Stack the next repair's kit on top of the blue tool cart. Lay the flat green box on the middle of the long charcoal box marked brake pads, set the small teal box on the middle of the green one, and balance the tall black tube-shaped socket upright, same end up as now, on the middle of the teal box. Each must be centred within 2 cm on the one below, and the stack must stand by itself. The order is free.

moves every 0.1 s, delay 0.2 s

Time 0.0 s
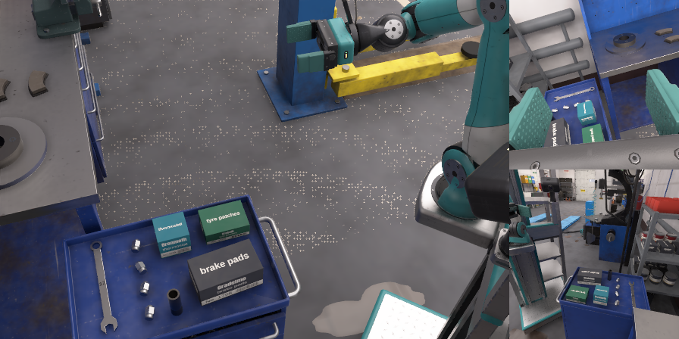C549 R519670474402508483483504598094e606625447

hold
R497508497500500498500
R492521493501499494500
R487534489502499490500
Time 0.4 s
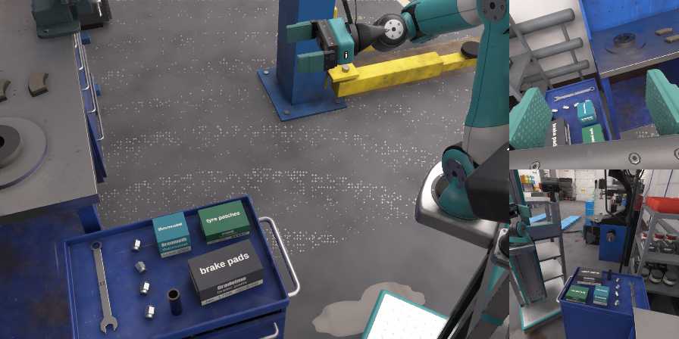C549 R518671473402509483483504598094e606625447

R484543486503499487500
R483548484504498484500
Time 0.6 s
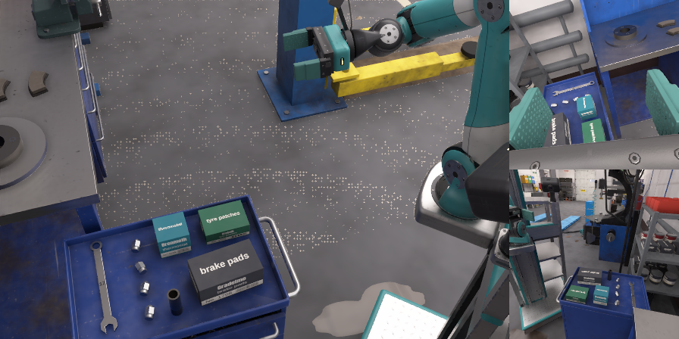C549 R515678471403516482483504598094e604625448

R483549484504498483500
R483549484504498484500
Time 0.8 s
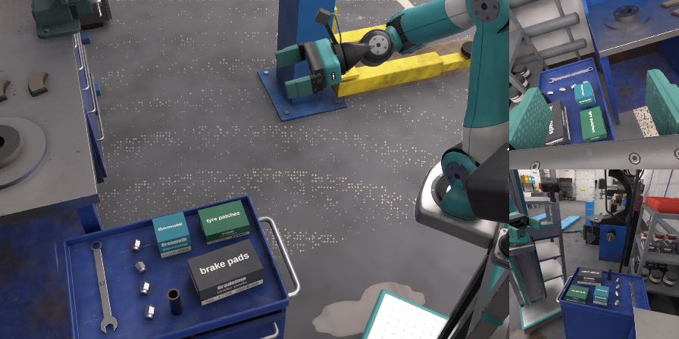C549 R512689468406527482482503598094e601626449

R483549484504497484500
R483548484504497486500
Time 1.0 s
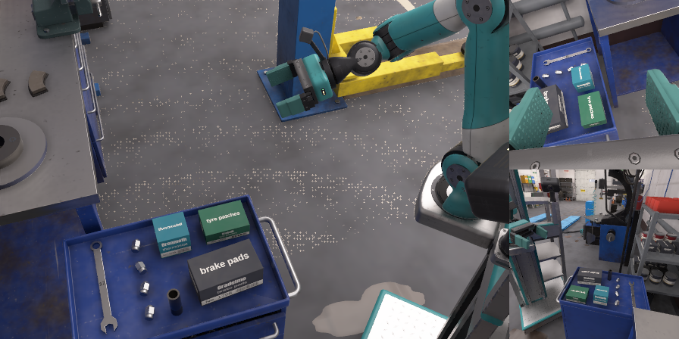C549 R508699464410539481481502598094e596627451

R483548484503497488500
R483548484503497490500
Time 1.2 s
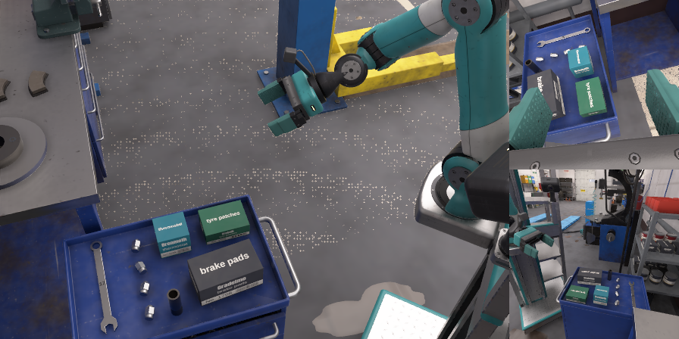C549 R505707461414547480479502598094e593627451

R483546485503498492500
R482546484502498494500
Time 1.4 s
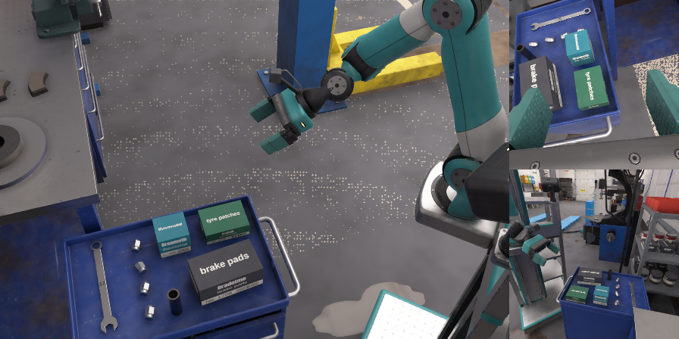C549 R500720457419555479476501597094e582632454

R482546484501497496500
R482547484501497497500
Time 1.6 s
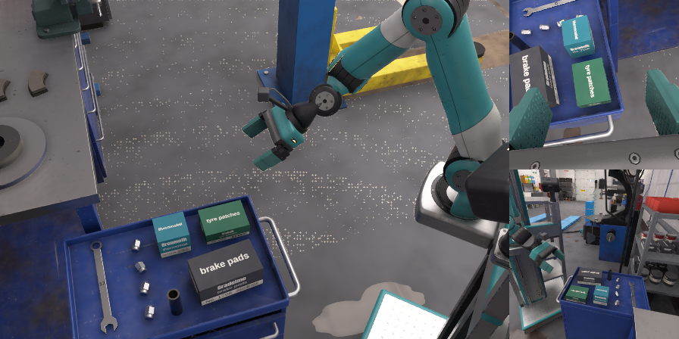C549 R496730454422559479475501597094e574636455

R483545484501498499500
R483542485501498500500
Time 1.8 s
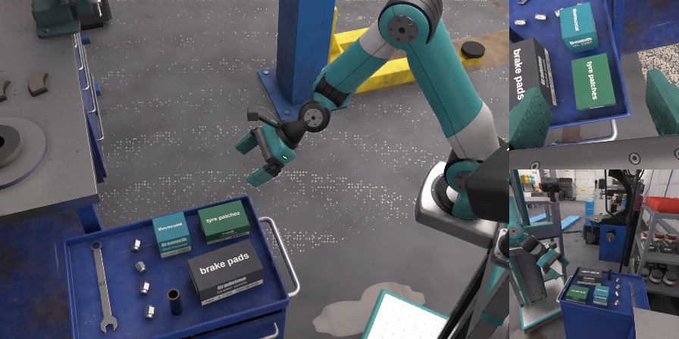C549 R492741450424561478472501596094e564643457

R484540486
R487533489500499500500
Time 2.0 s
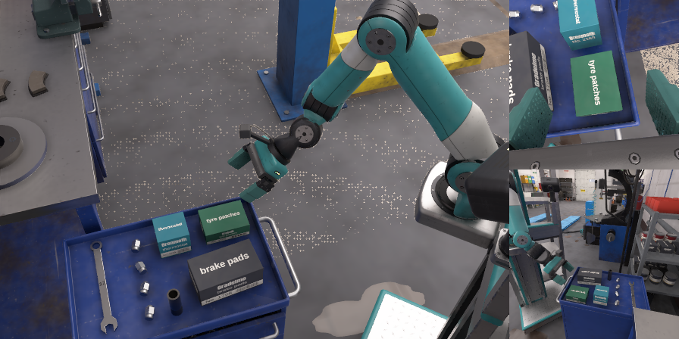C549 R489750447425562477471500596094e556649457

R490525491
R494515495
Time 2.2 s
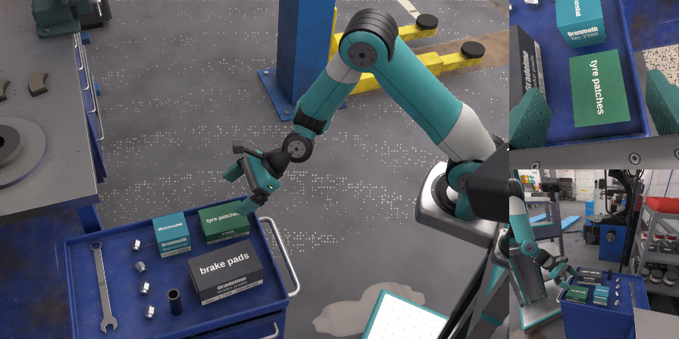C549 R486758444425562476470500595094e550656457

hold
hold
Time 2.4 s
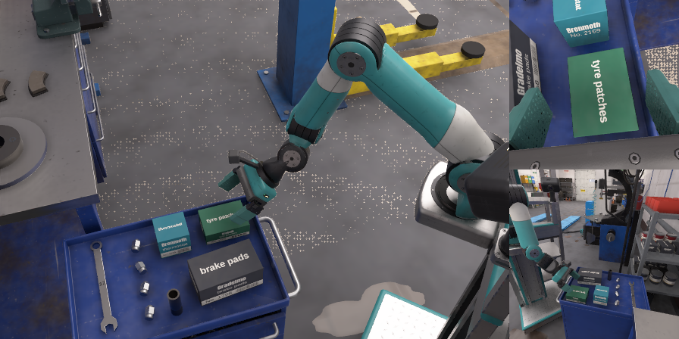C549 R484761443425562476470500595094e548658457

hold
R499501500
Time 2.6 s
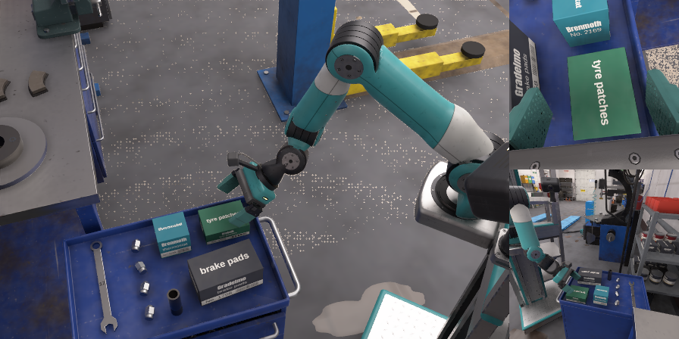C549 R484761443425562476470500595094e547659457

R492507499
R486514498500499499500
R487518498
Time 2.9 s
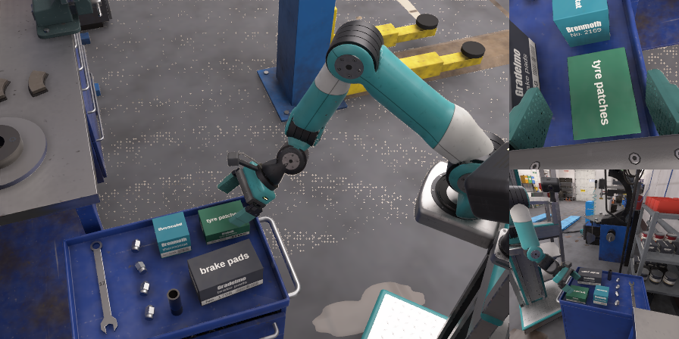C549 R484762443425562476470500595094e546661456

R491520499
R495517499
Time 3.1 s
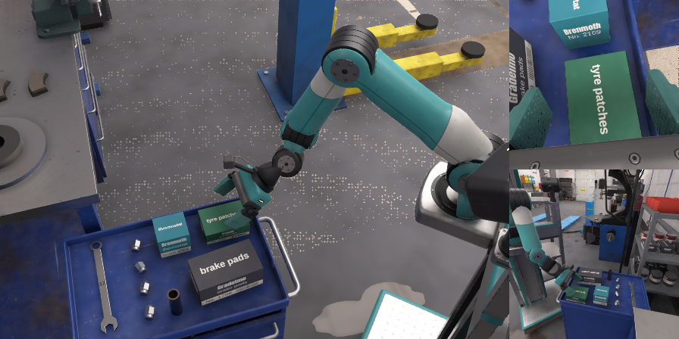C549 R481765442425562476469500595094e544662456

R498511499
R500505500
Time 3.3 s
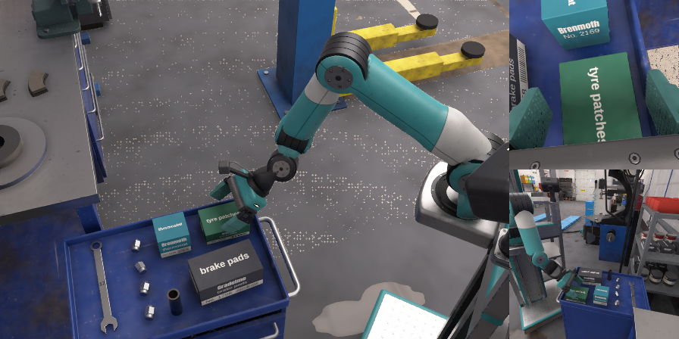C549 R479769442426562476469501595094e542666456

hold
hold
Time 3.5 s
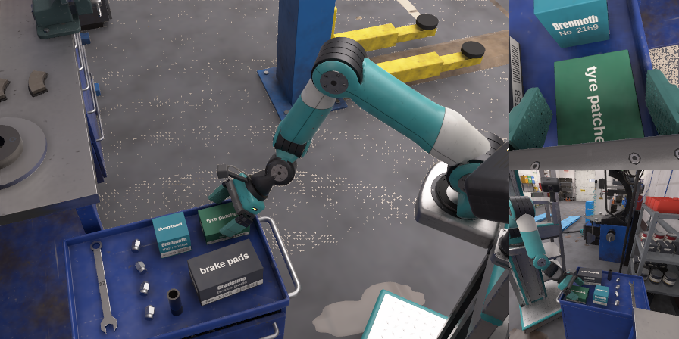C549 R478772442426562476469500595094e540669457

R500500500500500500482
hold
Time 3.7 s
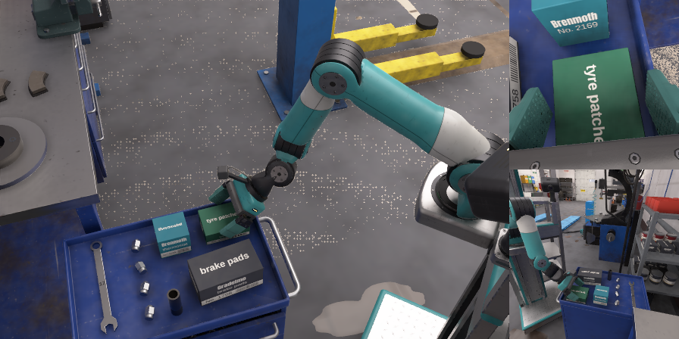C549 R478772442426562476469500595094e540669457

hold
hold
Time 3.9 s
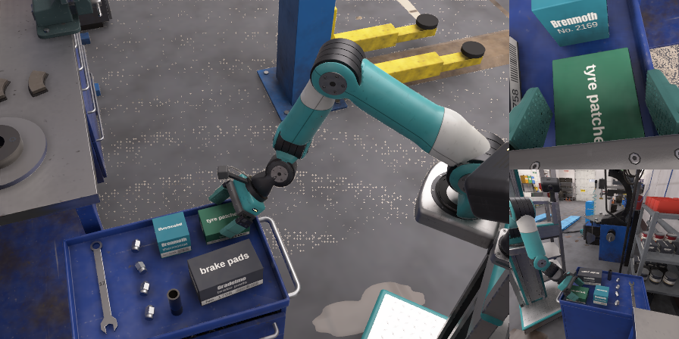C549 R478772442426562476469500595080e540669457

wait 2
R500485500
R500469498
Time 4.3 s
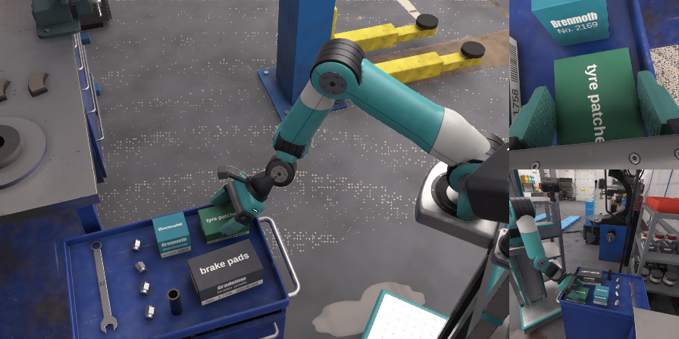C549 R478772442426562476469500595079e540669457

R501458492501499500500
R501456484500498500500
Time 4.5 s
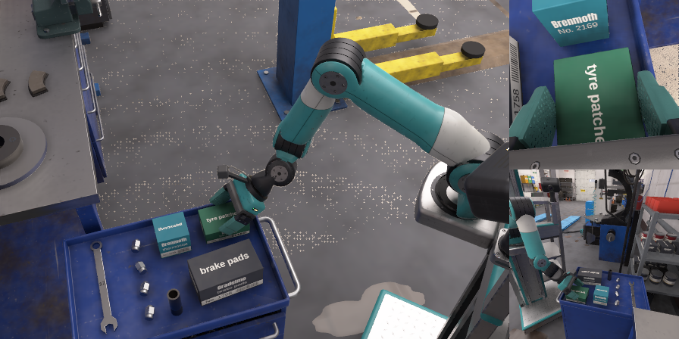C549 R478768442426562476469500595079e543664455

R502461471500498500500
R503471460500497500500
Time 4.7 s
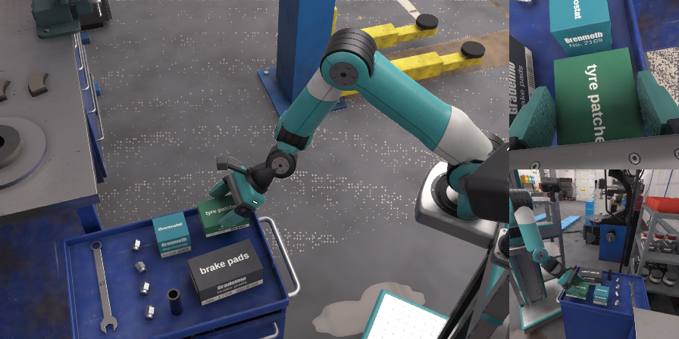C549 R479758440426562475468500595079e548656452

R503480453500497501500
R503489451500497500500
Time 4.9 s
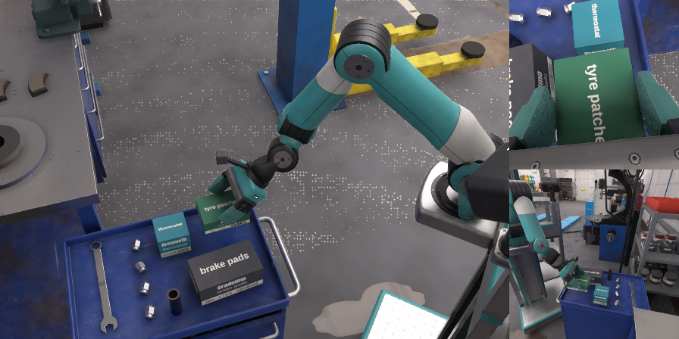C549 R479751433426562474467500594079e551650445

R503496452500497500500
R503501457500497500500
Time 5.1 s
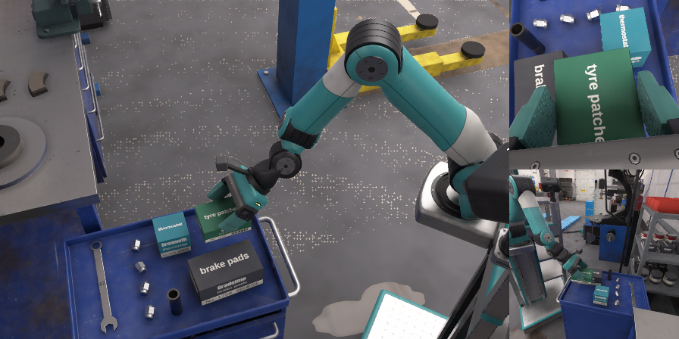C549 R480747422427562472465500594079e553648438

R502506468
R502510479
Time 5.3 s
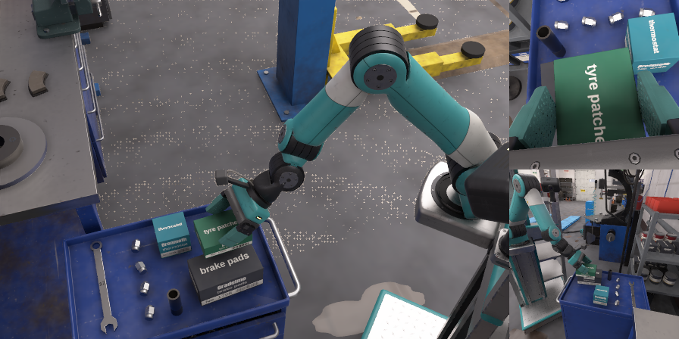C549 R481747412427562471463500593079e553648432

R501508491
hold
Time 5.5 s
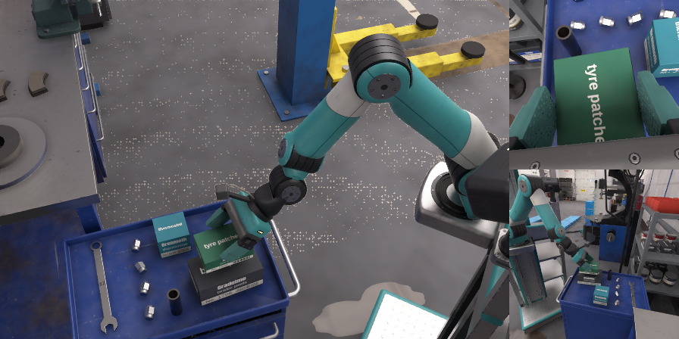C549 R481749406428562470462500592079e552649428

R500499500
hold
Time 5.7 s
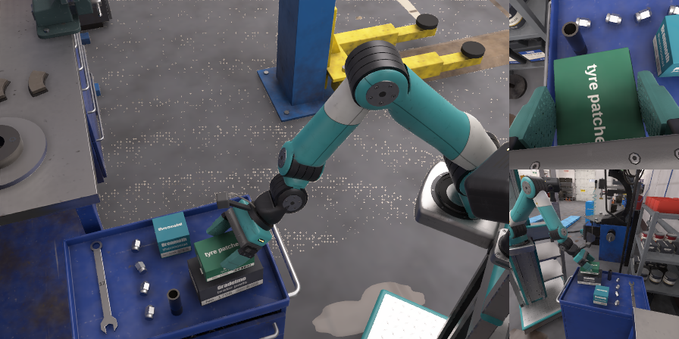C549 R481750405428562470462500592079e551650428

R500500500
R500505500
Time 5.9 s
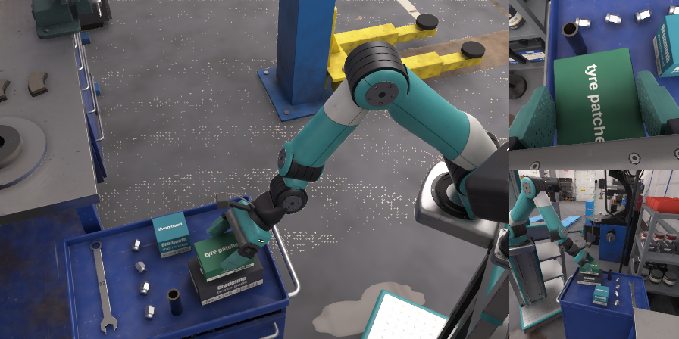C549 R481750405428562470462500592079e551650428

R500509500
R500510500
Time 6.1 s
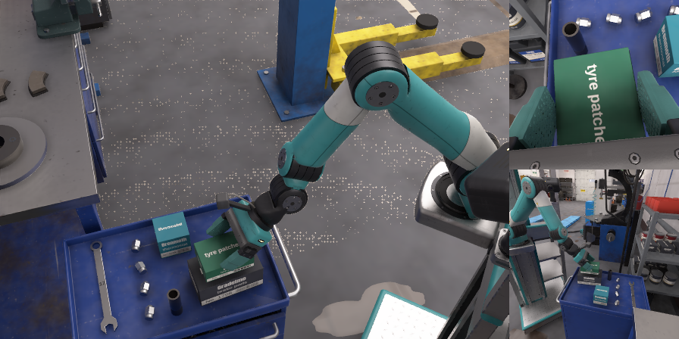C549 R481750404428562470462500592079e551650427

R500507500
R500504500
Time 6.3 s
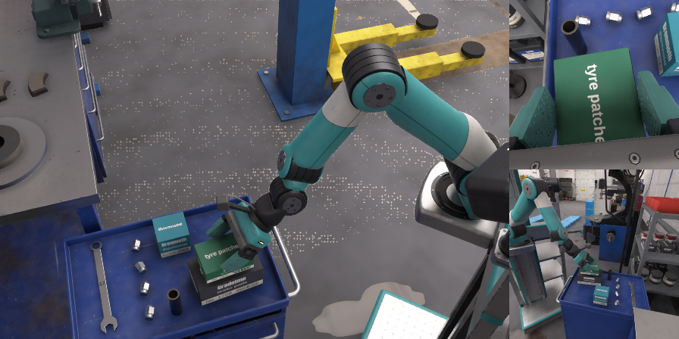C549 R481752404428562470462500592079e550651427

R500502500
R500502500
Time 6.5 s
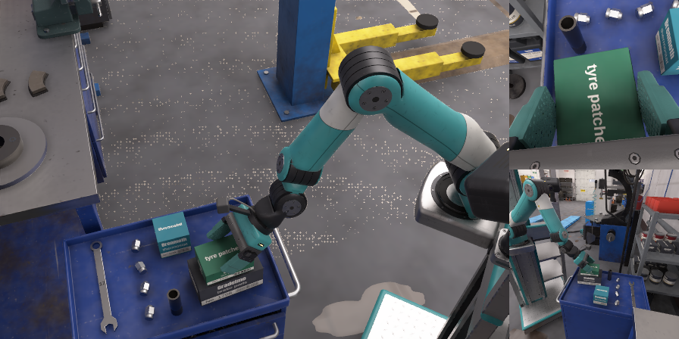C549 R481754404428562470462500592079e548652427

R500501500500500500515
hold
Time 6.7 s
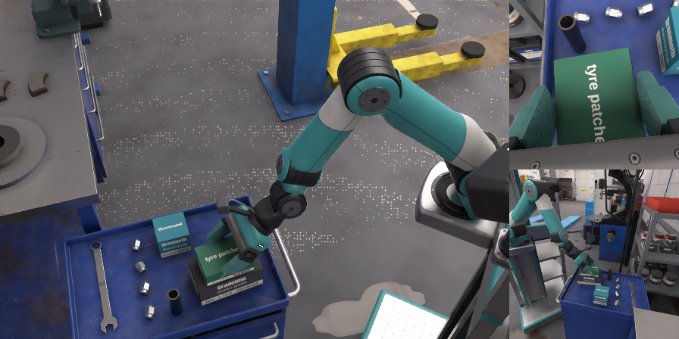C549 R481754404428562470462500592079e548653427

hold
hold
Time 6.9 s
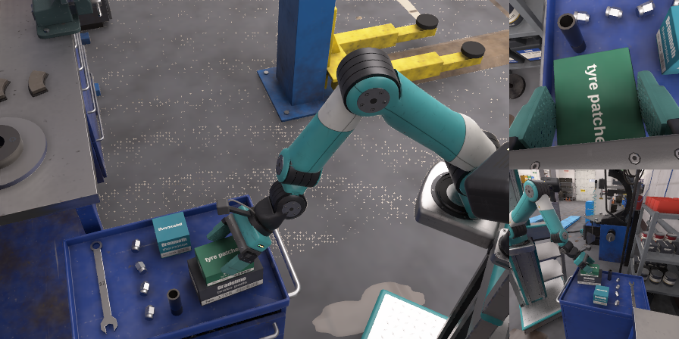C549 R481755404428562470462500592093e548653427

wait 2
R499487502
R496475504
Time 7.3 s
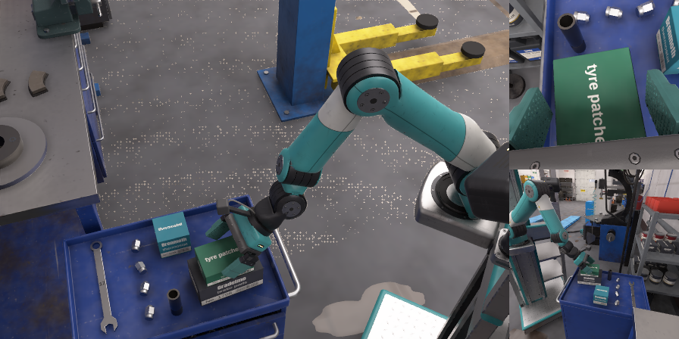C549 R481755404428562470462500592094e548653427

R488474512
R478479521500501500500
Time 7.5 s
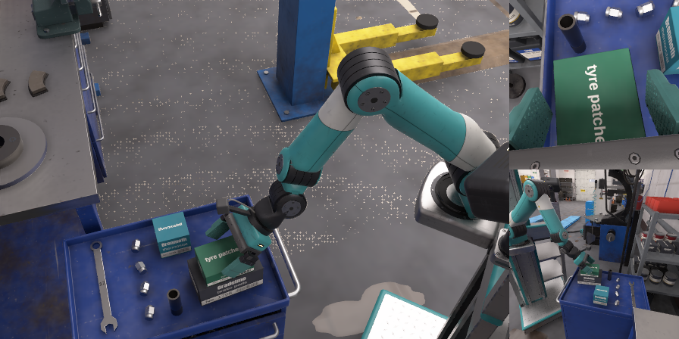C549 R481751405428562470462500592094e551649428

R470486529500503501500
R466493533500504501500
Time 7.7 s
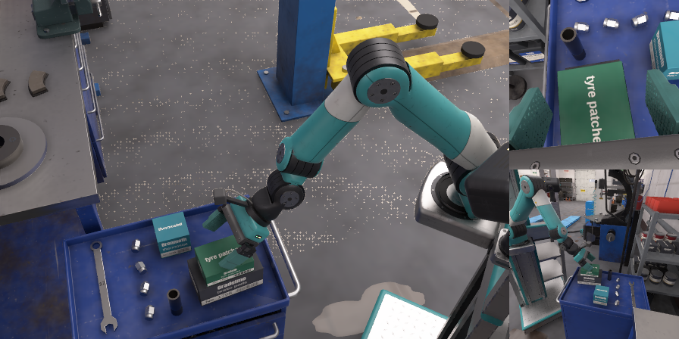C549 R477746408428562470462500592094e552648431

R464501535499504501500
R464506535499503501500
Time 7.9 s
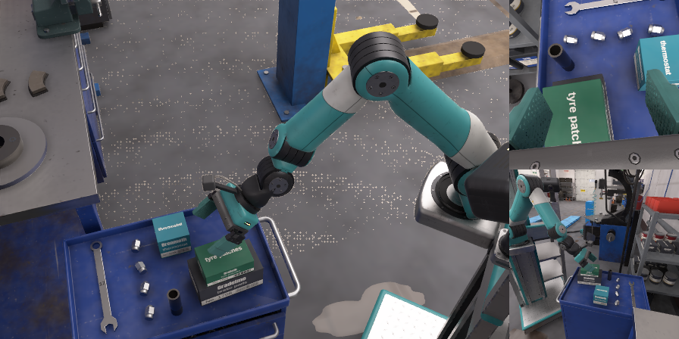C549 R472743413427562471463500593094e552648433

R469513531500503501500
R474518526500503501500
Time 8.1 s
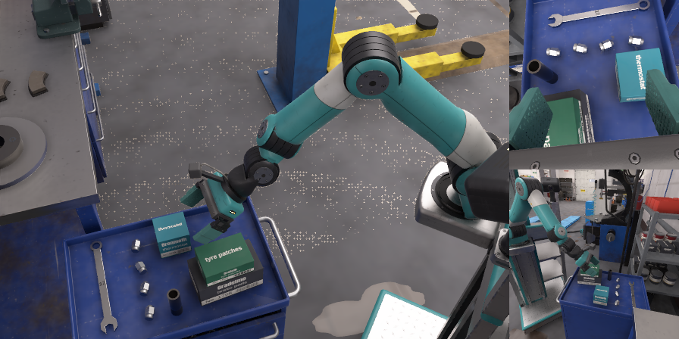C549 R462744422425561473467500594094e547654439

R484521515
R492521508
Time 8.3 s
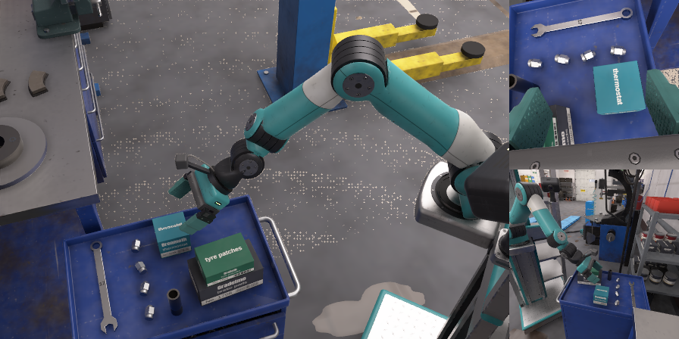C549 R456747428425561475469500595094e543659442

R498512502
hold
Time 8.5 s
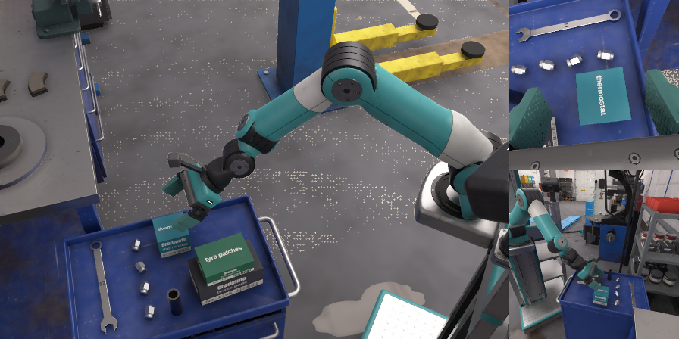C549 R453751431424561475469500595094e542662443

hold
hold
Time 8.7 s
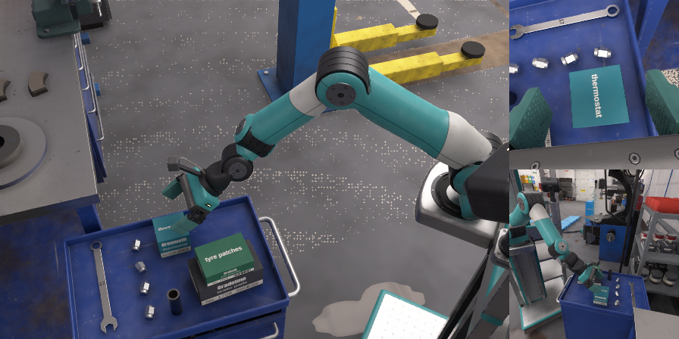C549 R453754432424560475469500595094e540664444

R495511498
R490523496
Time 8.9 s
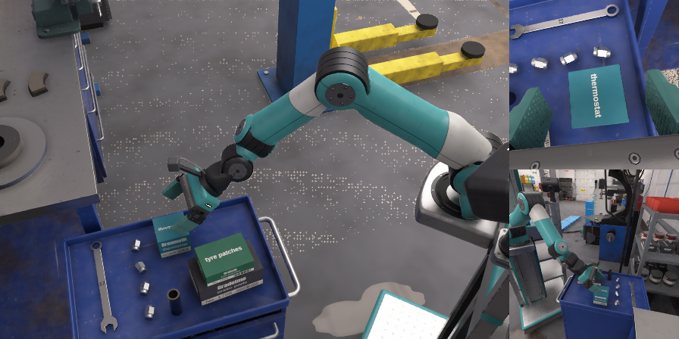C549 R453754432424560476469500595094e540664444

R489531495
R492528496
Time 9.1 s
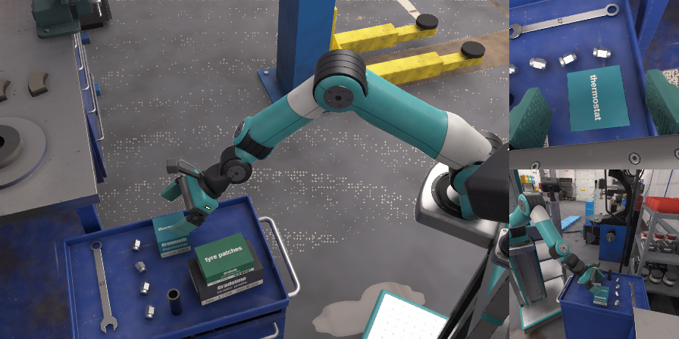C549 R450759431424560476469500595094e537669443

R496523497
R499516499
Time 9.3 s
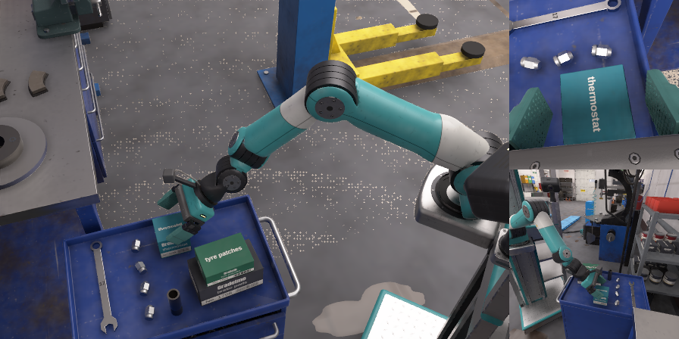C549 R449765430424560476469500595094e535674443

hold
R500502500
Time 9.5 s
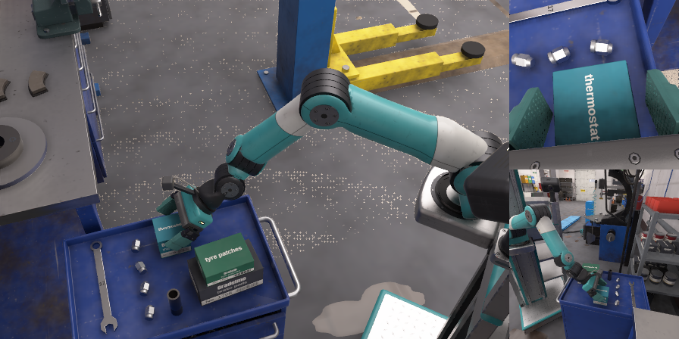C549 R448768430424560476469500595094e534676443

hold
R500501500500500500472
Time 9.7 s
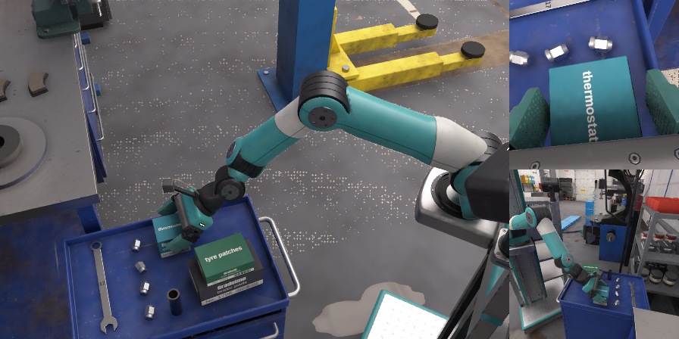C549 R448769430424560476469500595094e533678443

hold
R500500500
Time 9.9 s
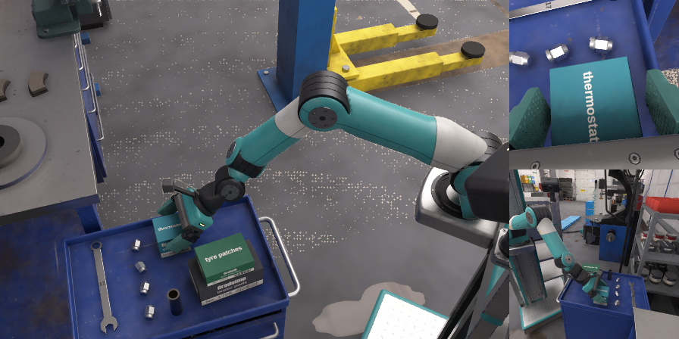C549 R448769430424560476469500595084e533678443

hold
hold
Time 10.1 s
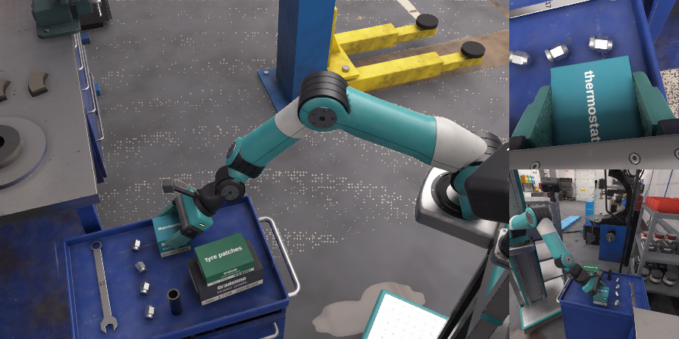C549 R448769430424560476469500595069e533678443

hold
R500484500
R501468499
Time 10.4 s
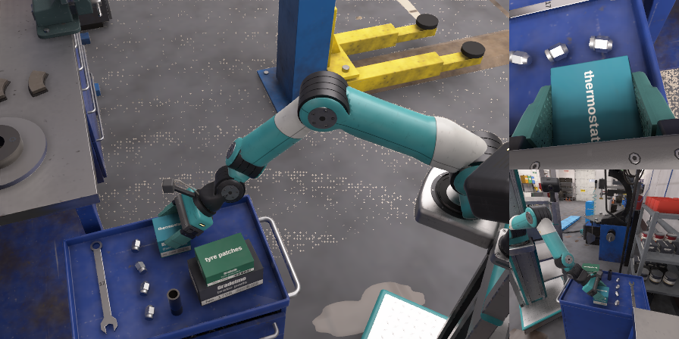C549 R448769430424560476469500595069e533678443

R503455498500499500500
R505451496500498500500
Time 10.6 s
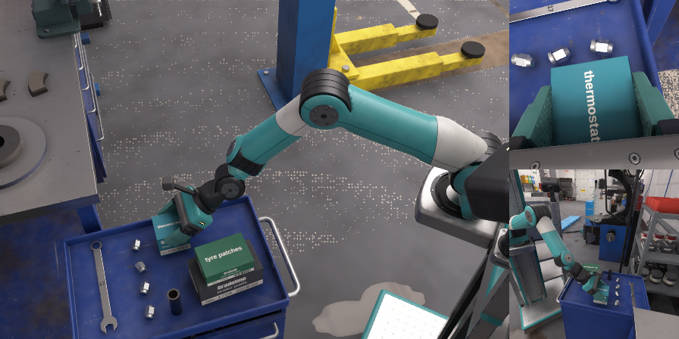C549 R448763430424560476469500595069e535673443

R511449491500498500500
R518453486500498500500
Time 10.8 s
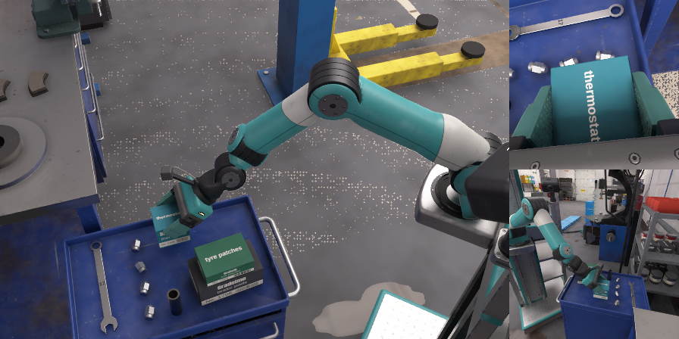C549 R449752429424560475468500595069e539665442

R526463480500498500500
R533471474500497500500
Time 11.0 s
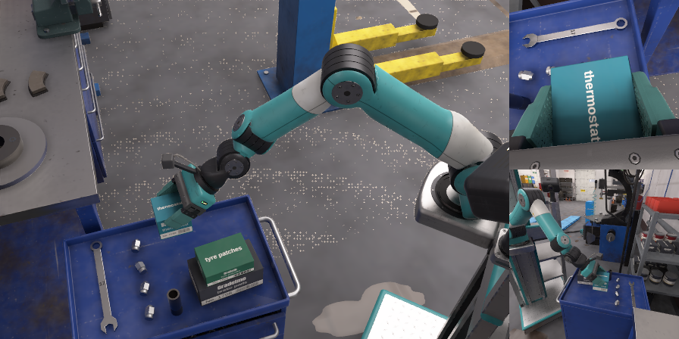C549 R453742426425560474467500594069e545657440

R538482469500497500500
R541492469500497500500
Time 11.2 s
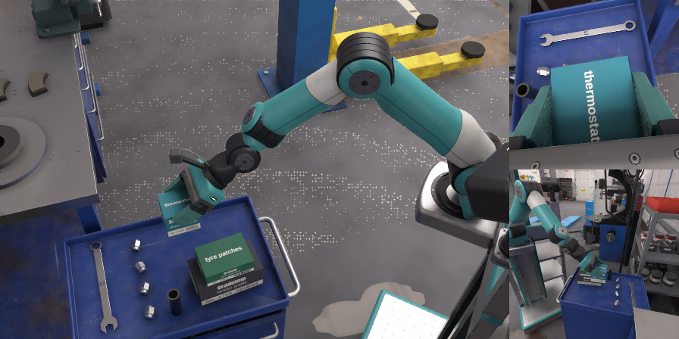C549 R460736421425560472465500594069e551650437

R539499470
R535502472500498500500
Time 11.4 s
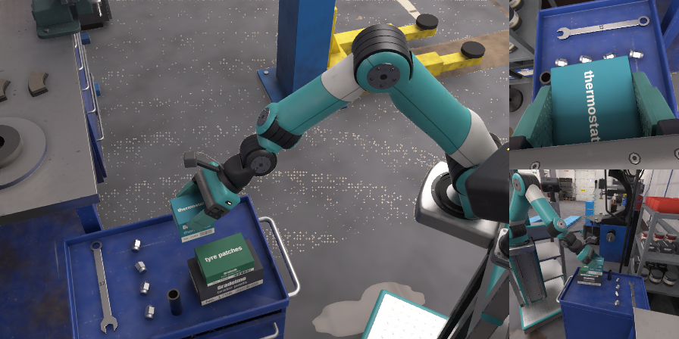C549 R469734414426560471463500593069e556645434

R526508479
R517511487
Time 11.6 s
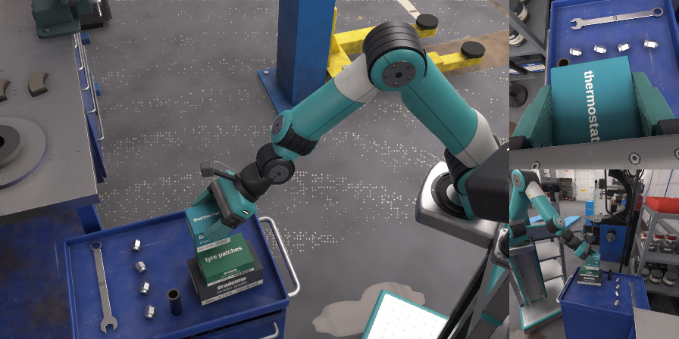C549 R477734408426560470462500593069e559642430

R508508494
hold
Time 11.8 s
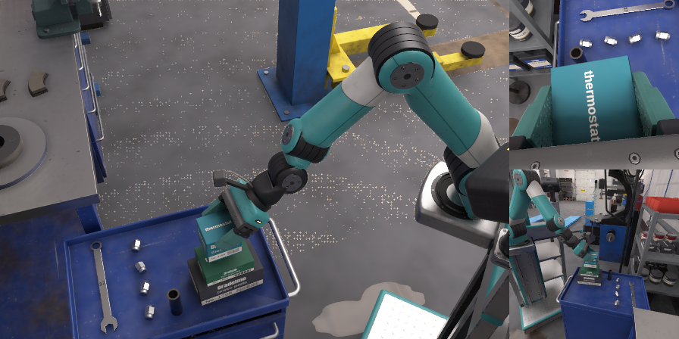C549 R481736405426560469462500592069e560642429

hold
R499500500
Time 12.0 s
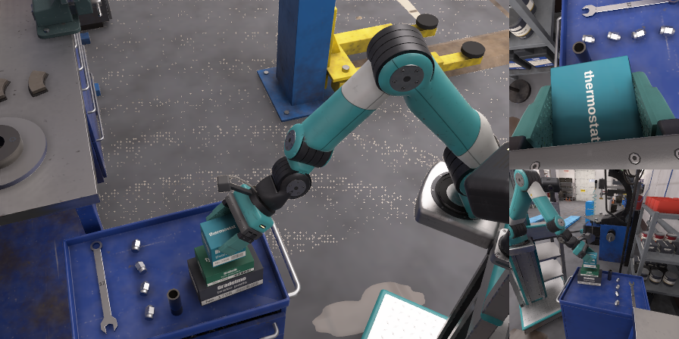C549 R481737405426560469462500592069e560642428

R500501500
R500505500
R500508500
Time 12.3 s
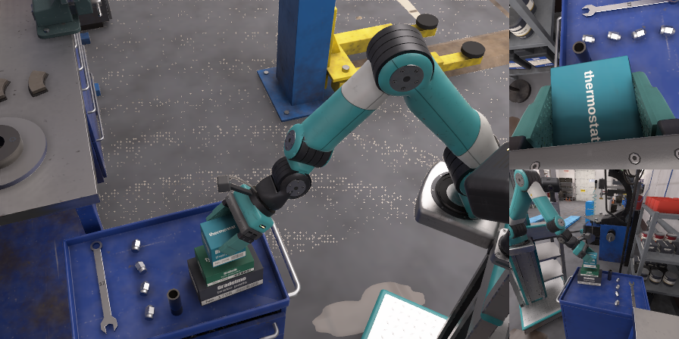C549 R481737405426560469462500592069e559642428

R500509500
R500507500
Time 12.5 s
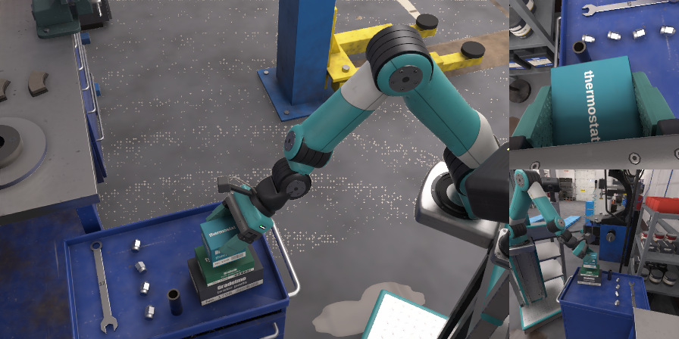C549 R481739405426560469462500592069e558643428

R500505500
R500503500
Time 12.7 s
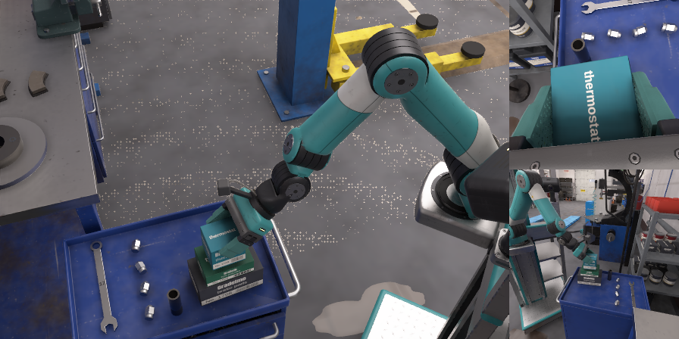C549 R481740404426560469462500592069e557644428

hold
R500501500500500500525
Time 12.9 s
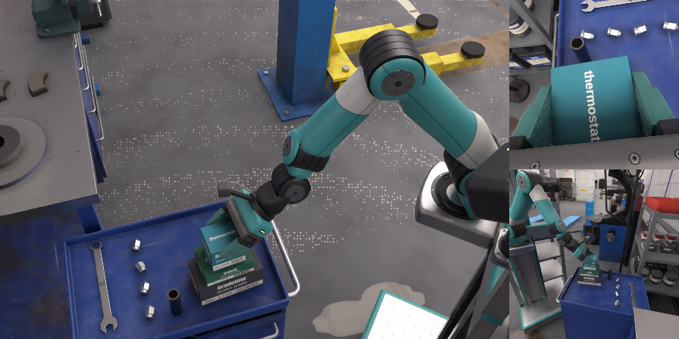C549 R481741404426560469462500592069e556644428

hold
hold
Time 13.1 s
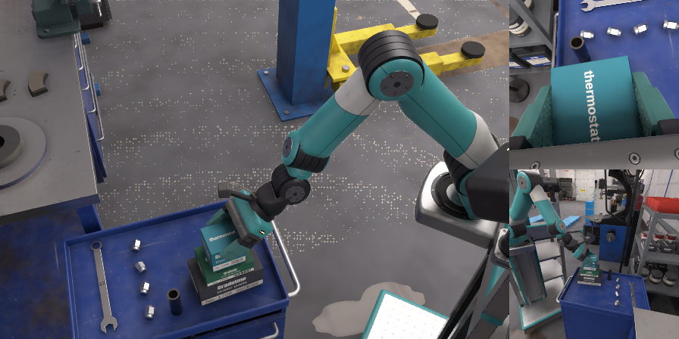C549 R481742404426560469462500592069e556645428

hold
hold
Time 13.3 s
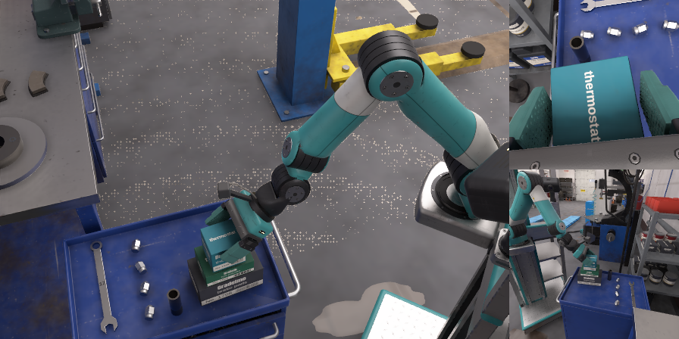C549 R481742404426560469462500592094e556645428

hold
R499485499
R497471497500499499500
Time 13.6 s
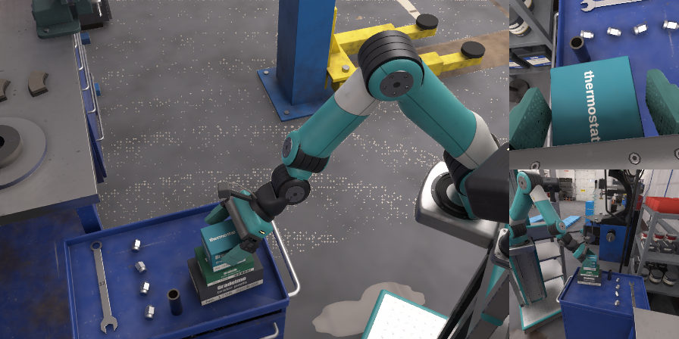C549 R481742404426560469462500592094e556645428

R489468491501496497500
R481478485503493493500
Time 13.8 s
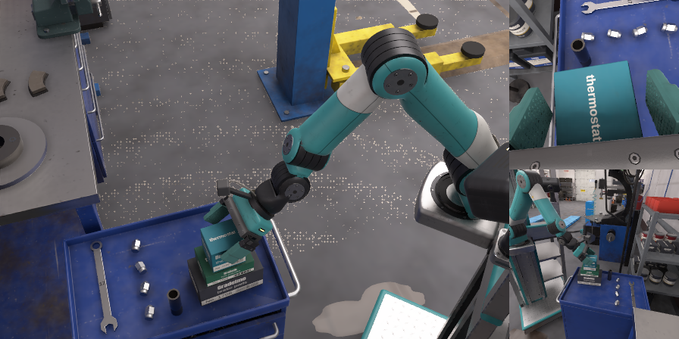C549 R481737404426560469461500592094e558643428

R476490479505490491500
R475501478506488489460
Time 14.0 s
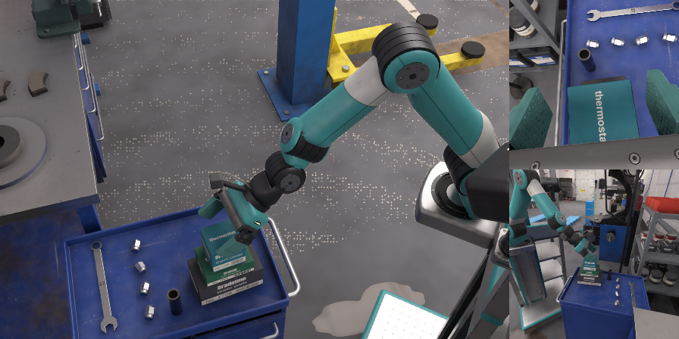C549 R478731402430563467458500591094e561640428

R476509479507487488460
R478511481508487489464
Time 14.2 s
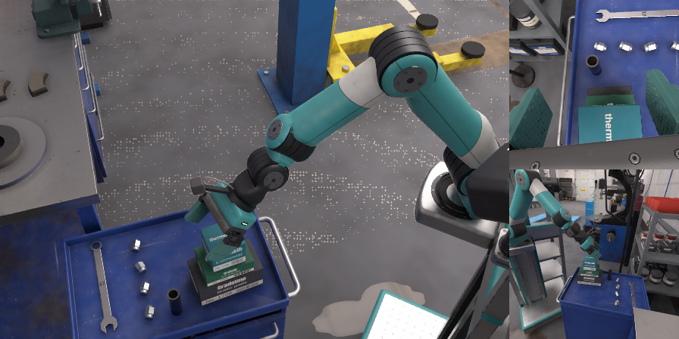C549 R471731396440571464449500586082e558643426

R480514482508487490500
R480516484508487490500
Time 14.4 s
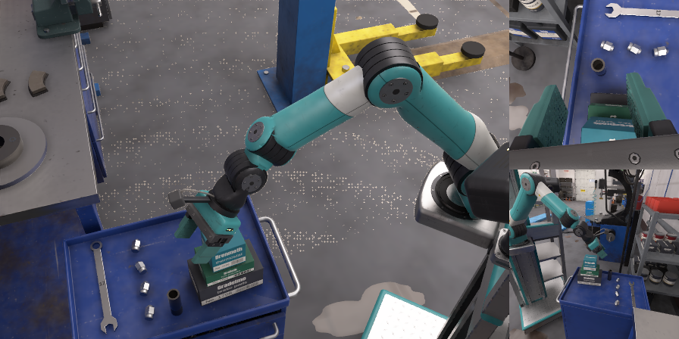C549 R467732393448577463442500582053e555646425

R481520484509487490500
R482522485509487491500
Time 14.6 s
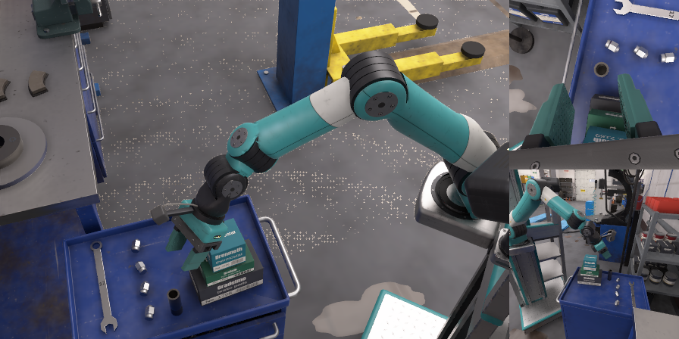C549 R462736388460584464433500574046e546655422

R483528487510487491500
R486533490510488492500
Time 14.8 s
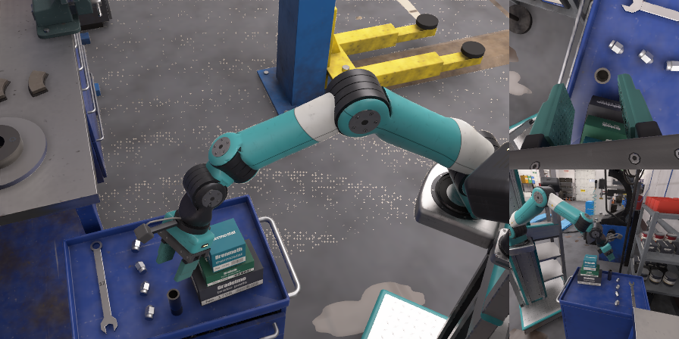C549 R459740385467588466428500569046e544659421

R492531493507492495500
R496525497503496498500
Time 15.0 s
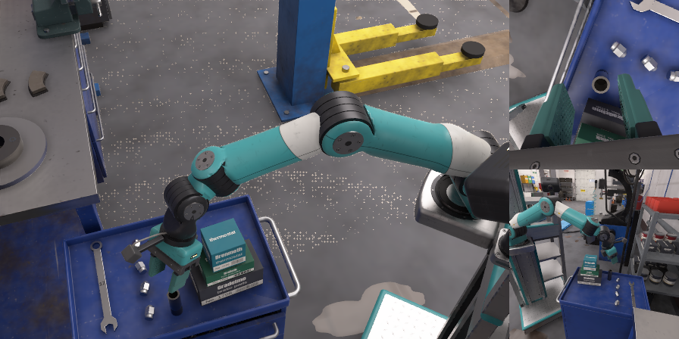C549 R455746383477592470421500561046e538669419

R498514499
hold
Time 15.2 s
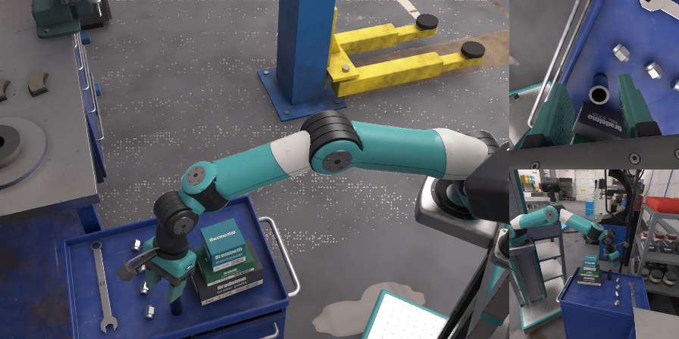C549 R454754382481594473418500557046e533681416

R500499500500500500500
hold
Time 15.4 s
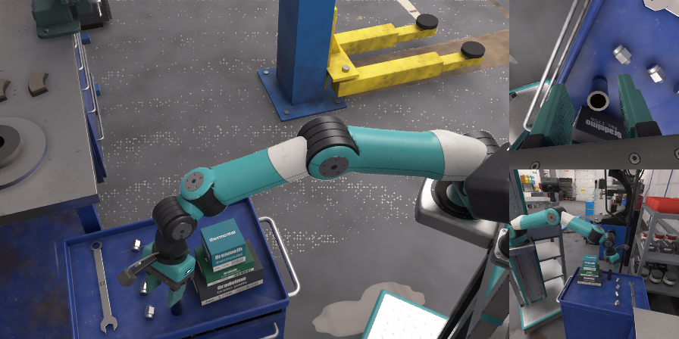C549 R454755381481594473418500557046e533681416

hold
R503510504
R506520507
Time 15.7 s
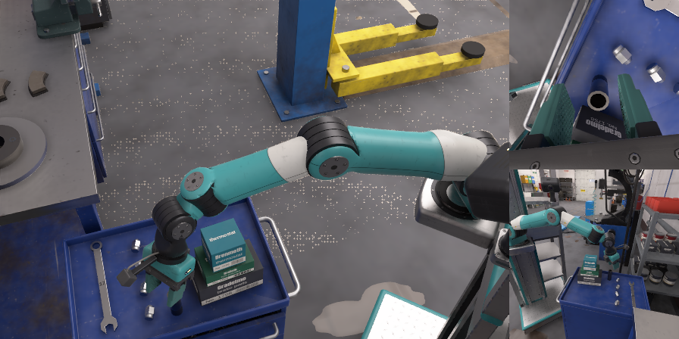C549 R454755381482594473418500557046e533682416

R505525508
R504523505
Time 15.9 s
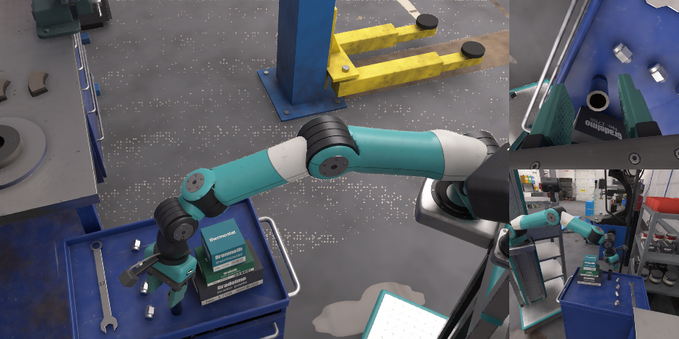C549 R455760383482594473418500557046e532682416

R502519503
R501512501
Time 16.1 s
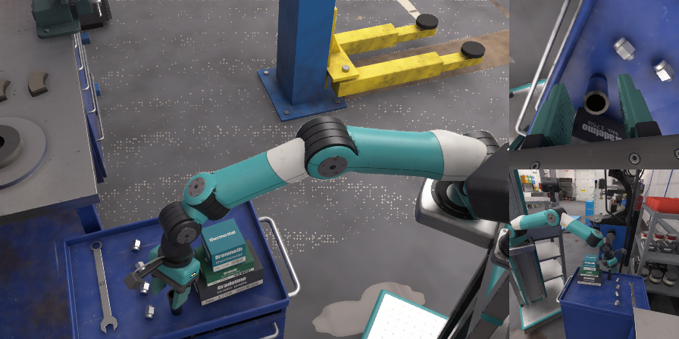C549 R456765384482594473418500557046e532683417

R500507500
hold
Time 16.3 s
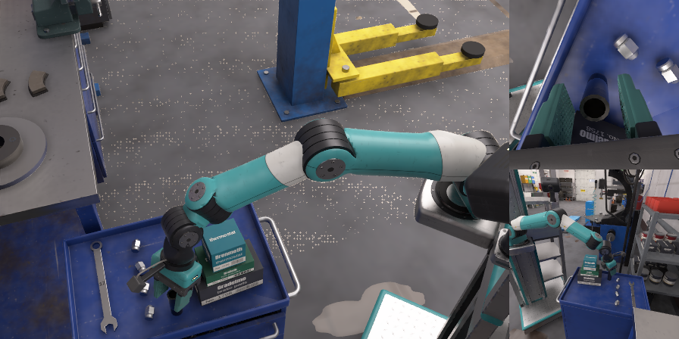C549 R456767384482594473418500557046e532684417

hold
R500500500500500500476
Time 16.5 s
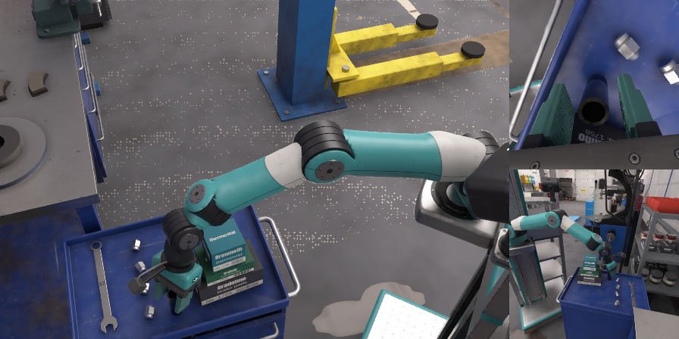C549 R456768384482594473418500557046e531685417

hold
hold
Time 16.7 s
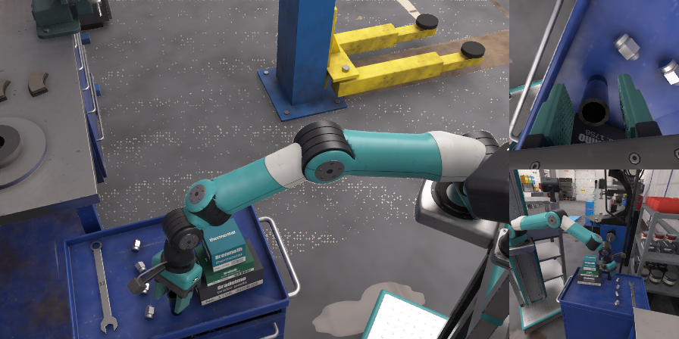C549 R456768384482594473418500557036e531685417

hold
hold
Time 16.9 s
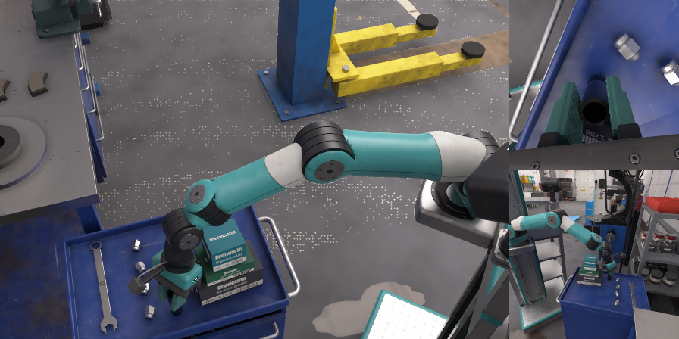C549 R456768384482594473418500557027e531685417

R500500500500500500495
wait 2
R500486500
R500470500
R500456500500501500500
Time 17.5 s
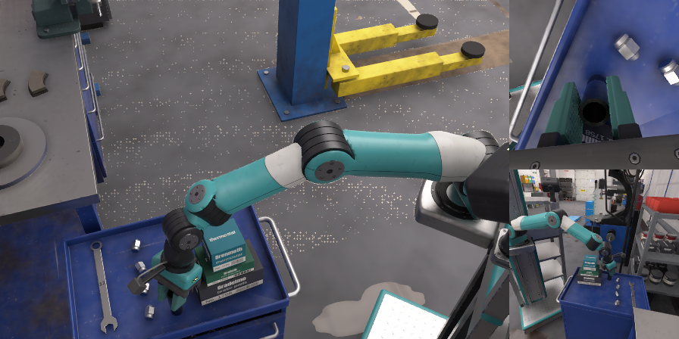C549 R456767384482594473418500557027e532684417

R501453501500502500500
R501448501500502500500
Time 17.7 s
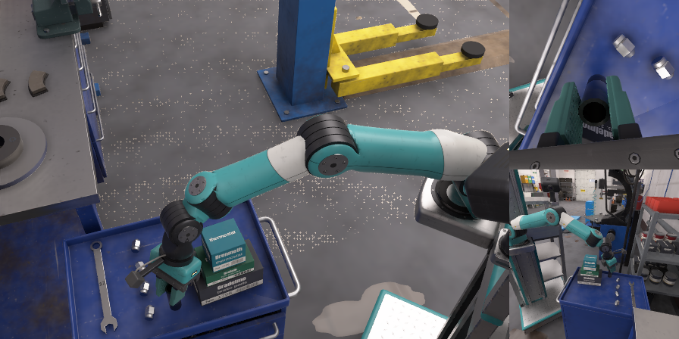C549 R456758384481594473418500557027e533679417

R503449502500503500500
R506450504500503500500
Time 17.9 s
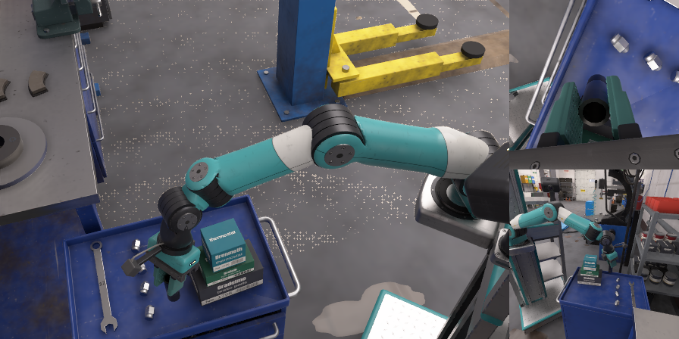C549 R456746385481594473419500558027e536673418

R510451507500503500500
R516453513500504500500
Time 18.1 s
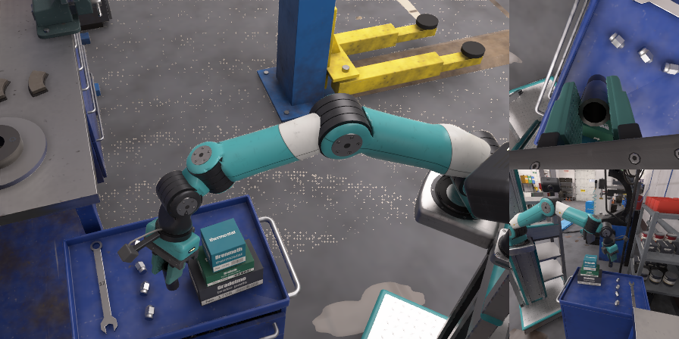C549 R457738385480594474420500560027e537670418

R524460518500504500500
R531471523500503500500
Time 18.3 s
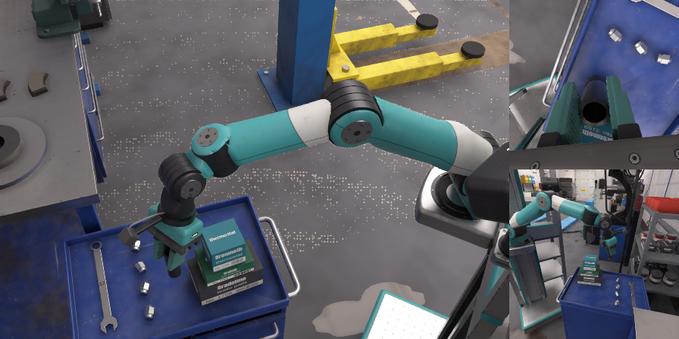C549 R461725388479594474422500563027e543659420

R536480526500503500500
R535490526501503499500
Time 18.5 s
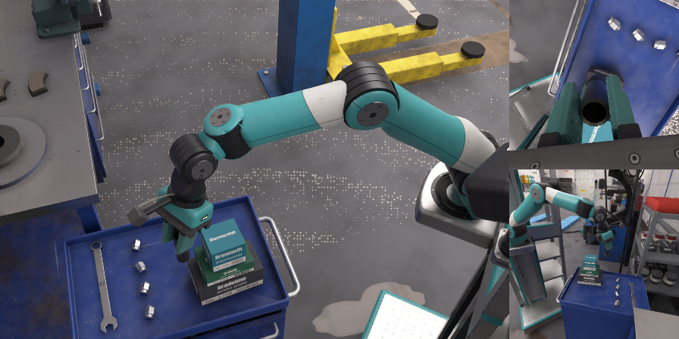C549 R467718393478594475424500565027e551651423

R533497524501502499500
R525504518
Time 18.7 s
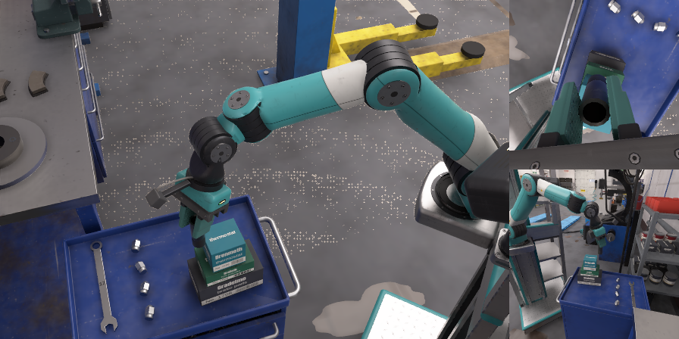C549 R475716399478594476425500567027e558644426

R516509512
R507507506
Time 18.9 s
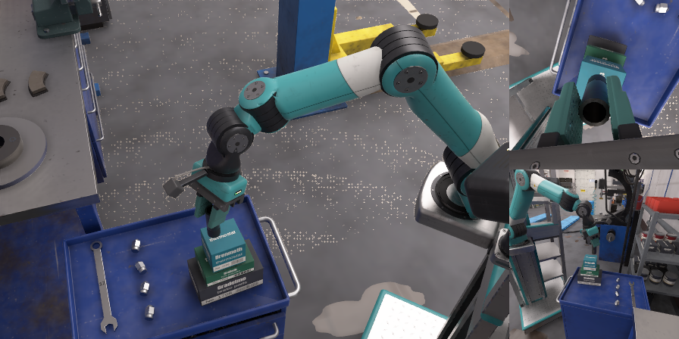C549 R481717403478594476426500567027e562640428

hold
hold
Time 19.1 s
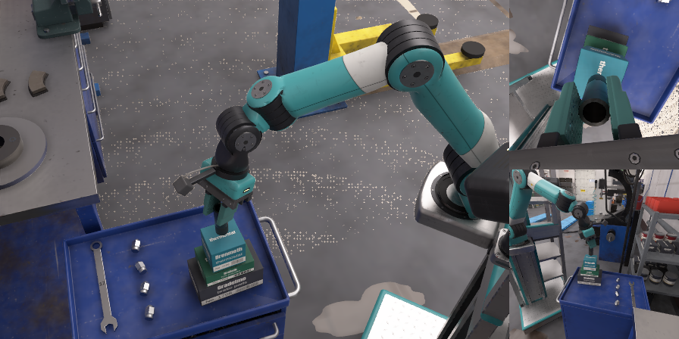C549 R483719404478595476426500567027e563639428

hold
R500505499
R500509500
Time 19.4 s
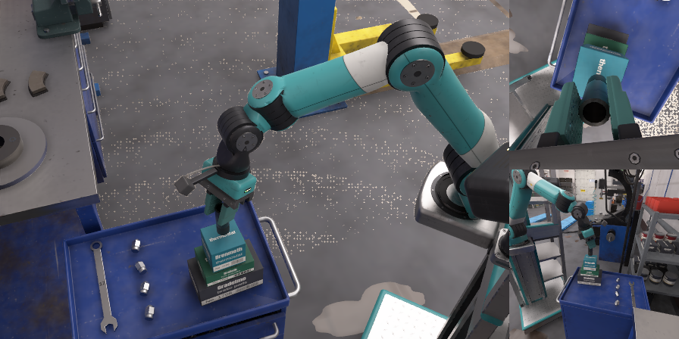C549 R483719404478595476426500567027e563639428

R500509500
R500506500
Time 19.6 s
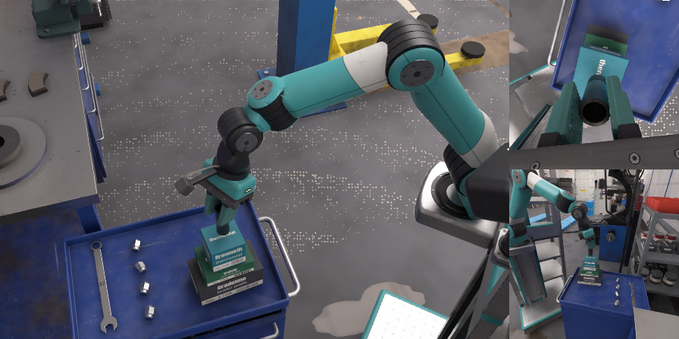C549 R483720404478595476426500567027e562640428

R500504500
R500502500
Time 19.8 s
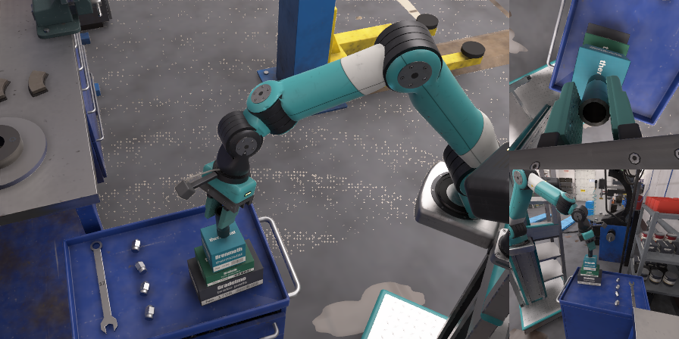C549 R483722404478595476426500567027e562640428

R500501500
R500501500500501500540
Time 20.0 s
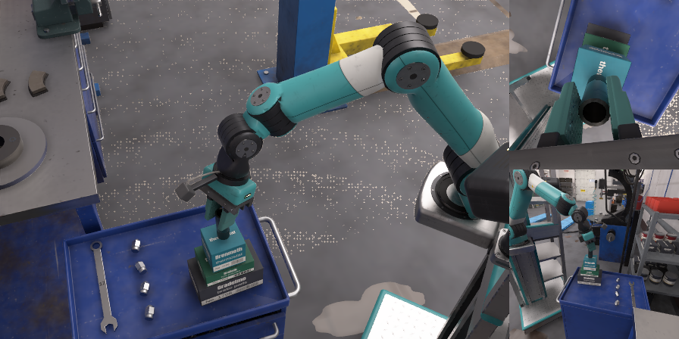C549 R483723404478595476426500567027e562640428

R500501500500501500540
R500500500500500500540
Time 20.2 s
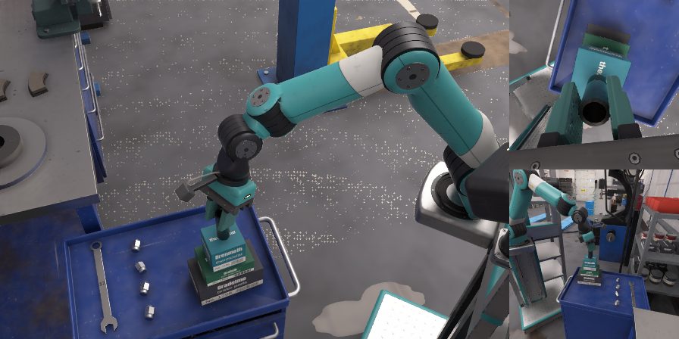C549 R483723404478595476426500567027e561640428

R500500500500500500520
hold
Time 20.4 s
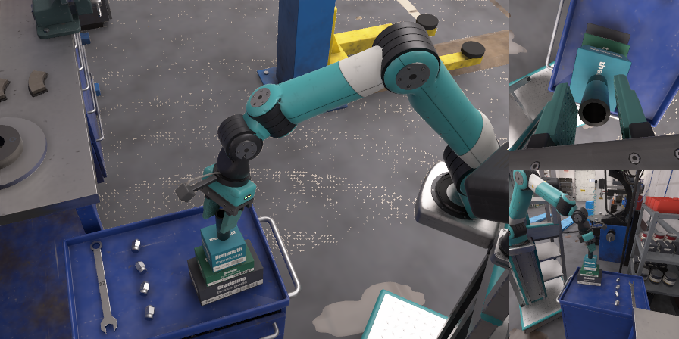C549 R483723404478595476426500568050e561640428

hold
hold
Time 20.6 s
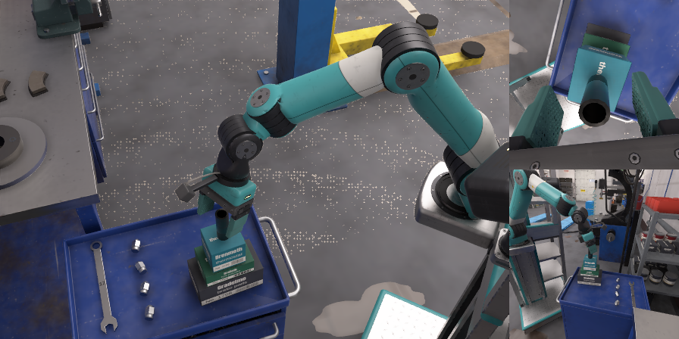C549 R483723404478595476426500568070e561640428

hold
R503491502500500500524
R505481505499500501500
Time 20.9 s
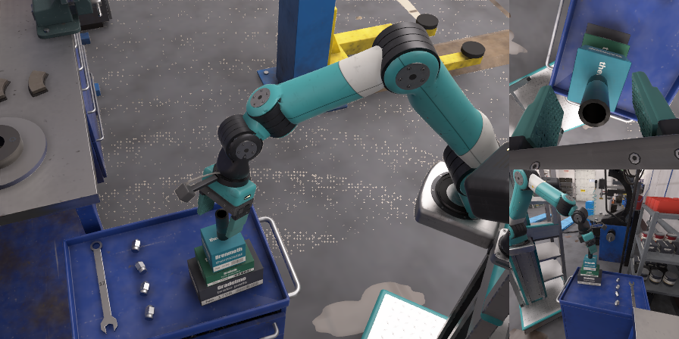C549 R483723404478595476426500568070e561640428

R507474508496500504500
R508473509492500507500
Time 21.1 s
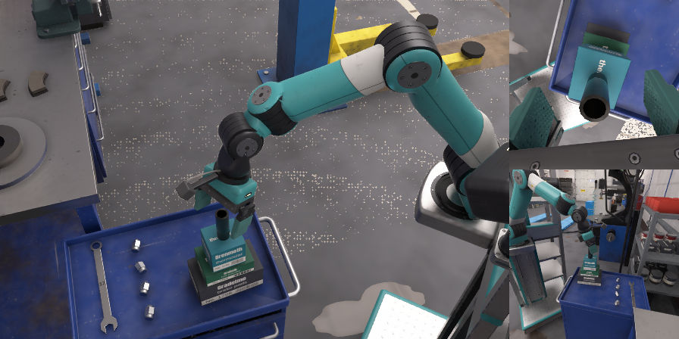C549 R484719405477594476426500568094e564639429

R509475510490500509500
R508478509489499510500
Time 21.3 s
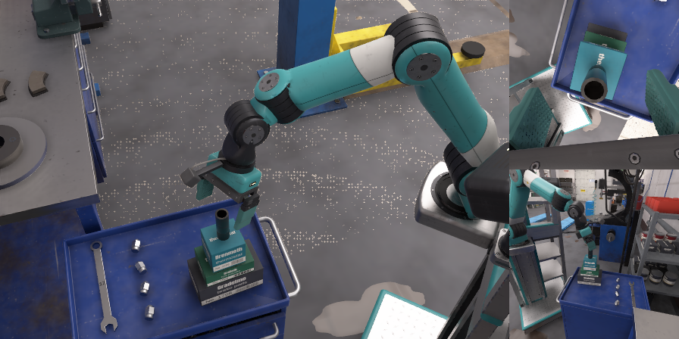C549 R485714407473592471426500568094e568636431

R508480509488499511500
R509480509488500511500
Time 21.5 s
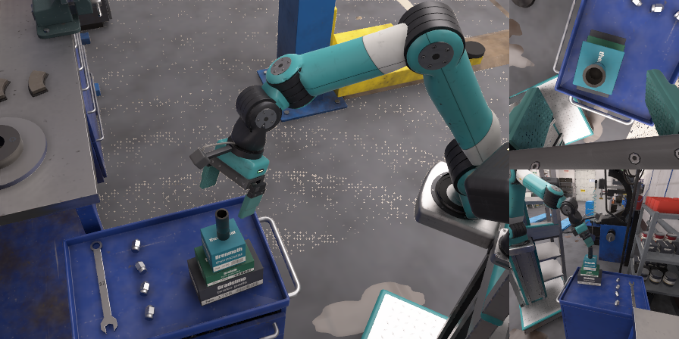C549 R487709409466587463426500567094e573633434

R509480510489500509500
R508483509492500507500
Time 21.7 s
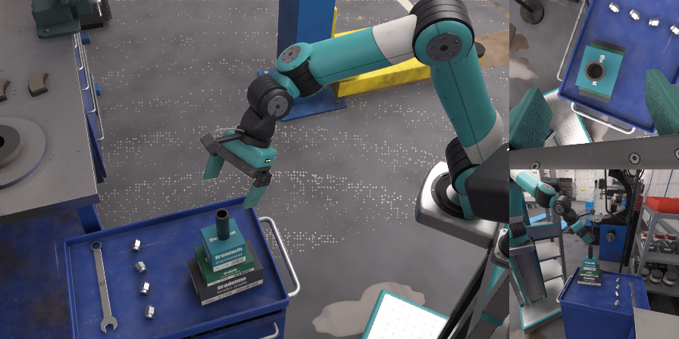C549 R489704411459579455426499567094e577631437

R505489506
R502497501499500501500
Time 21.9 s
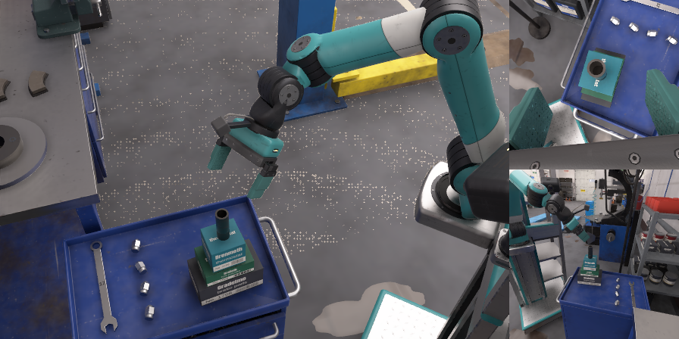C549 R491700414455574450426500567094e581630438

hold
hold
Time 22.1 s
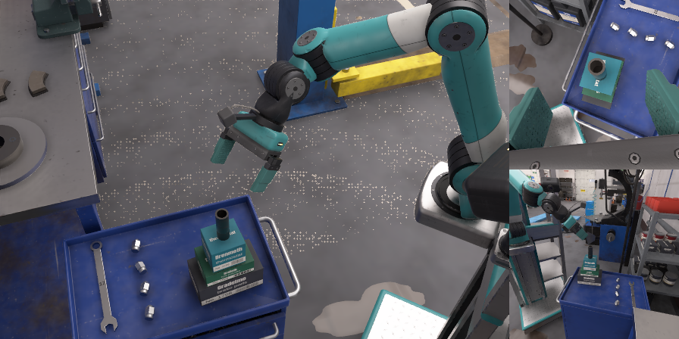C549 R491699414454573450426500567094e581629439

hold
hold
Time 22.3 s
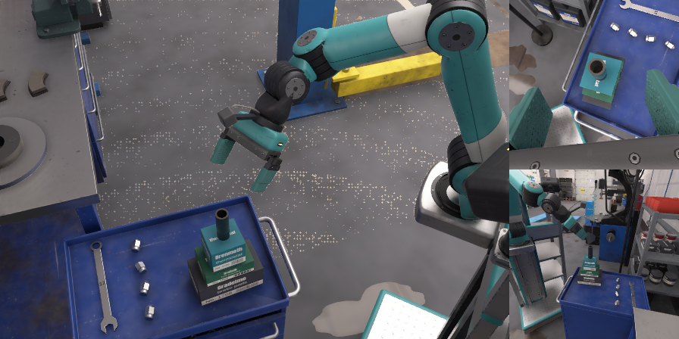C549 R491700414454573450426500567094e581629439

hold
hold
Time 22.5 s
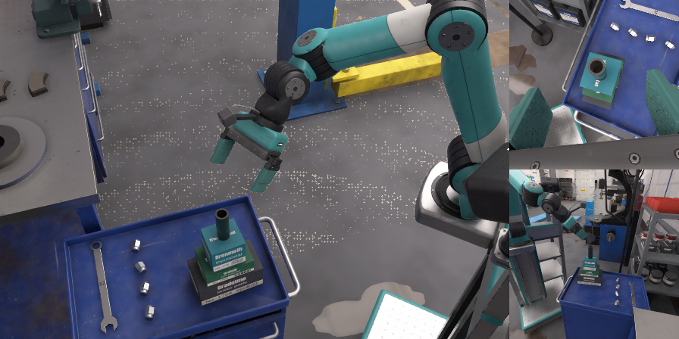C549 R491700414454573450426500567094e581629439

hold
hold
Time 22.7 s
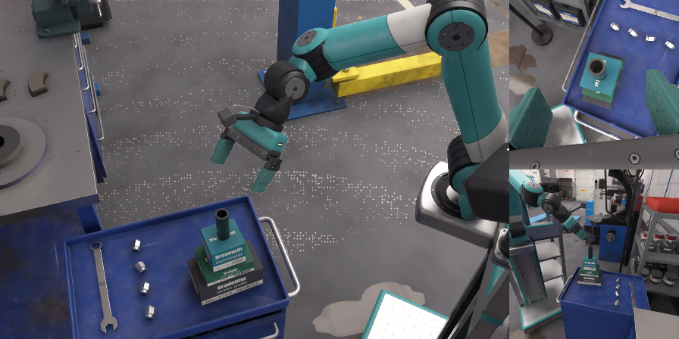C549 R491700414454573450426500567094e581629439

hold
hold
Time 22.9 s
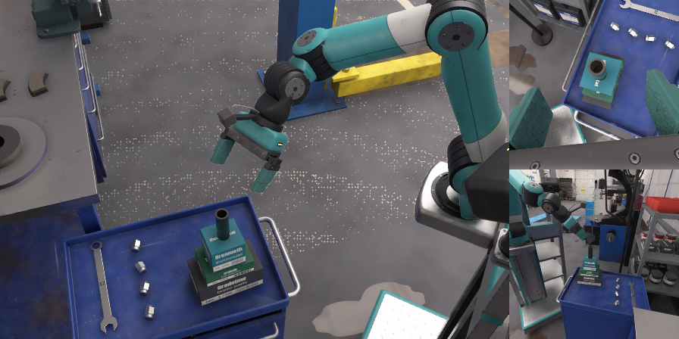C549 R491700414454573450426500567094e581629439

done
